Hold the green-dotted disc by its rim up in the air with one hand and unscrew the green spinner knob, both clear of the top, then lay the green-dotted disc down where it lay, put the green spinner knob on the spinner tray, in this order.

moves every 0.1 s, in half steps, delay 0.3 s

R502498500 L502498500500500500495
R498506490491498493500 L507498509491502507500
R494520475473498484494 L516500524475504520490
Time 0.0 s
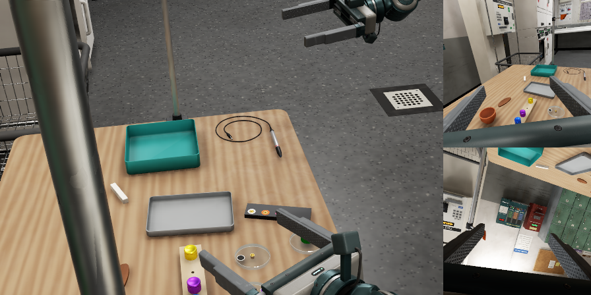C532 R534637590404507472528512405128e662592649 L500651424442514580581497559128e605694358

R487538453453496471500 L525500543455508537500
R482554434433494460496 L534502560435512551491
R480562424426494451500 L539502567428516558500
R481562420425496449500 L541500567426518558500
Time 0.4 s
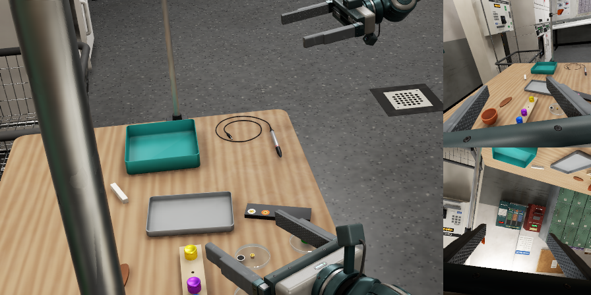C532 R533639588405510471530503405122e661593650 L501651427442516580581507558115e604694358

R484556424432498452496 L538500561431520553491
R487546431443500458500 L532500552442518543500
R491538443452500463500 L525500543453518536500
R494534450458500466500 L522500537458516529500
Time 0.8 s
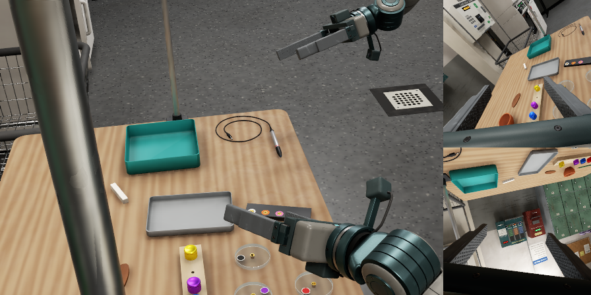C532 R529649576410521462526456414114e653605653 L507651438441530575576553538097e602689354

R496532450461502468496 L520500535460516528491
R496540434451504459500 L521500545449522534500e445466509
R494554412441508444496 L521500557434532545492e422454516
R495564391433510432500e409642460 L521498568423540550500e401442528
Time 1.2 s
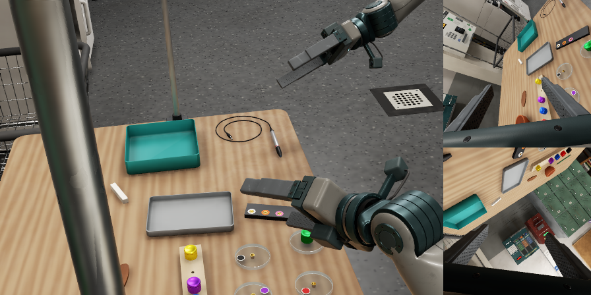C532 R527656566415528455513429431110e646623654 L511652446441539571564576512088e596683352

R499566379430512426496e397640447 L520498574419544551491
R507564373431514424500 L522496578419548549500
R513562375435518421496 L526496579418552547491
R517558376439522418500 L533494582418558545500
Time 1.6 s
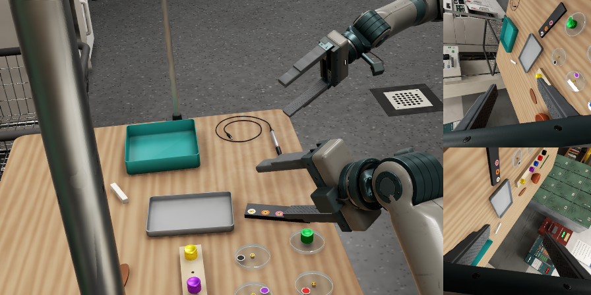C532 R525665552423538448483410460102e637646650 L514652456442550565541586470071e584676355

R523556377443524418496 L541494583418560543491
R527554376446528415500 L551496581419564539500
R532554378450530415496 L561498578420566535492
R534552381456532412500 L570502572422568532500
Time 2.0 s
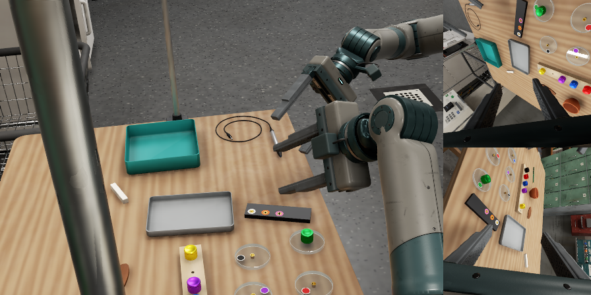C532 R527676531437548439440420498094e620668638 L518652469445563555502566425053e564663365

R533552388460532413500 L577504567425570528495
R530542404466530424500e452568398 L571504556435562524500e440400594
R523534424474524439500e469554416 L559502541448550518500e458394567
R517520451484516462500 L540500524467532511500e477412536
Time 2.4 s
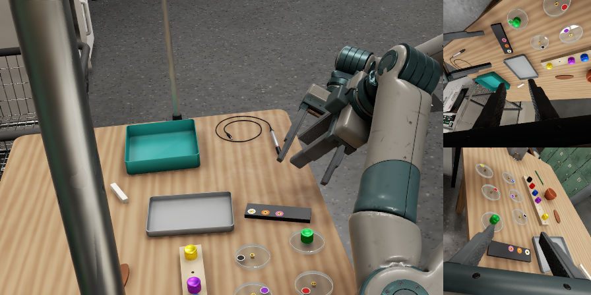C532 R532686510453557433412463530090e606685621 L528652483449575543459523412040e546647382

R508510474493508481497 Le492450513
R505502491499502492497
R502500498500500498500
L502500500500500498500
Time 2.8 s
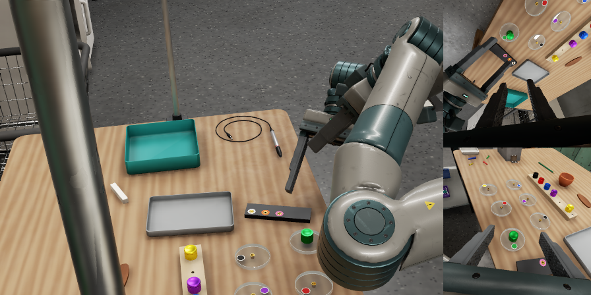C532 R535691498464561430411498545089e600695606 L537653490451580534436493424040e538630395

hold
hold
hold
hold
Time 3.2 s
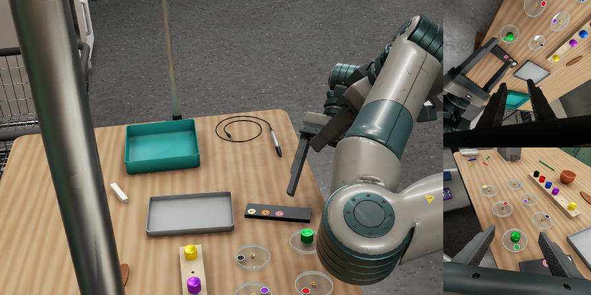C532 R535692498465562430411500545087e600695605 L538653490452581533435492425040e537627396

hold
R502496500 L504498497
R504496499 L504496497
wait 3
R496518486
R488538474
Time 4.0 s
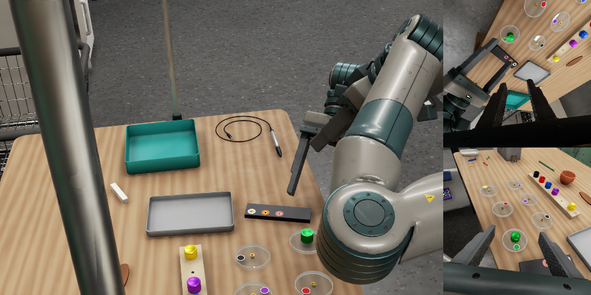C532 R536691498465561430411500545087e600695605 L538653490452581533435492425040e537627395

R482560462
R479570459
R484568464
R488558476
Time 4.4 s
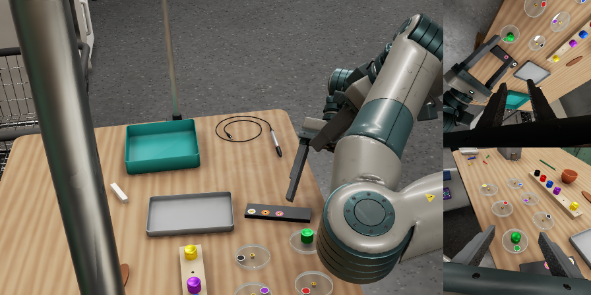C532 R534695495465562430411500545087e600696603 L538652490452581533435492425040e537627395

R496548486
R499538494
R502522498
R500510498
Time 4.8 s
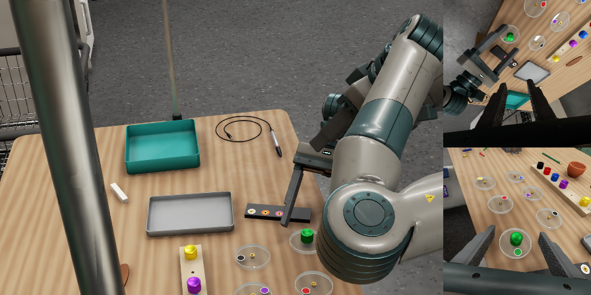C532 R531706490465562429411500545087e602701598 L538652490452581533435492425040e537627395

hold
hold
hold
R502498500500500500471
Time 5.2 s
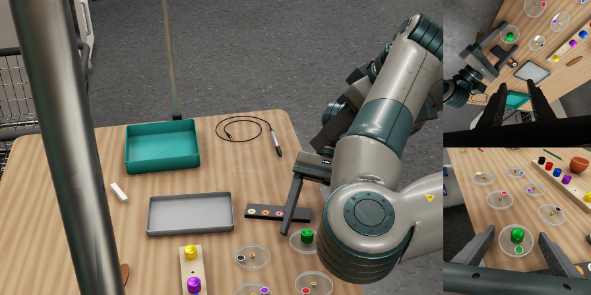C532 R531710489465561430411500545087e604703597 L538652490452581533435492425040e537627395

hold
hold
hold
R502494500
R502474500
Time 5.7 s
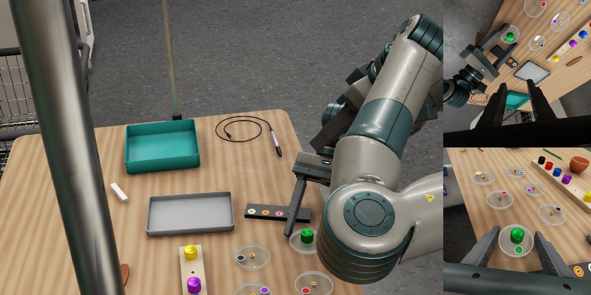C532 R531710489465561430411500545069e604703597 L538652490452581533435492425040e537627395

R502450502502500502500e471490496
R499426504505498505500e453478499
R498414510510494511500e440466503
R493416519517490518500
R492424528522486525500
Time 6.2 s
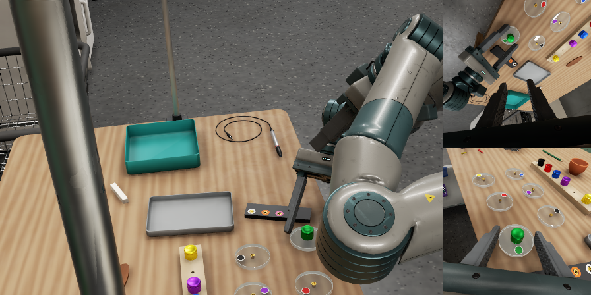C532 R531707489464562430411500545069e603702597 L538652490452581533435492425040e537627395

R491434532527482528500
R489438534529482532500 L503500504
R489440534529482532500 L499508520e495494509
R487440534529482532500 L492522540e493484521
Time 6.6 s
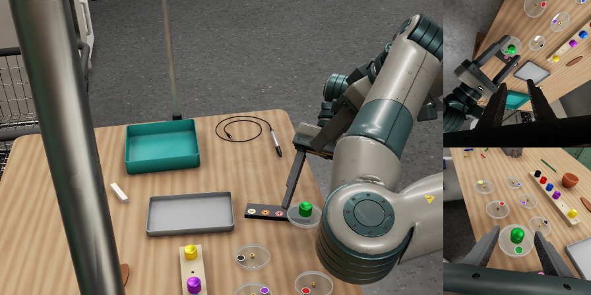C532 R530694492462564433409488540069e593695599 L538652490452581533435492425040e537627396

R487440534529482532500 L480538556
R487442532529484530500 L473550561500500500496
R490450528524486527500 L473554549
R493460521519490521500 L475548534
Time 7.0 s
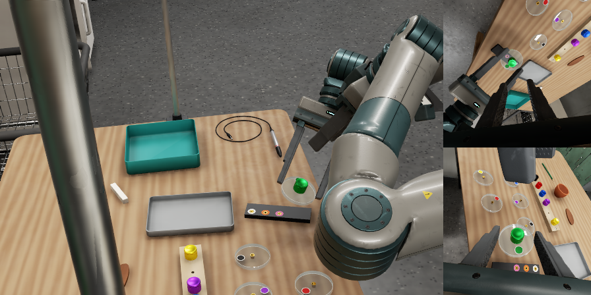C532 R528684498456567440410466527069e585685603 L537654493452581533435492425040e537626397

R498474512 L482532517
R501486504505496505500
hold
hold
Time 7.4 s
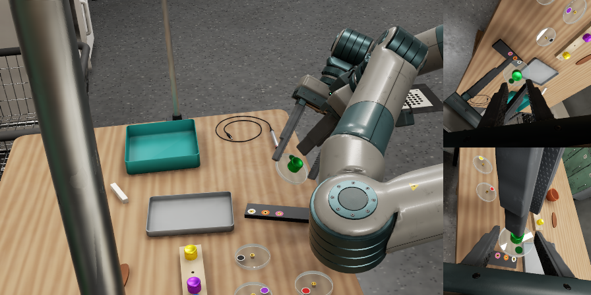C532 R526675503450568446415448513069e580676607 L533663501452581533435492425036e536630403

hold
hold
hold
L494510503500500502496
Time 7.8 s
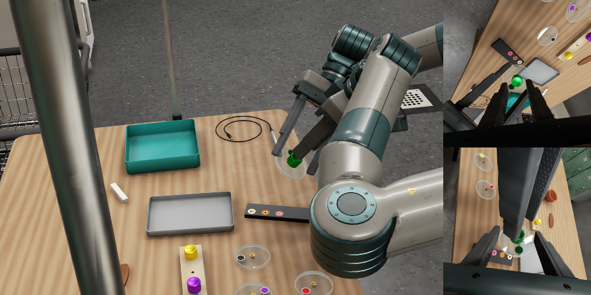C532 R525674504450568447416446510069e579674607 L531665502452581533435492425036e536632403

L487524508
L482532513
L482532513
L484528513
L487526510
L491516507
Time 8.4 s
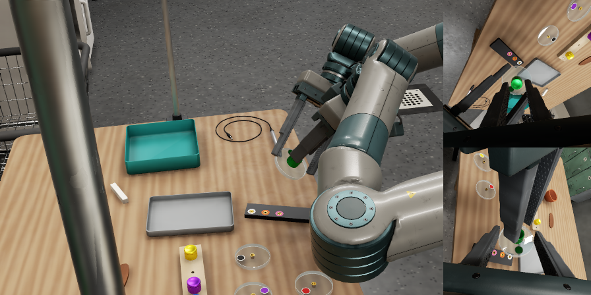C532 R525674504450568447416446510069e579674607 L529668504452581533435492425032e536634404

L496508503506494497484
L500500500524462482500
R502498500500500502500 L502498500547422466500
R502498500 L502498500564394456500e518592524
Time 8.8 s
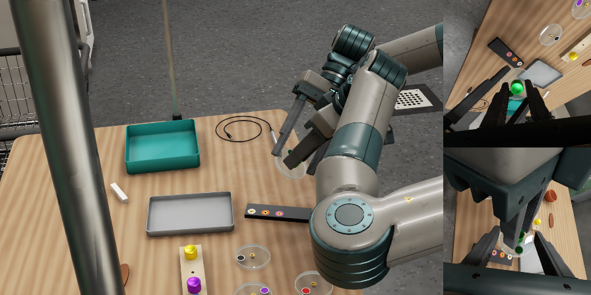C532 R525674504450568447416446510069e579674607 L527673506451581533435492425032e536637404

L502498500571380450500
L502498500573378450500
L502498500573376450500e531604544
R502498498 L502498498573378450500
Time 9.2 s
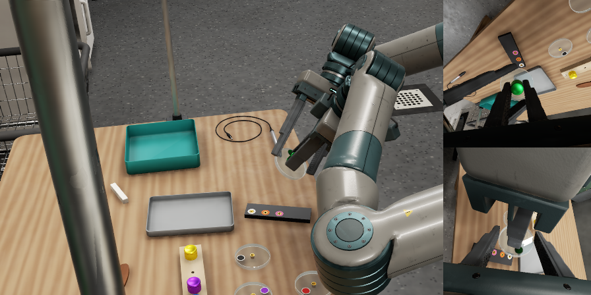C532 R525674504450568447416446510069e579674607 L526673506452581534465518408024e538645406

L502498500573378450500e541604558
L502498498571378450500e539590557
L502498498571380450500e528560540
L502498498570382453500e515530518
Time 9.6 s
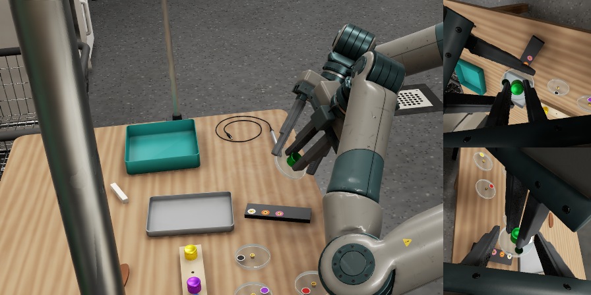C532 R526674504449568447417446510069e579674607 L527673506452581534541554427024e543662413

L502498500570382453500e505508503
L502498500570382453500e502502500
L502498500570382453500e500498498
L502498500570382453500e500500498
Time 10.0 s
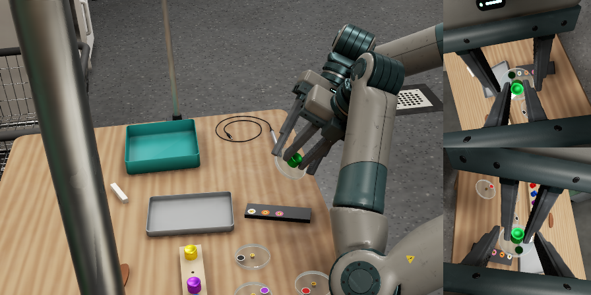C532 R525674504449568447417446510069e579675607 L526673506452581534586551498024e548674421

L502498498570382453500e499500496
L502498498570384453500e501502496
L502498498570384453500e501502496
L502498498569382451500e500500498
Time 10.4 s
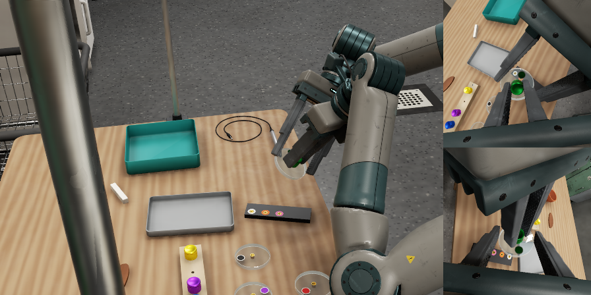C532 R525674504449568447417446510069e579675607 L526673506452581533571514569024e548674421

L502498498571382450500e502502498
L502498500569382451500e500500498
L502498500569382451500e498496498
L502498498560396458500e498498498
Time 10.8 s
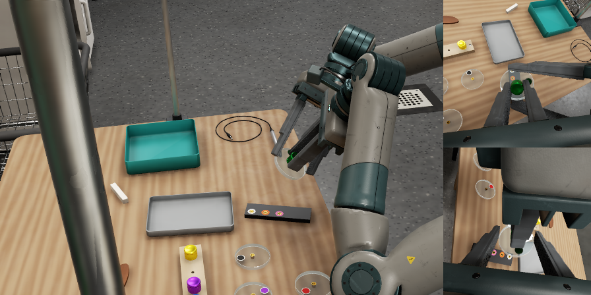C532 R525674504449568447416446510069e579675607 L527673506452581534509466594024e548674421

L502498498540432472500
L502498498511482492510
L502498500476542516508
L502498500449586536500
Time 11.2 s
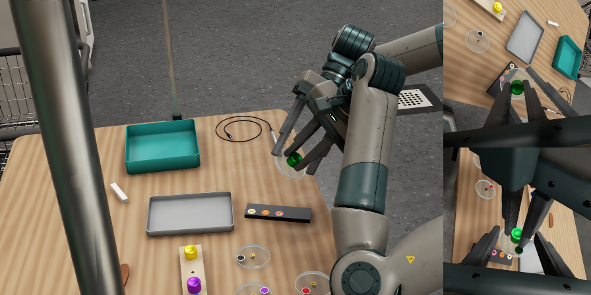C532 R525674504450568447416446510069e579675607 L527673506452581534442442556024e548674421

L502496498434612547500
L504498497429620550500
L504498497427622550500e467396444
L504498497427622550500
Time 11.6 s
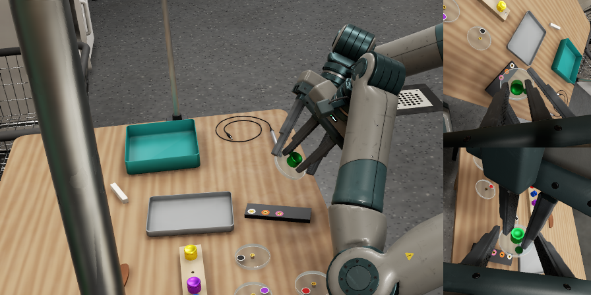C532 R525674504449568447417446510069e579675607 L526673506452581534450443565032e545669417

L502498498427622550500
L502498498427624550500
L502498498427624550500
L502498498426624548500
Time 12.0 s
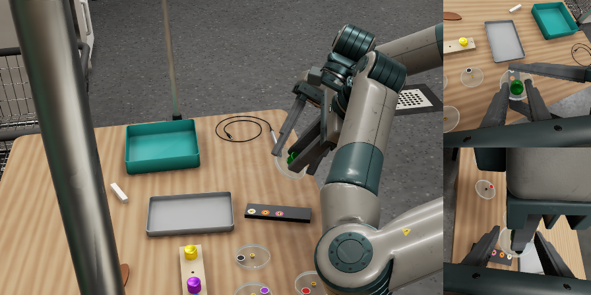C532 R525674504449568447417446510069e579674607 L527673506451581533532481593032e538648407

L502496498426622548500e490404477
L502496498427622550500
L502496498427622550500
L504498497427624550500e500404488
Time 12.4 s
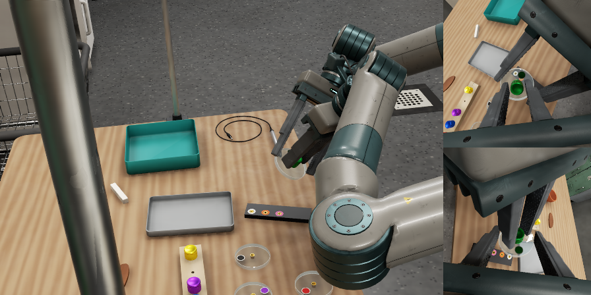C532 R525674504449568447417446510069e579674607 L527673506451581533583531546032e536631403

L502498500427624550500
L502498498427624550500
L502496500427622550500e507408505
L504498497427622550500
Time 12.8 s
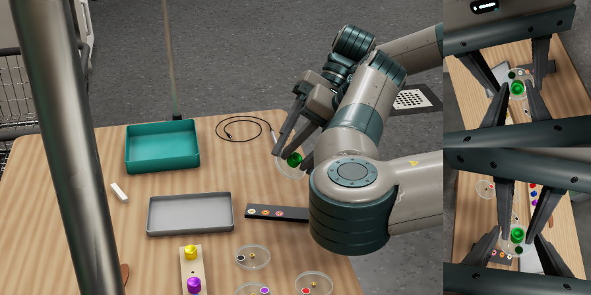C532 R525674504449568447417446510069e579675607 L527673506451581533578558475032e535619402

L504498497427622550500
L502498498427622550500e515410518
L502498500427622550500
L502498500434608545500
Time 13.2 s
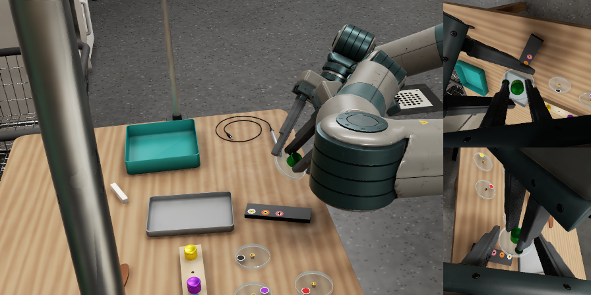C532 R525674504449568447417446510069e579675607 L527673506451581534518547414032e536603403

L502498498456572529500
hold
hold
hold
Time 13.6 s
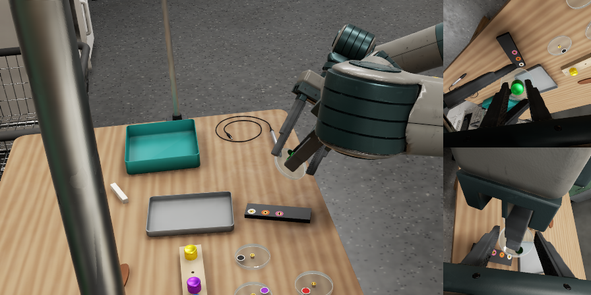C532 R525674504449568447417446510069e579674607 L527673506452581534441499419032e539586407

hold
L502498500524460484484e493530493
L502498500548420468500
L502500500566390455500
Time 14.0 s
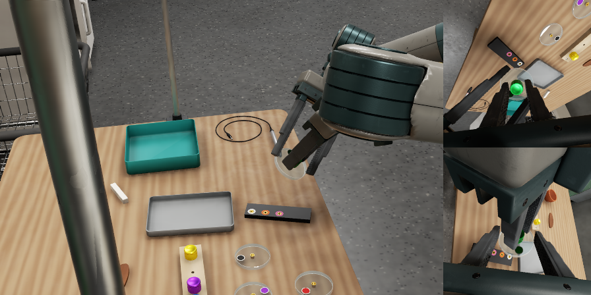C532 R525674504449568447417446510069e579674607 L526673506452581534434492425032e540585407

L502500498571380450500e482594476
L502500498573378450500
L502500500575376450500e489590483
L502500500575376450500
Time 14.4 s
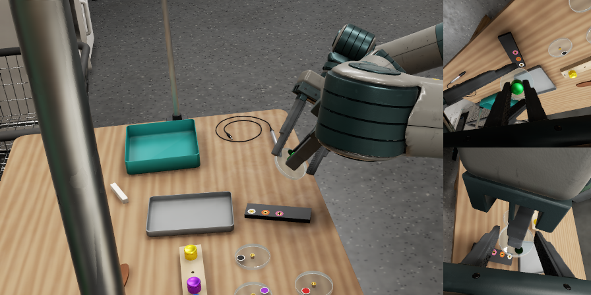C532 R525674504450568447416446510069e579674607 L527673506452581534465517408024e538593405

L502498500575378450500
L502498500573378450500
L502498500573378450500
L502500500575378450500
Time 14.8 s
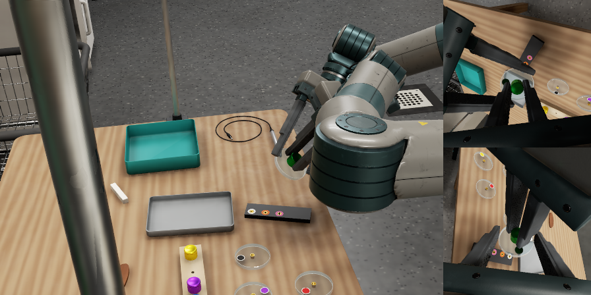C532 R526674504449568447417446510069e579675607 L527673506452581533541555427024e536608403

L502500500575376450500e505594503
L502498500575376450500
L502498500573376448500
L502498500573378450500
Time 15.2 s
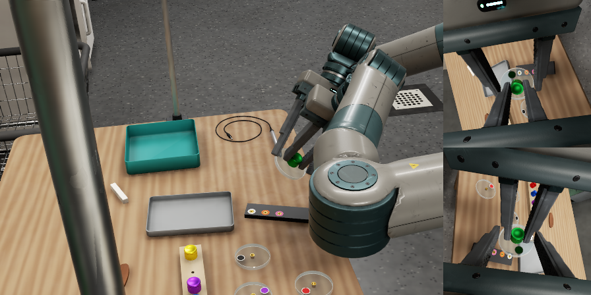C532 R525674504450568447416446510069e578675607 L527673506452581533586551499024e535624402

L500498500573378450500
L500500500573378450500
L502498500573376450500
L502498500573376450500
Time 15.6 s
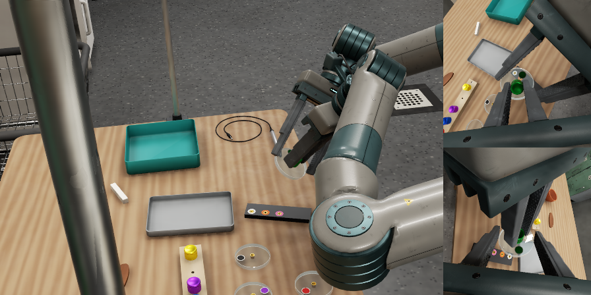C532 R525674504450568447416446510069e578674607 L527673506452581533568510573024e537640405

L502498500573376450500e533600545
L502498500575378450500
L502500498570384453500
L502500498549416466500
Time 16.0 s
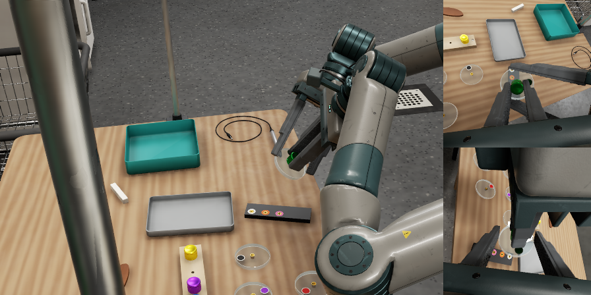C532 R525674504450568447416446510069e578674607 L527673506452581533499461592024e541657411

L502500498522462484510
L500498500485524510508
L500498500456574531500
L502498498438606544500
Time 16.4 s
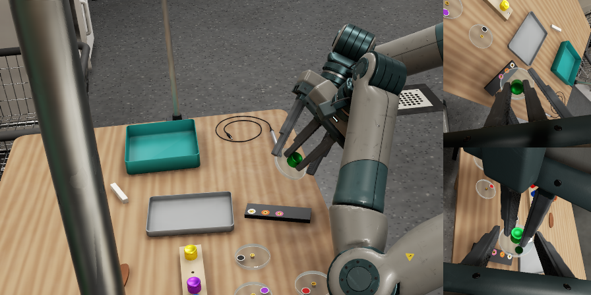C532 R525674504450568447416446510069e579674607 L527673506452581534436441549024e547673420

L504498497428618548500
L504498497427622550500
L502498498427624550500
L502498498427624550500
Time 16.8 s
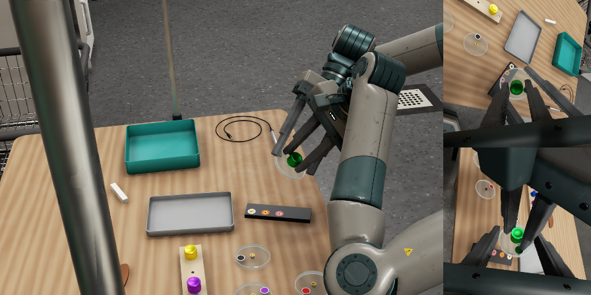C532 R525674504449568447417446510069e579675607 L526673506451581533460445574032e544666415

L502498498427624550500
L504498497427624550500e483396466
L504498497427622550500
L502496498427622550500
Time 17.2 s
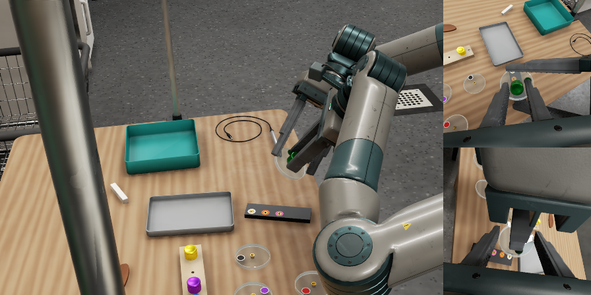C532 R525674504449568447417446510069e579675607 L526673506451581533535484592032e538649408

L502496500426622548500
L502498498426624548500
L502498498426624548500e501410492
L502498498427624550500
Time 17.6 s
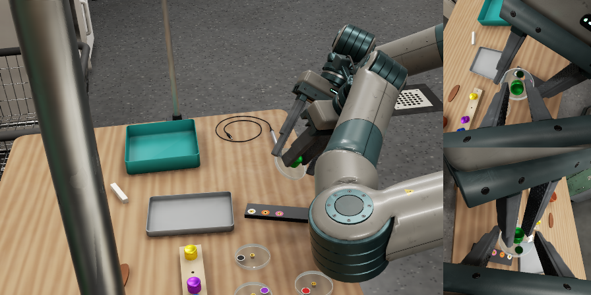C532 R525674504450568447416446510069e579675607 L527673506451580533584534542032e536632403

L502496500427622550500e504404499
L504498497427622550500
L504498499427622550500
L502498498427624550500e512412510
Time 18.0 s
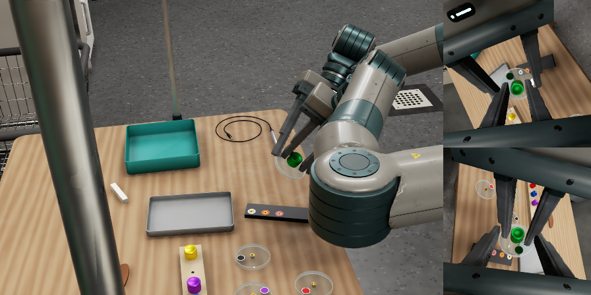C532 R525674504449568447417446510069e579675607 L526673506452581534571559461032e535616402

L502498498427624550500
L502496498427622550500e517404520
L502498500430616547500
L502498500451582534500
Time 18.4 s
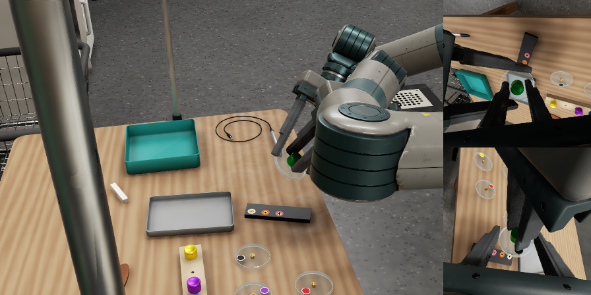C532 R525674504449568447417446510069e579675607 L527673506452581534505541409032e537601403

L502498498476538516484
L502498498515476490500
L502498498544426469500e487556482
L502498498564394456500
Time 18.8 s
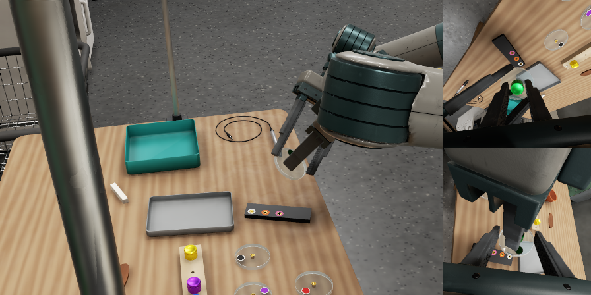C532 R525674504449568447417446510069e579675607 L527673506452581534440497420032e539586407

L502498498571382450500
L502498500573378450500e485594480
L502498500573378450500
L502498500573376450500
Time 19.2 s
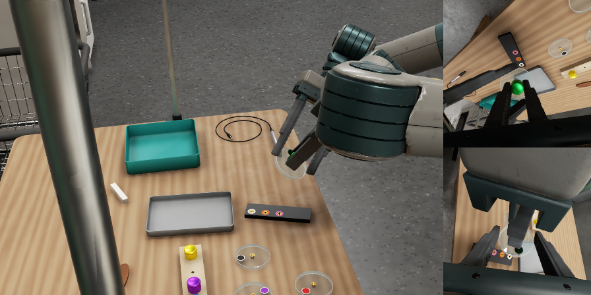C532 R525674504450568447416446510069e579674607 L527673506452581534474524406024e537596404

L504498499575376450500e494592489
Re501506496 L502498498575378450500
L502498500575378450500
L502496500573378450500
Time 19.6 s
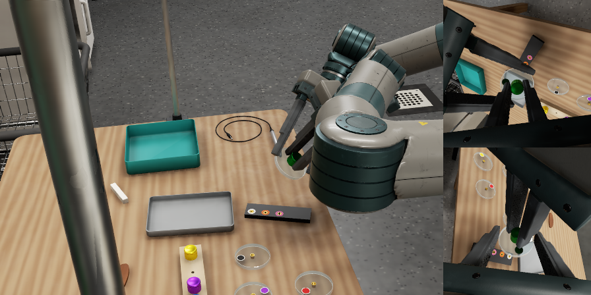C532 R526674504449568447417446510069e579674607 L527673506452581533540554426024e536608403

L504500499573376450500
L502498500573378450500
L502498500573378450500
L502498500573378450500
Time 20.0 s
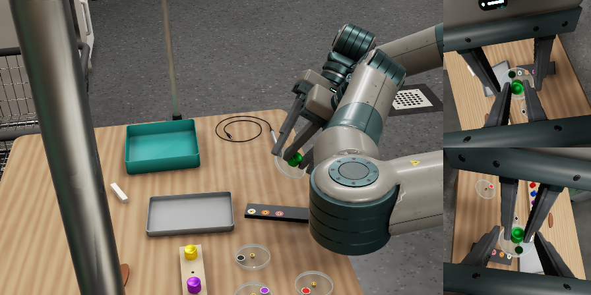C532 R525674504449568447416446510069e579675607 L527672506452581534586551500024e535623402

L502498500573376450500
L502498500575376450500e520598527
L502498500575376450500
L502498498573376450500
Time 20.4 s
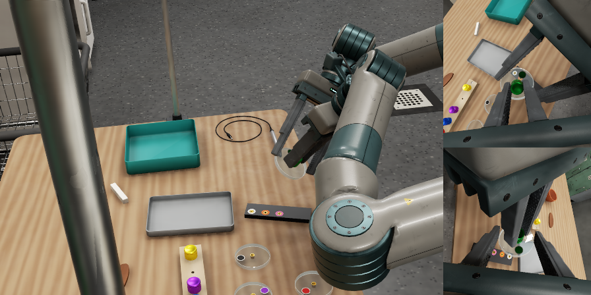C532 R525674504450568447416446510069e579675607 L527673506452581534568510573024e537640405

L502498498573378448500
L502498498573378448500
L502498498569384451500
L502498498549416466500
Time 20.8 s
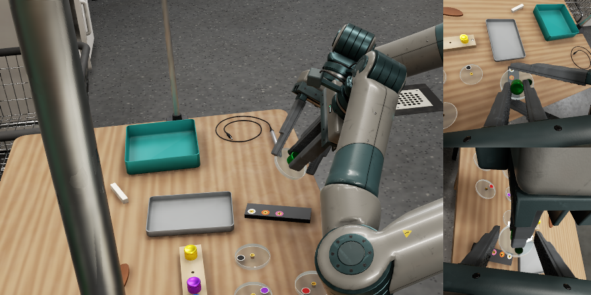C532 R525674504450568447416446510069e579675607 L527673506452581534499461592024e540656410

L502498498526454482500
hold
hold
hold
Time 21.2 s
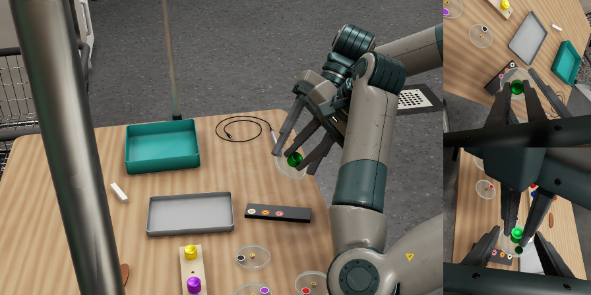C532 R525674504450568447416446510069e579675607 L527672506452581534436441549024e547672419

hold
L502498500476540518510
L502498500453580534508
L502498498434610547500
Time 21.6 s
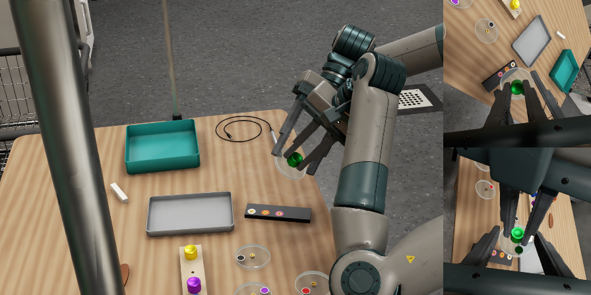C532 R525674504450568447416446510069e579675607 L527673506452581534431441542024e548674421

L502500498429620550500
L502500498427622550500
L502498498427624550500
L502498498427624550500
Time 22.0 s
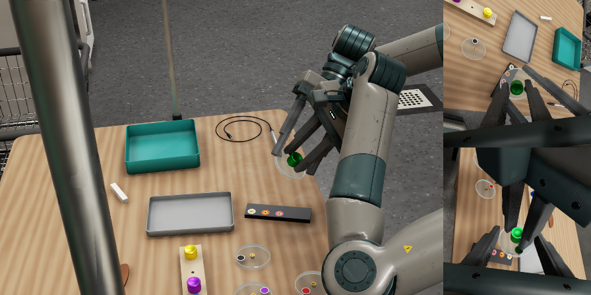C532 R525674504449568447417446510069e579675607 L527673506451581534469448580032e544665415

L504498497427624550500e480394463
L504498499427622550500
L504498497427622550500
L502496500427622550500
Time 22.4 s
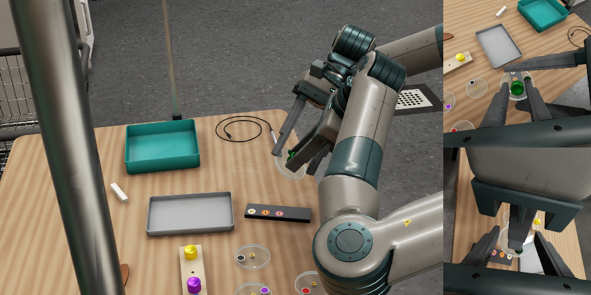C532 R525674504449568447417446510069e579675607 L527673506451581534552496585032e537644406

L502498498427622550500
L502498498427622550500
L502498498427624550500e501408492
L502496498427624550500
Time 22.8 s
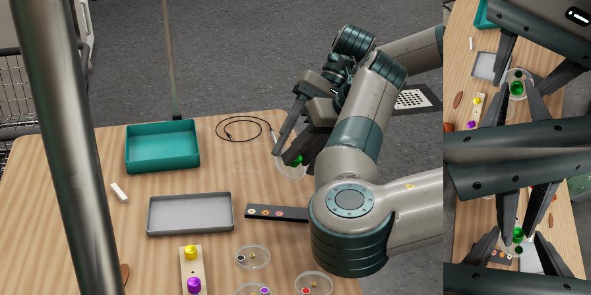C532 R525674504449568447417446510069e579675607 L527673506451581533586539532032e536631403

L502496498427622550500
L504498497427622550500
L502498500427622550500e510408511
L502498500425622550500
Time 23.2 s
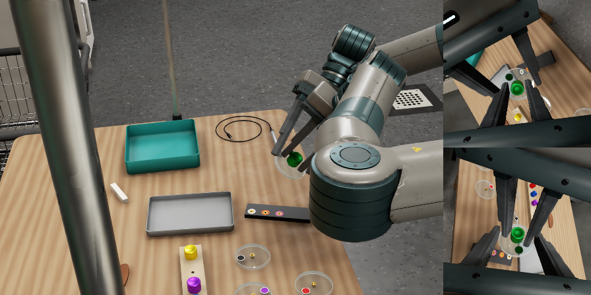C532 R525674504449568447417446510069e579675607 L527673506451580534558559443032e536612402

L502498500425622550500
L502498498425622550500e518406522
L502498498430616547500
L502498498451584534500
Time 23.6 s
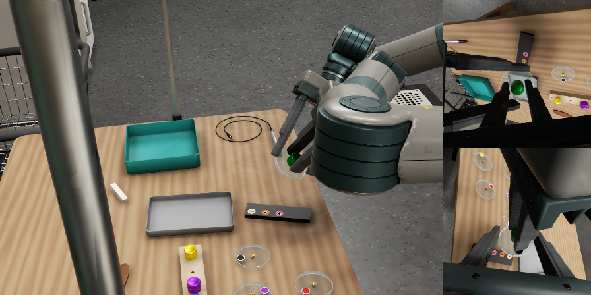C532 R525674504449568447416446510069e579675607 L527673506451581534495536407032e537600403

L502498498476538516484
L504498497515476490500e497516494
L502498498544426469500
L502498500564394456500
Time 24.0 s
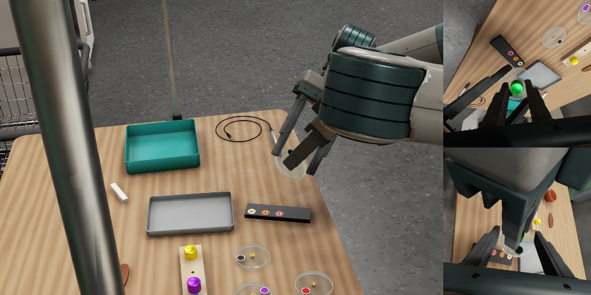C532 R525674504449568447417446510069e579675607 L527673506452581534436494423024e540585407

L502498498571382450500
L502498498573378448500e486592478
L502498500573378450500
L502498500573378450500
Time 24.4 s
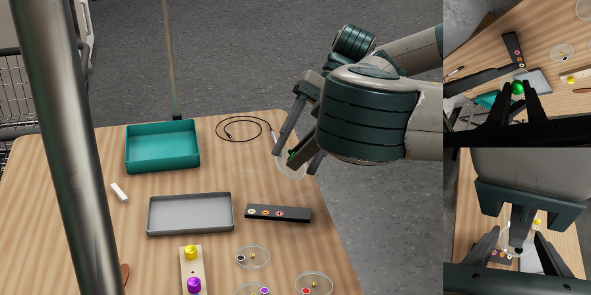C532 R526674504450568447416446510069e579675607 L527673506452581533474524406024e538592405

L502498500573376450500
L502498500575376450500
L502498500575376450500e499596494
Re504500499 L502498500575378450500
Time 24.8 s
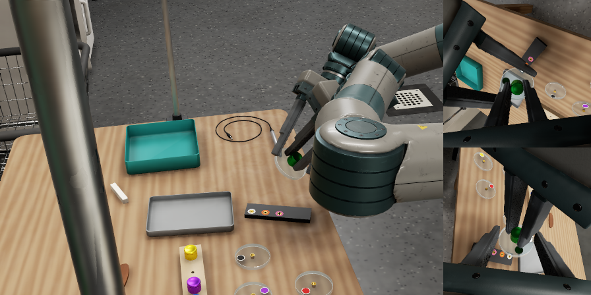C532 R526674504449568447417446510069e578675607 L527673506452581533549556433024e536607403

L504498499573378450490
L504500499573378450500e507596509
L502496500573376450500
L502496500573376450500
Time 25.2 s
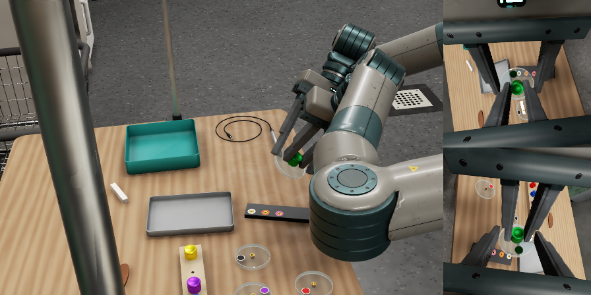C532 R525674504449568447417446510069e579674607 L527672506452581534588547510024e535623402

L502498500573376450500
L502498500573378450500e518596527
L502498498573378450500
L502498498573376450500
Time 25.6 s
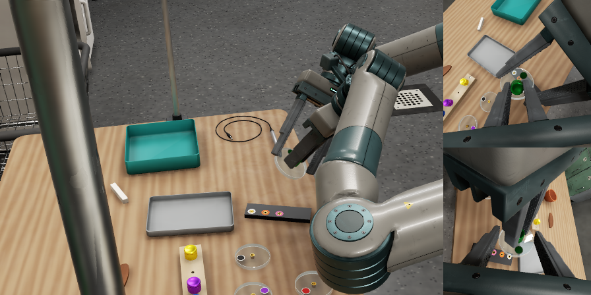C532 R525674504450568447416446510069e579675607 L527673506452581534561503579024e537639404

L502496500573376450500
L502496500573376448500
L502498500569384451500
L502498498549418466500
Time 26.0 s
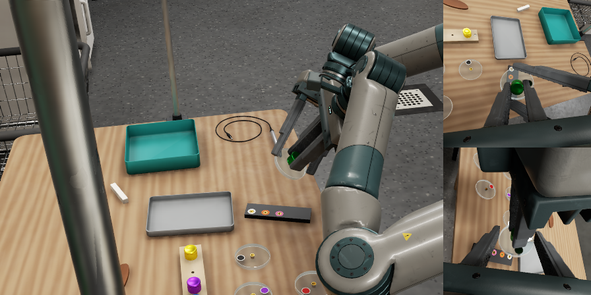C532 R525674504450568447416446510069e579675607 L527673506452581534490456589024e540656410

L502498498522462484510
L502498498485524510508
L502498498456574531500
L502498498436606544500
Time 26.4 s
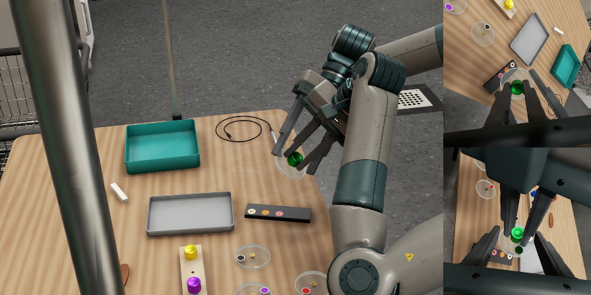C532 R525674504450568447416446510069e579675607 L527672506452581534434441546024e546672419

L502498498429618550500
L504498497427622550500
L504498497427624550500e472394450
L504498497426624548500
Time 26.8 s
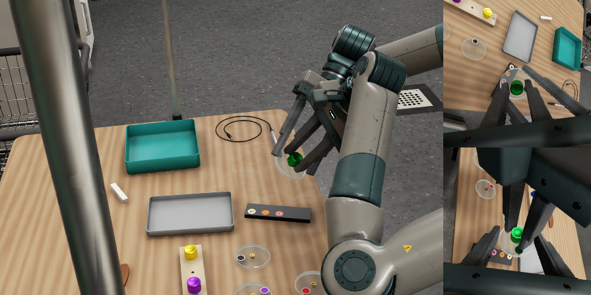C532 R525674504449568447417446510069e579675607 L527672506451581533469448580032e543665415

L502498498428624548500
L502498498429622550500
L502498498429622550500
L504498499427624550500e491404481
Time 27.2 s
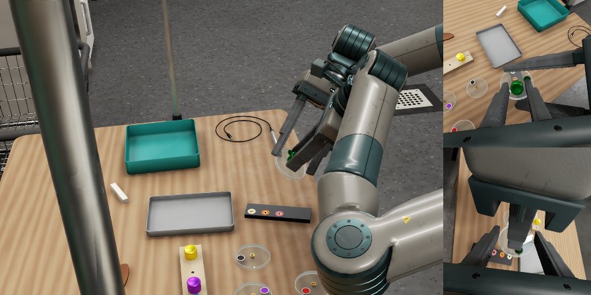C532 R525674504449568447417446510069e579675607 L527672506451581533544490589032e538647407

L502498500427624550500
L502498498427624550500
L502498498427622550500e500404490
L502496498427622550500
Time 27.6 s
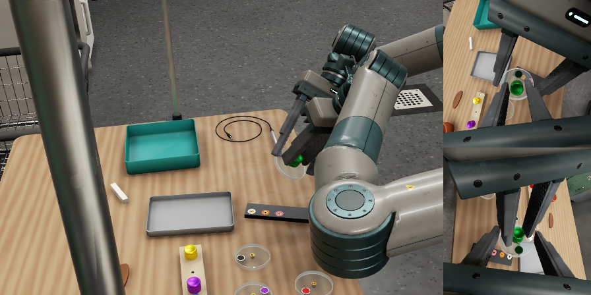C532 R525674504449568447417446510069e579675607 L527673506451581534586539532032e536631403

L502496498427622550500
L504498499427624550500
L502498500427624550500e509410509
L502498498427624552500
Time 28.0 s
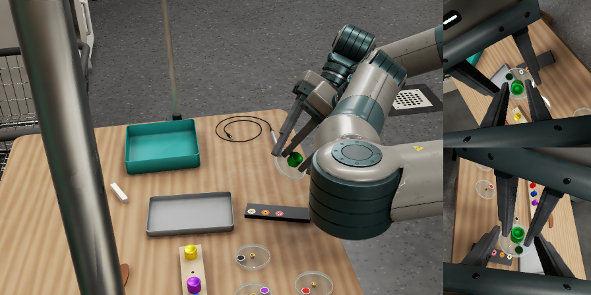C532 R525674504449568447417446510069e578676607 L527672506451581534565559452032e535615402

L502496498427622552500
L504498497427622550500e518408524
L502498498430616547500
L502498498449582534500
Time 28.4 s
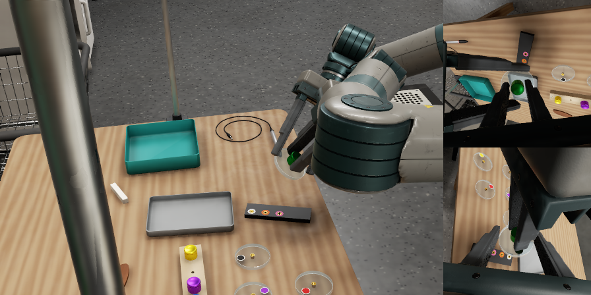C532 R525674504449568447417446510069e579675607 L527672506452581534495536407032e537600403

L502498498473544518500
hold
hold
hold
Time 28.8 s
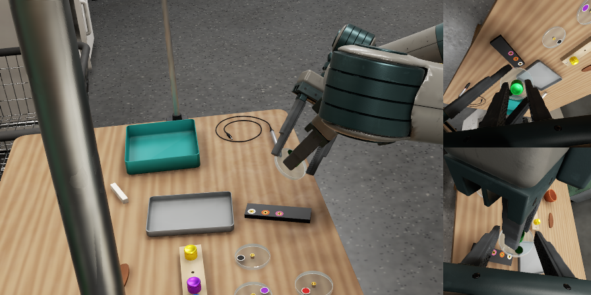C532 R525674504449568447417446510069e579675607 L527672506452581534436493424032e540584407

hold
L502498500524460484484
L502498500547420466500e485562480
L502500498566390453500
L502500498571380450500
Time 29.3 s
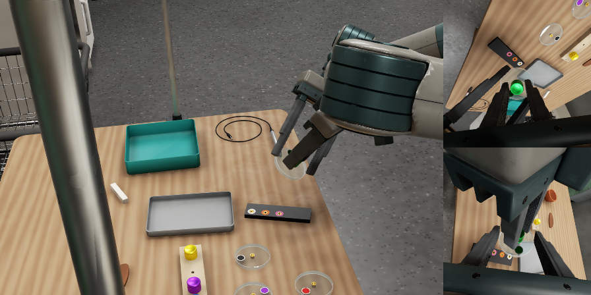C532 R525674504449568447417446510069e579675607 L527672506452581534434492425032e540584407

L502500498573378450500e485596480
L502500500573378450500
L502498500575378450500
L502500500575376450500e495592491
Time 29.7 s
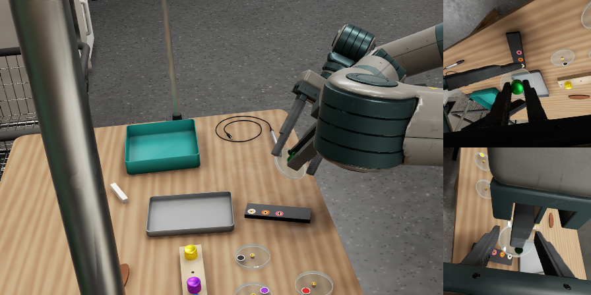C532 R525674504450568447416446510069e579675607 L527672506452581533484529406024e537596404

Re498502500 L502500500575376450500
L502498500573378448500
L502496500573378450500
L502500500575378450500
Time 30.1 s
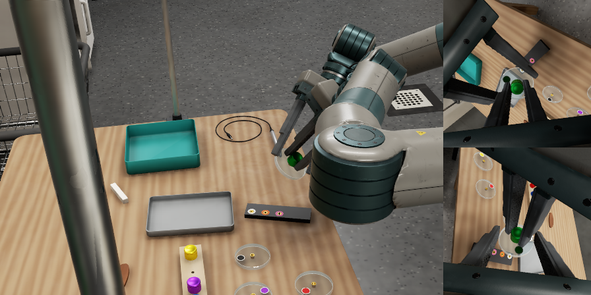C532 R525674504450568447416446510069e579675607 L527672505452581533557558441024e536611402

L502500500575376450500
L502500500575376450500
L502498500573378450500
L502498500573378450500e516596522
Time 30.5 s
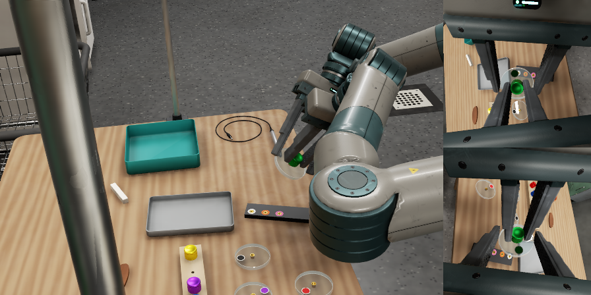C532 R525674504450568447416446510069e579675607 L527672505452581533588544520024e535626402

L502498500573378450500
L500498500573376450500
L500498500573376448500
L500498500573376448500
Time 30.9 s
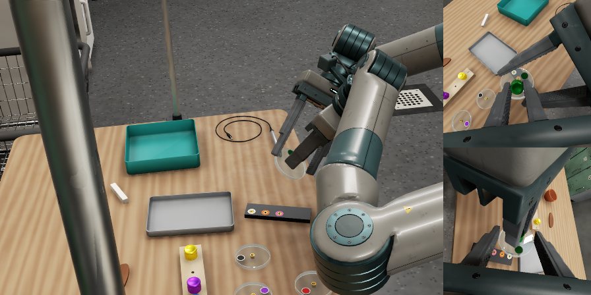C532 R525674504450568447416446510069e578675607 L527672505452581534554497584024e537643405

L502498500573376450500
L502498498570384453500
L502498498549416466500
L502500498524462484510
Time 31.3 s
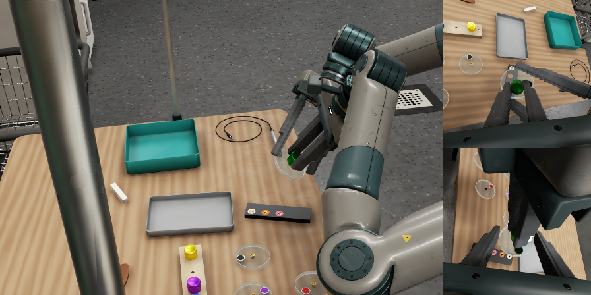C532 R525674504450568447416446510069e579675607 L527672506452581534480453586024e541660412

L500498498485524510508
L502498498456574531500
L502498500436606544500
L502498498429618550500e462396439
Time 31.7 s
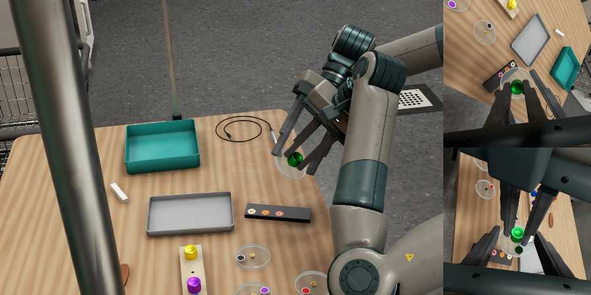C532 R525674504450568447416446510069e579675607 L527672506452581534432441545024e547672420

L502498500427622550500
L502498498427624550500
L504498497427624550500
L504498497429624550500
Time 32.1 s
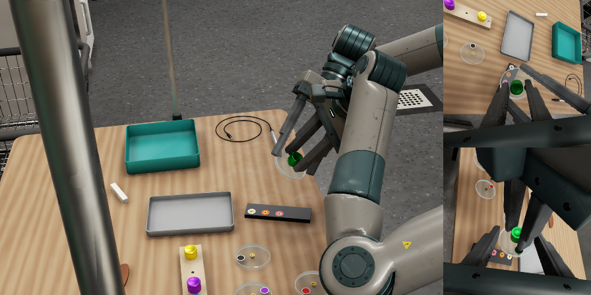C532 R525674504449568447417446510069e579675607 L527672506451581533478452585032e542660413

L504498497429624550500
L502498498427624550500
L502498498427622550500e491400481
L502498500427622550500
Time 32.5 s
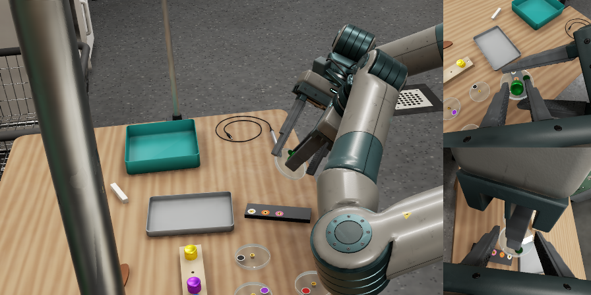C532 R525674504449568447417446510069e579675607 L527672506451581533552496585032e537643406

L502498498427622550500
L502496498427624550500
L502496498427624550500e503410493
L502496498427622550500
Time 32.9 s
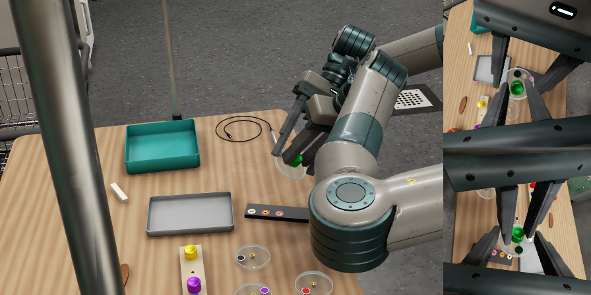C532 R525674504450568447416446510069e579675607 L527672506451581534587544523032e535626403

L502498500427622550500
L504500499427622550500e510410511
L502498500425622550500
L502498498425622550500
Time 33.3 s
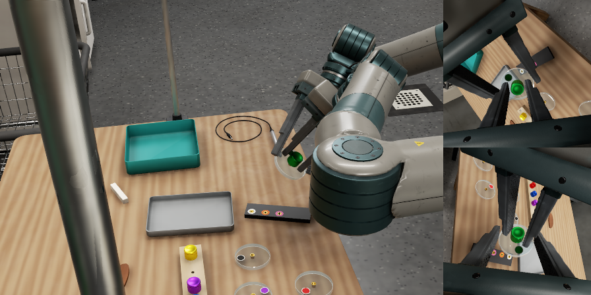C532 R525674504449568447417446510069e579675607 L527672505451581534558559443032e536611402

L502498498427624550500e521404521
L504498497430616547500
L502496498451584534500
L502496498476538516484
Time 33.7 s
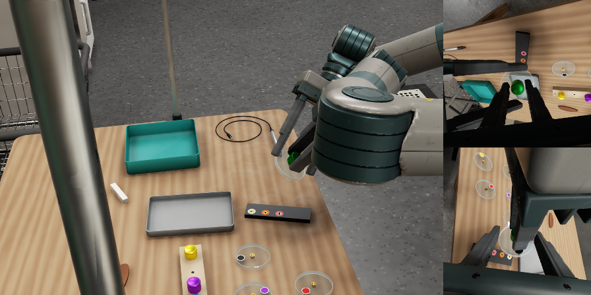C532 R525674504449568447417446510069e579675607 L527672506451581534486530406032e537596404

L502498500515476490500
L502500498544426469500
L502500498564394456500
L502498498571382450500e482592476
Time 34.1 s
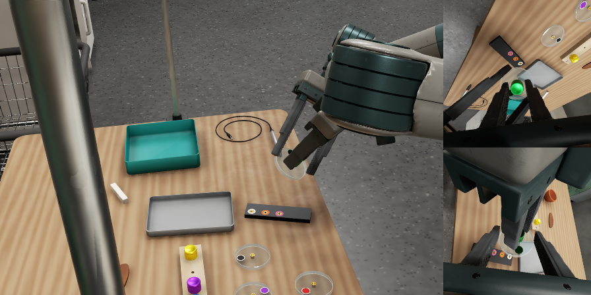C532 R526674504449568447417446510069e579675607 L527672506452581534436494423024e540584407

L502498500573378450500
L502498500573376450500
L502498500573376448500e490592487
L502498500575378450500
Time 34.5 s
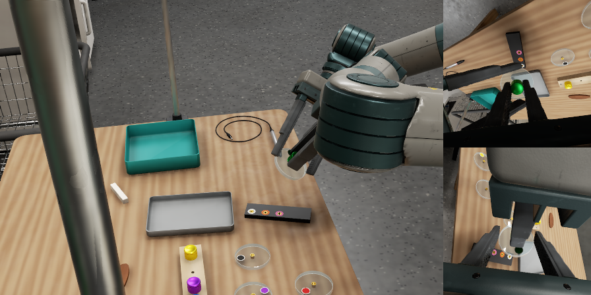C532 R525674504450568447416446510069e579675607 L527672505452581534484529406024e538595404

L502498500575378450500
L502498500575378450500
L502498500575378450500e502596498
L502498500575378450500
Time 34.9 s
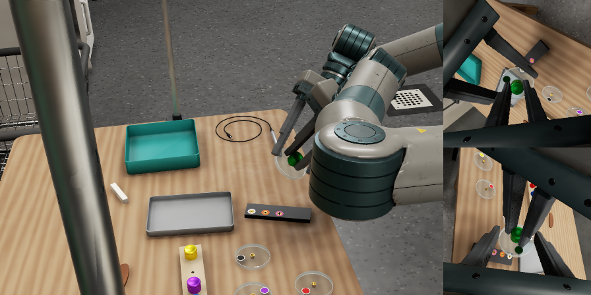C532 R525674504450568447416446510069e579675607 L527672506452581533557558441024e536610402

L502498500573376450500
L502498500573376450500e508596515
L502498500573376450500
L502498500573378450500
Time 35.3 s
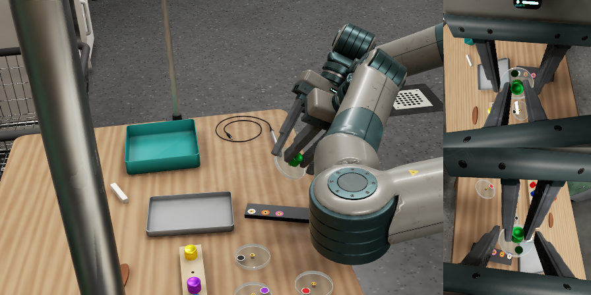C532 R525674504449568447416446510069e579675607 L527672505452581534588544520024e536626402

L502498500575378450500e520598525
L502498500575378450500
L502498500573376450500
L502498500573376448500
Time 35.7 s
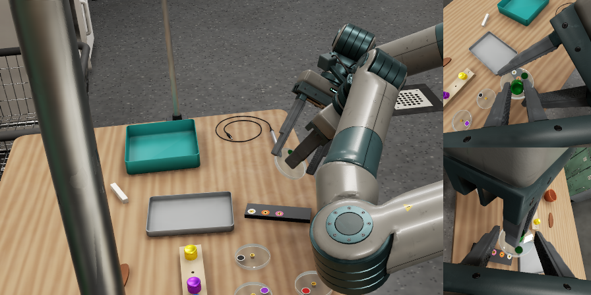C532 R525674504450568447416446510069e579675607 L527672505452581533546491588024e538647407

L502498500573376448500
L502498498570384453500
L502498498549418466500e528562538
L502498498526456482500
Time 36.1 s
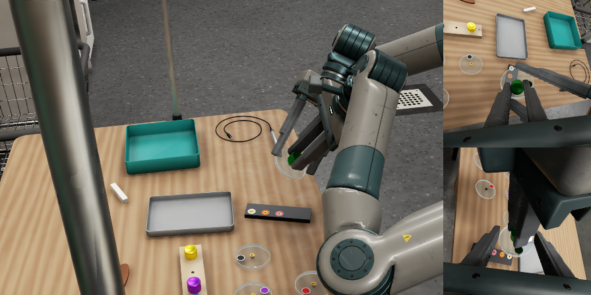C532 R525674504450568447416446510069e579675607 L527672506452581534480452586024e541660412

hold
hold
hold
hold
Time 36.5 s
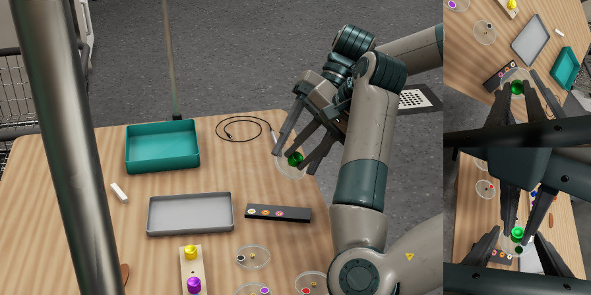C532 R525674504450568447416446510069e579675607 L527672505452581534432441544024e546672419

L502498500476540518510
L502500500453580534508
L502498498434610547500
L502500498429620550500
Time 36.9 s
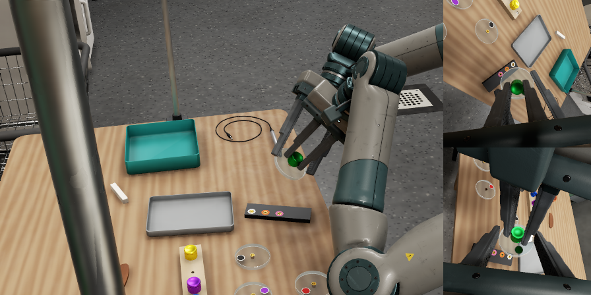C532 R525674504450568447416446510069e579675607 L527672505452581534432441543024e546672420

L502498498429622550500
L502498498427622550500
L502498498427622550500
L502498498427622550500
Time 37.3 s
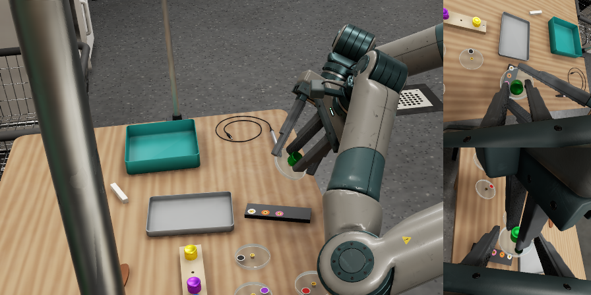C532 R525674504449568447417446510069e579675607 L527672506451581533488456589032e541659412

L502498498426624548500
L502498498426624548500e490402473
L502498498427624550500
L504498497427622550500
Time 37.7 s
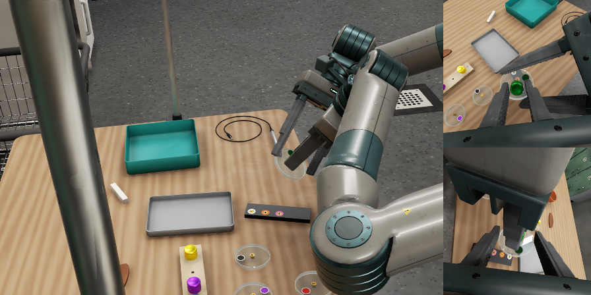C532 R525674504449568447417446510069e579675607 L527672506451581533559503580032e537643406

L504498497427622550500e496408486
L502496500427622550500
L502496500427624550500
L502498500427624550500e506408499
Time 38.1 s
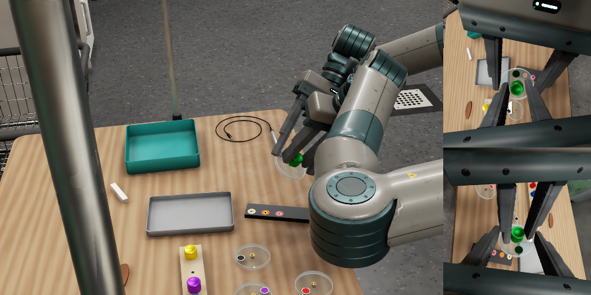C532 R525674504449568447417446510069e579675607 L527672505451581533586551502032e535622402

L502498498427624550500
L502498498427622550500
L502496498427622550500e514408512
L502498500427622550500
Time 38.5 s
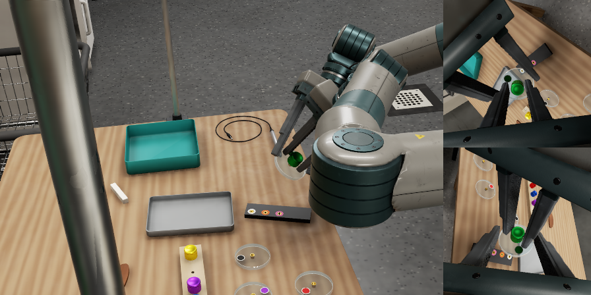C532 R525674504449568447416446510069e579675607 L527672506451581534550557435032e536611402

L502498500427622550500
L502498498430616547500e520412525
L502498498449582534500
L502496498476538516484
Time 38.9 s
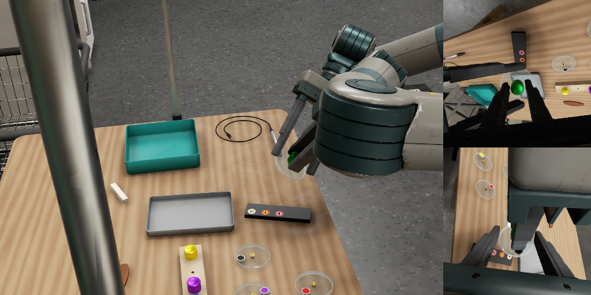C532 R525674504449568447417446510069e579675607 L527672506452581534476525406032e538595404

L504498499515476490500
L502498498544426469500
L502498498564394456500e482584474
L502498498571382450500
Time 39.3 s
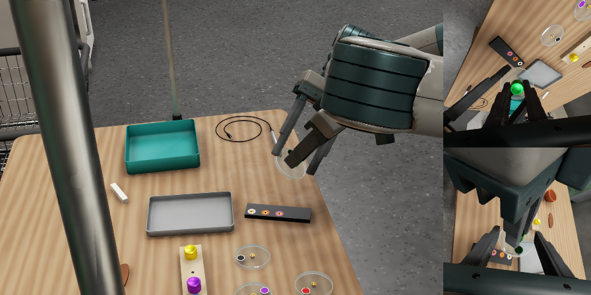C532 R526674504449568447417446510069e579675607 L527672506452581534437494423024e540583408

L504498497573378450490
L504498499573378450500e487592482
L504498499573378450500
L502498500575378448500
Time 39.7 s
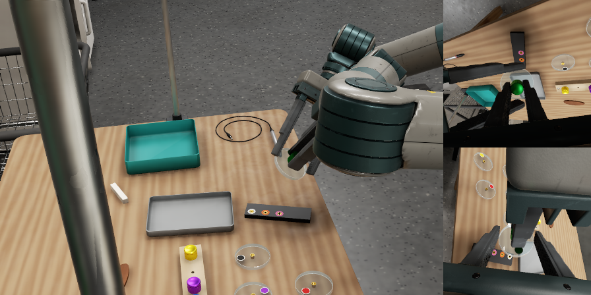C532 R525674504450568447416446510069e579675607 L527672506452581534494535406024e538595404

L502498500575378448500
L502498498575378448500e499590496
Re504502499 L504498499573378450500
L504498499573376450500
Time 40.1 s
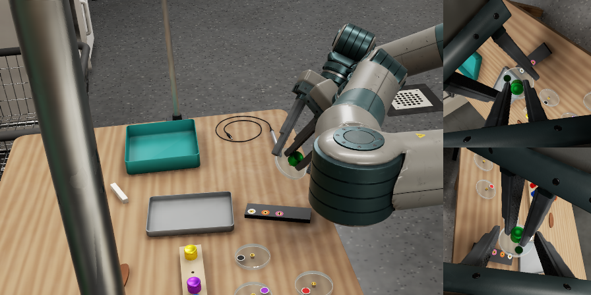C532 R526674504450568447416446510069e579675607 L527672506452581533564559450024e536610402

L504496499573376450500
L502498500575378450500
L502498500575378450500
L502498500575378450500
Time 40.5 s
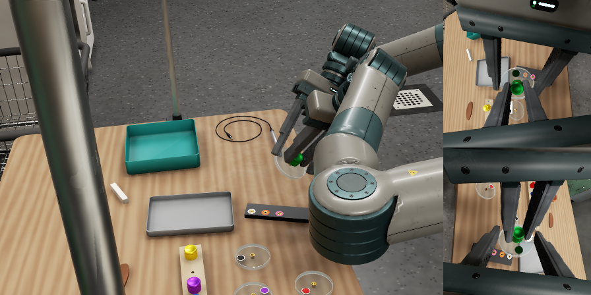C532 R526674504450568447416446510069e578675607 L527672505452581533587539531024e535625402

L502498500573376448500
L502496500573376448500
L502496500573376450500
L502496498573378450500
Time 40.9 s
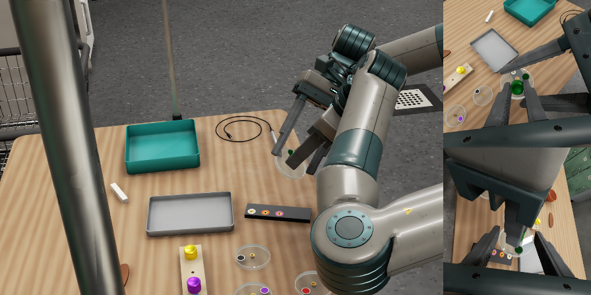C532 R525674504450568447416446510069e579675607 L527672505452581534537484591024e538646406

L504496497573378450500e534596547
L506494497570384453500
L506494497549416466500
L504494497
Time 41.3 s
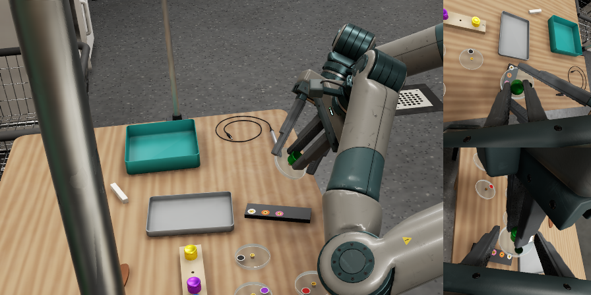C532 R525674504449568447416446510069e579675607 L527672506452581534471449581024e541659412

L504494497509484495500
hold
hold
hold
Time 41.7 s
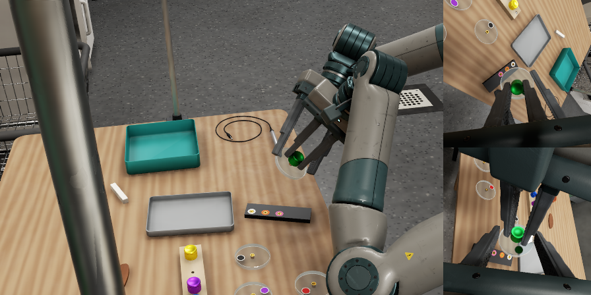C532 R526673504450568447417446510069e579675607 L527672505452581534431441543024e546671419

L502498500476542518510
L500500500453582534508
L500500500434612547500
L502500498427620550500
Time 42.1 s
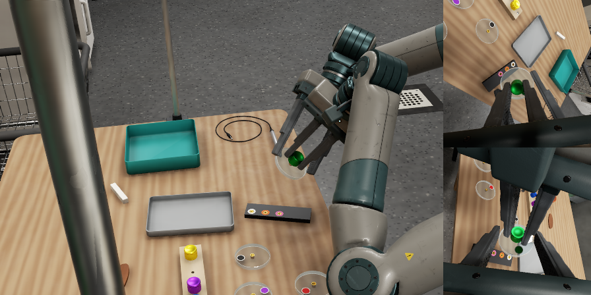C532 R526673504450568447417446510069e579675607 L527672505452581534431441542024e546671420

L502500498427622550500
L502498498427624550500
L502498498427624550500
L502498498427624550500e482398462
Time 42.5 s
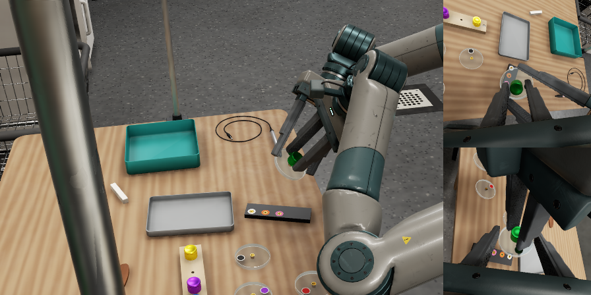C532 R525674504449568447416446510069e579675607 L527672506451581533497461592032e540655410

L504498497427624550500
L502498498427622550500
L504498497427622550500
L502498498427624550500
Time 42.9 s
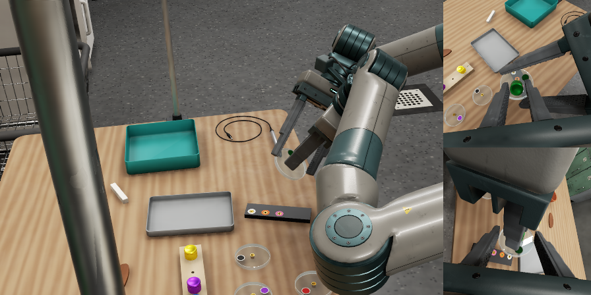C532 R525674504449568447417446510069e579675607 L527672506451581533566509574032e536638404

L502498498427624550500e500408486
L502498498427624550500
L502498500427622550500
L502498500427622550500e506406501
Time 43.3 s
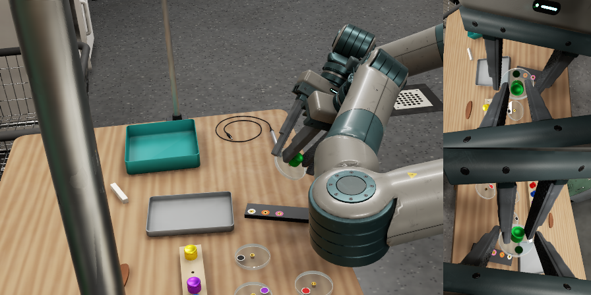C532 R525674504449568447417446510069e579675607 L527672506451581533587548512032e535626403

L502498500427622550500
L502496498427622550500
L504496497427622550500e514406512
L504498497427622550500
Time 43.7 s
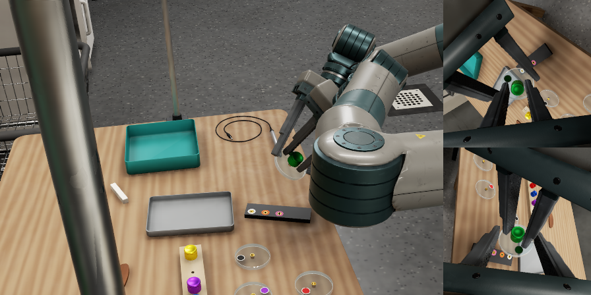C532 R525674504449568447416446510069e579675607 L527672506451581534550557435032e536610402

L502498498425622550500
L502498500428616548500
L502498500449584534500
L502498498478538516484
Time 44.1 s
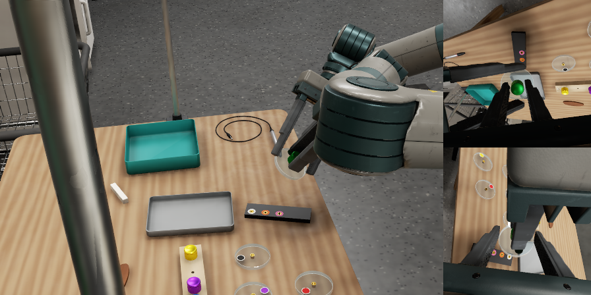C532 R525674504449568447417446510069e579675607 L527672505451581534476525406032e538594404

L502498498515476490500e495518493
L502498498544426469500
L502498498564394456500
L502498498571382450500e482592474
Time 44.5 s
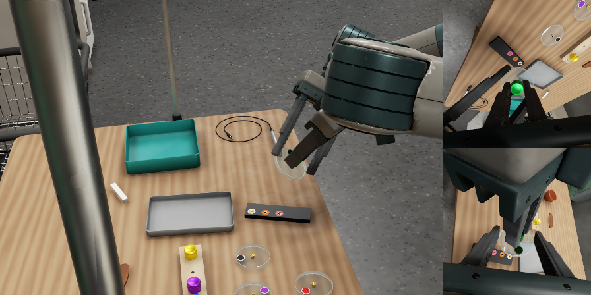C532 R525674504449568447417446510069e579675607 L527672506452581534437495423024e540584407

L502498498573378450500
L502498500573378448500
L504498499575378448500e492590485
L502498500575378448500
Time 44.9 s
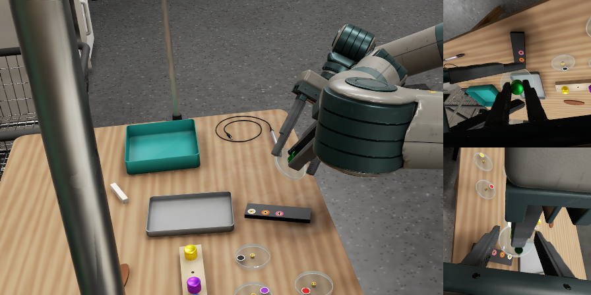C532 R525674504450568447416446510069e579675607 L527672505452581534503540408024e537598403

L502498500573378450500
L502498500573378450500
L502498500573376450500
L502498500575376448500e503592504
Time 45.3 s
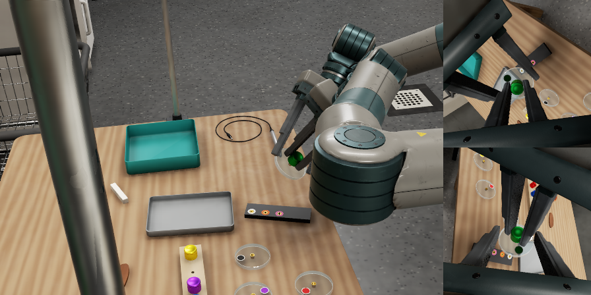C532 R525674504450568447416446510069e579675607 L527672505452581534564559450024e536610402

L502498500575376448500
L502498500575378450500
L502498500573378450500
L502498500573378450500
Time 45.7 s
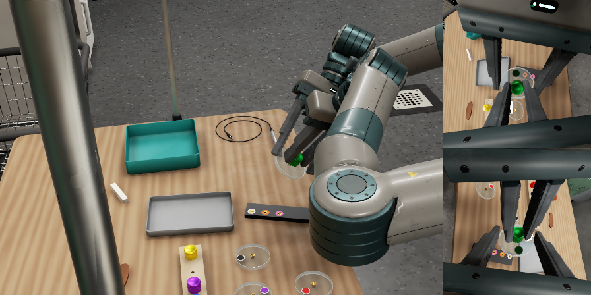C532 R525674504450568447416446510069e578675607 L527672505452581533585534541024e536629403

L502498500573378450500
L502498500573376450500
L502498498573376450500
L502498500573376448500e531598542
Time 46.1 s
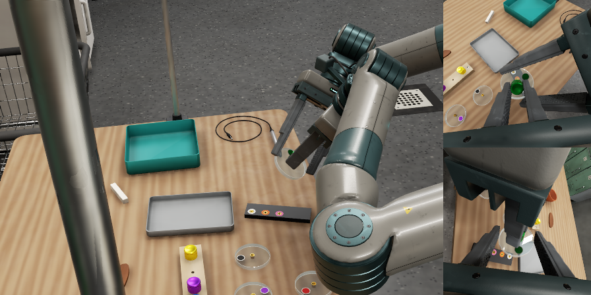C532 R525674504450568447416446510069e578675607 L527672505452581534537484591024e538646406

L504496497573378450500
L504494497570384453500
L506494497549416466500
hold
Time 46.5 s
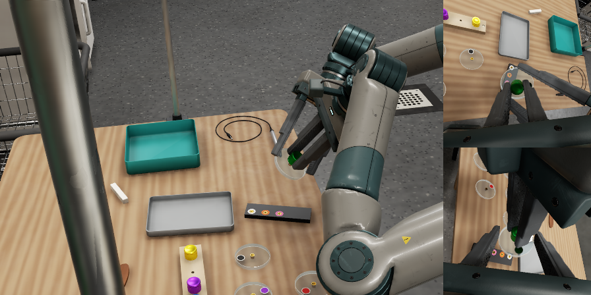C532 R525674504450568447416446510069e578675607 L527672505452581534470449581024e541659412

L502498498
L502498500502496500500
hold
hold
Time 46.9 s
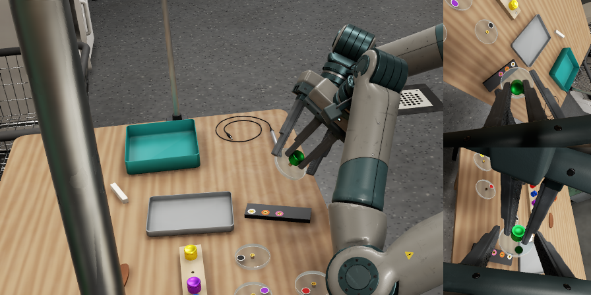C532 R525674504449568447417446510069e579675607 L527671505452581534431441543024e546670419

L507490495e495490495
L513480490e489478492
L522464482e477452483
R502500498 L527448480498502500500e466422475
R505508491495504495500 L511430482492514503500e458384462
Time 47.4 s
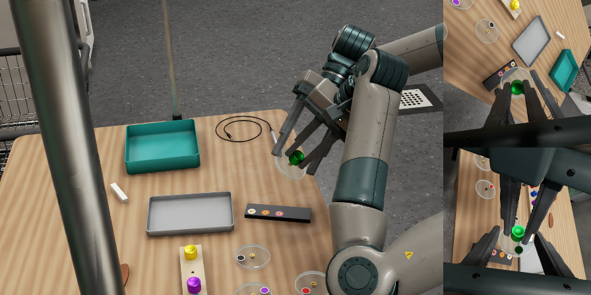C532 R525674504449568447417446510069e579675607 L528671505452581534431441542024e546670419

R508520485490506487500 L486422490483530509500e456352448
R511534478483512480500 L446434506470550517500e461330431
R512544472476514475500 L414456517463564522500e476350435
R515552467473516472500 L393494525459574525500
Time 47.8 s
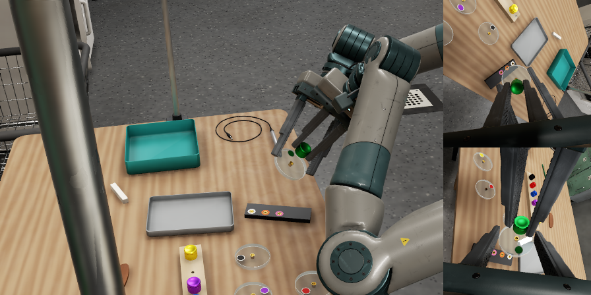C532 R526675503450568447416447512069e580676606 L530662502452581534434441546024e538652414

R515554465471516470500 L385526528459576525500
R515554465471516470500 L387554528460576527500
R515554465471518470500 L391568527462572526500e501518506
R515554467471518470500 L395578526464570526500
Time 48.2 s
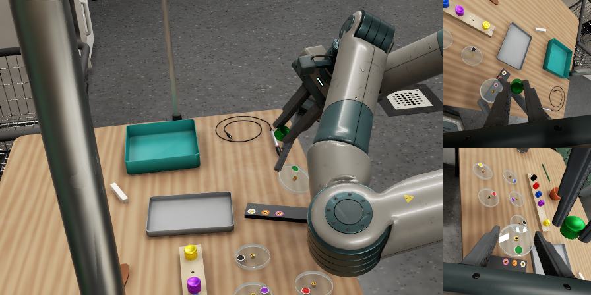C532 R527681500455568442411460523069e583683604 L519656505454582533458447574024e535634407

R515556467473518470500 L399584526466568526500
R514562472476514473500 L401586526467568525500
R510570476481510479500 L403588525467568523500
R508572487 L407590525467566523500
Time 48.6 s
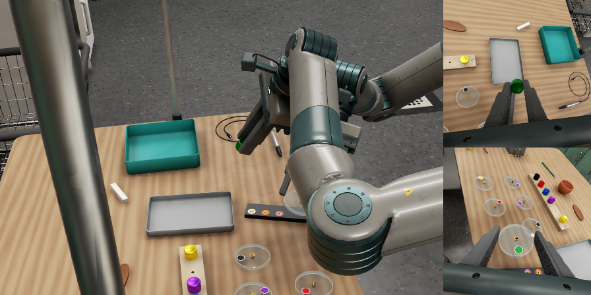C532 R530692493461565434409485539069e593695599 L498668510457584533506467594024e535634408

R505568493495504495500 L410592522469562523500
R504554497 L430594519476550518500
R502538500 L451594512484534513500
R502520500 L475586506491518509500
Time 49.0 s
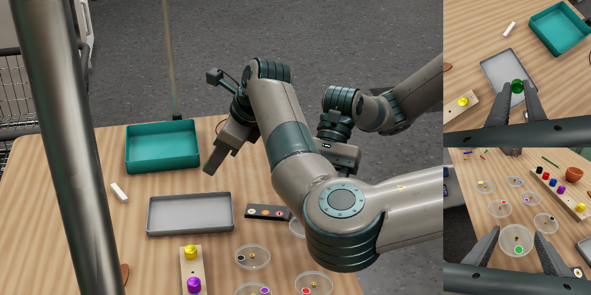C532 R531702490465562430410499544069e599700597 L483681514459585533541485590024e535636411

L490572502
L500546500
L502522500500502500500
hold
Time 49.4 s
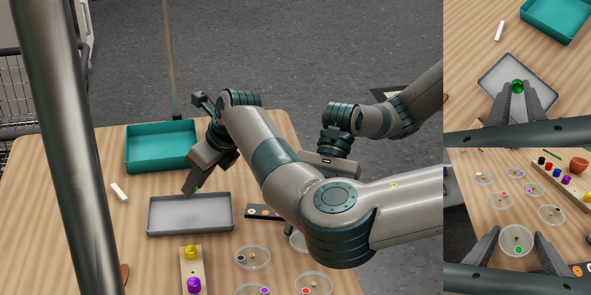C532 R531710490464562430411500545069e604703597 L473696517459585532561499579024e535641417

hold
hold
R502498498500500500519
hold
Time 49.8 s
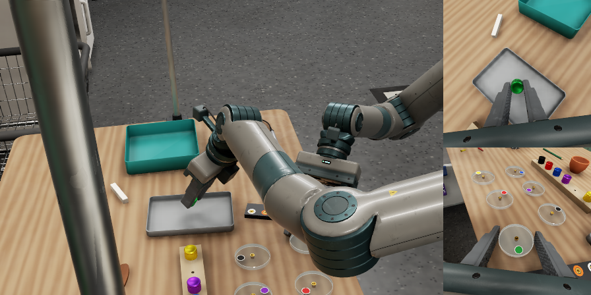C532 R531710490464562430411500545069e604703597 L473702517459585533562500578024e536644417

hold
hold
R502496500 L502500498
R503480504 L503508495
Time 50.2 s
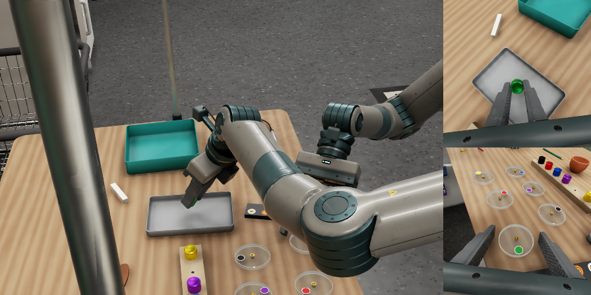C532 R531710489464562430411500545088e604703597 L473702517459585533563500578024e536644417

R505460507 L505516495
R508438515e479480509 L505522495
R514424522 L503522495
R519414531 L503520495
R522412539 L502518498
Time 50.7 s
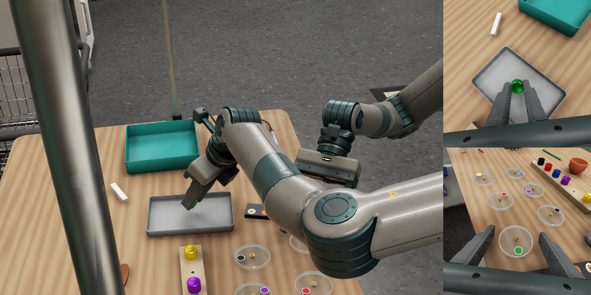C532 R531708490464562430411500545088e603702598 L473704517459585533563500578024e536645417

R522424537 L502516500
R519442529 L502514500
R511464517
R505482507 L502506498500498500500
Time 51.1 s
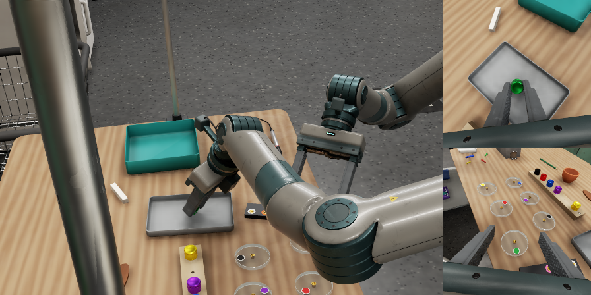C532 R534694495464562430411500545088e599697602 L474708516459585533563500578024e537647417

hold
hold
hold
L502498500500500500500
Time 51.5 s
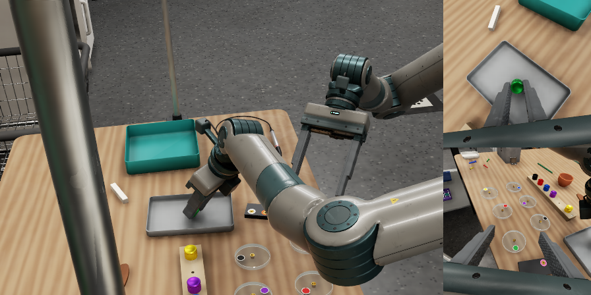C532 R536687499464562430411500545088e597693606 L473709516459585533562500578024e537648417

hold
hold
hold
hold
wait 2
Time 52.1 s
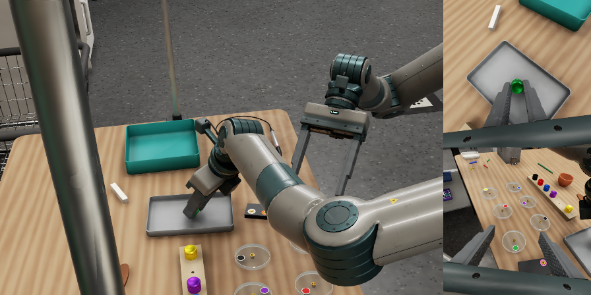C532 R536687499464562430411500545088e597693606 L473709516458585533562500578024e537648417

hold
L502498498500500500518
hold
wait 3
L507488495
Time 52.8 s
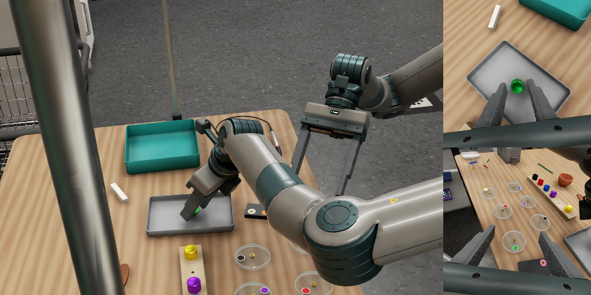C532 R536687499464562430411500545088e597693606 L473709516459585533562500578042e537648417

L515474490
L524454482
L531434475
L538416470
L539404468
L538408470
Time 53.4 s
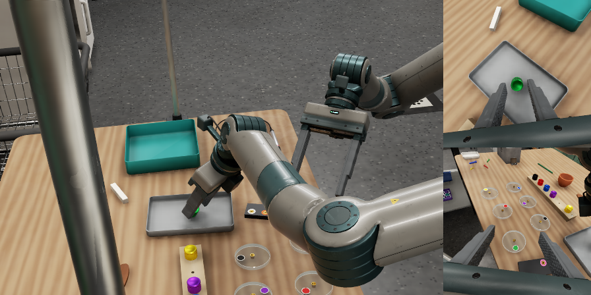C532 R536687499464562430411500545088e597693606 L475706515458585533562500579042e537647415

L533424475
L522450484
L513474490
hold
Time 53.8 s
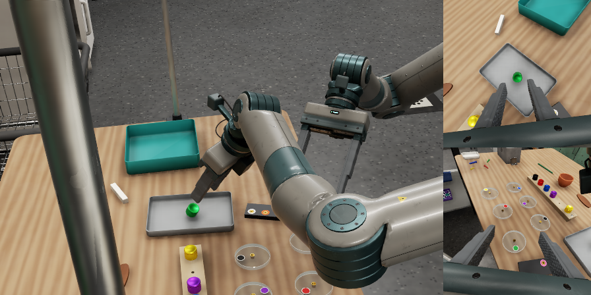C532 R536687499464562430411500545088e597693606 L482689510458585533562500579042e536638406

hold
hold
hold
hold
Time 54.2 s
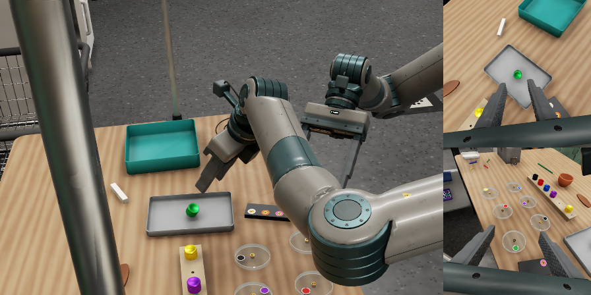C532 R536687499464562430411500545088e597693606 L484685508458585533562500578042e536636405

hold
hold
hold
hold
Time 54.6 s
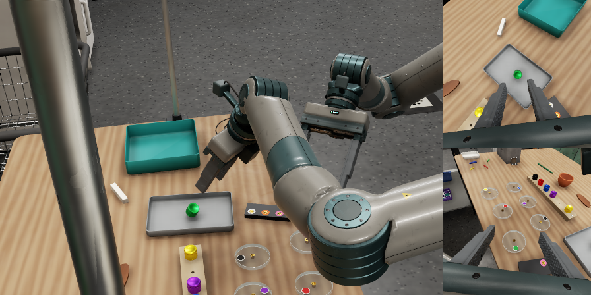C532 R536687499464562430411500545088e597693606 L484685508459585533562500578042e536636405

hold
hold
hold
hold
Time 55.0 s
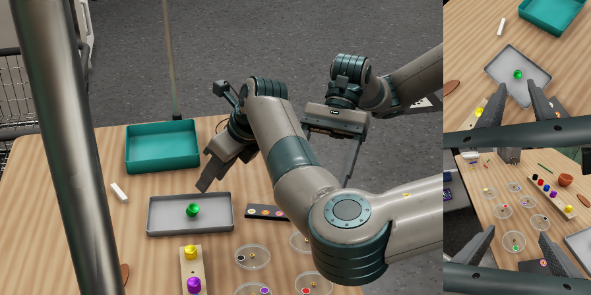C532 R536687499464562430411500545088e597693606 L484685508459585533562500578042e536636405

done
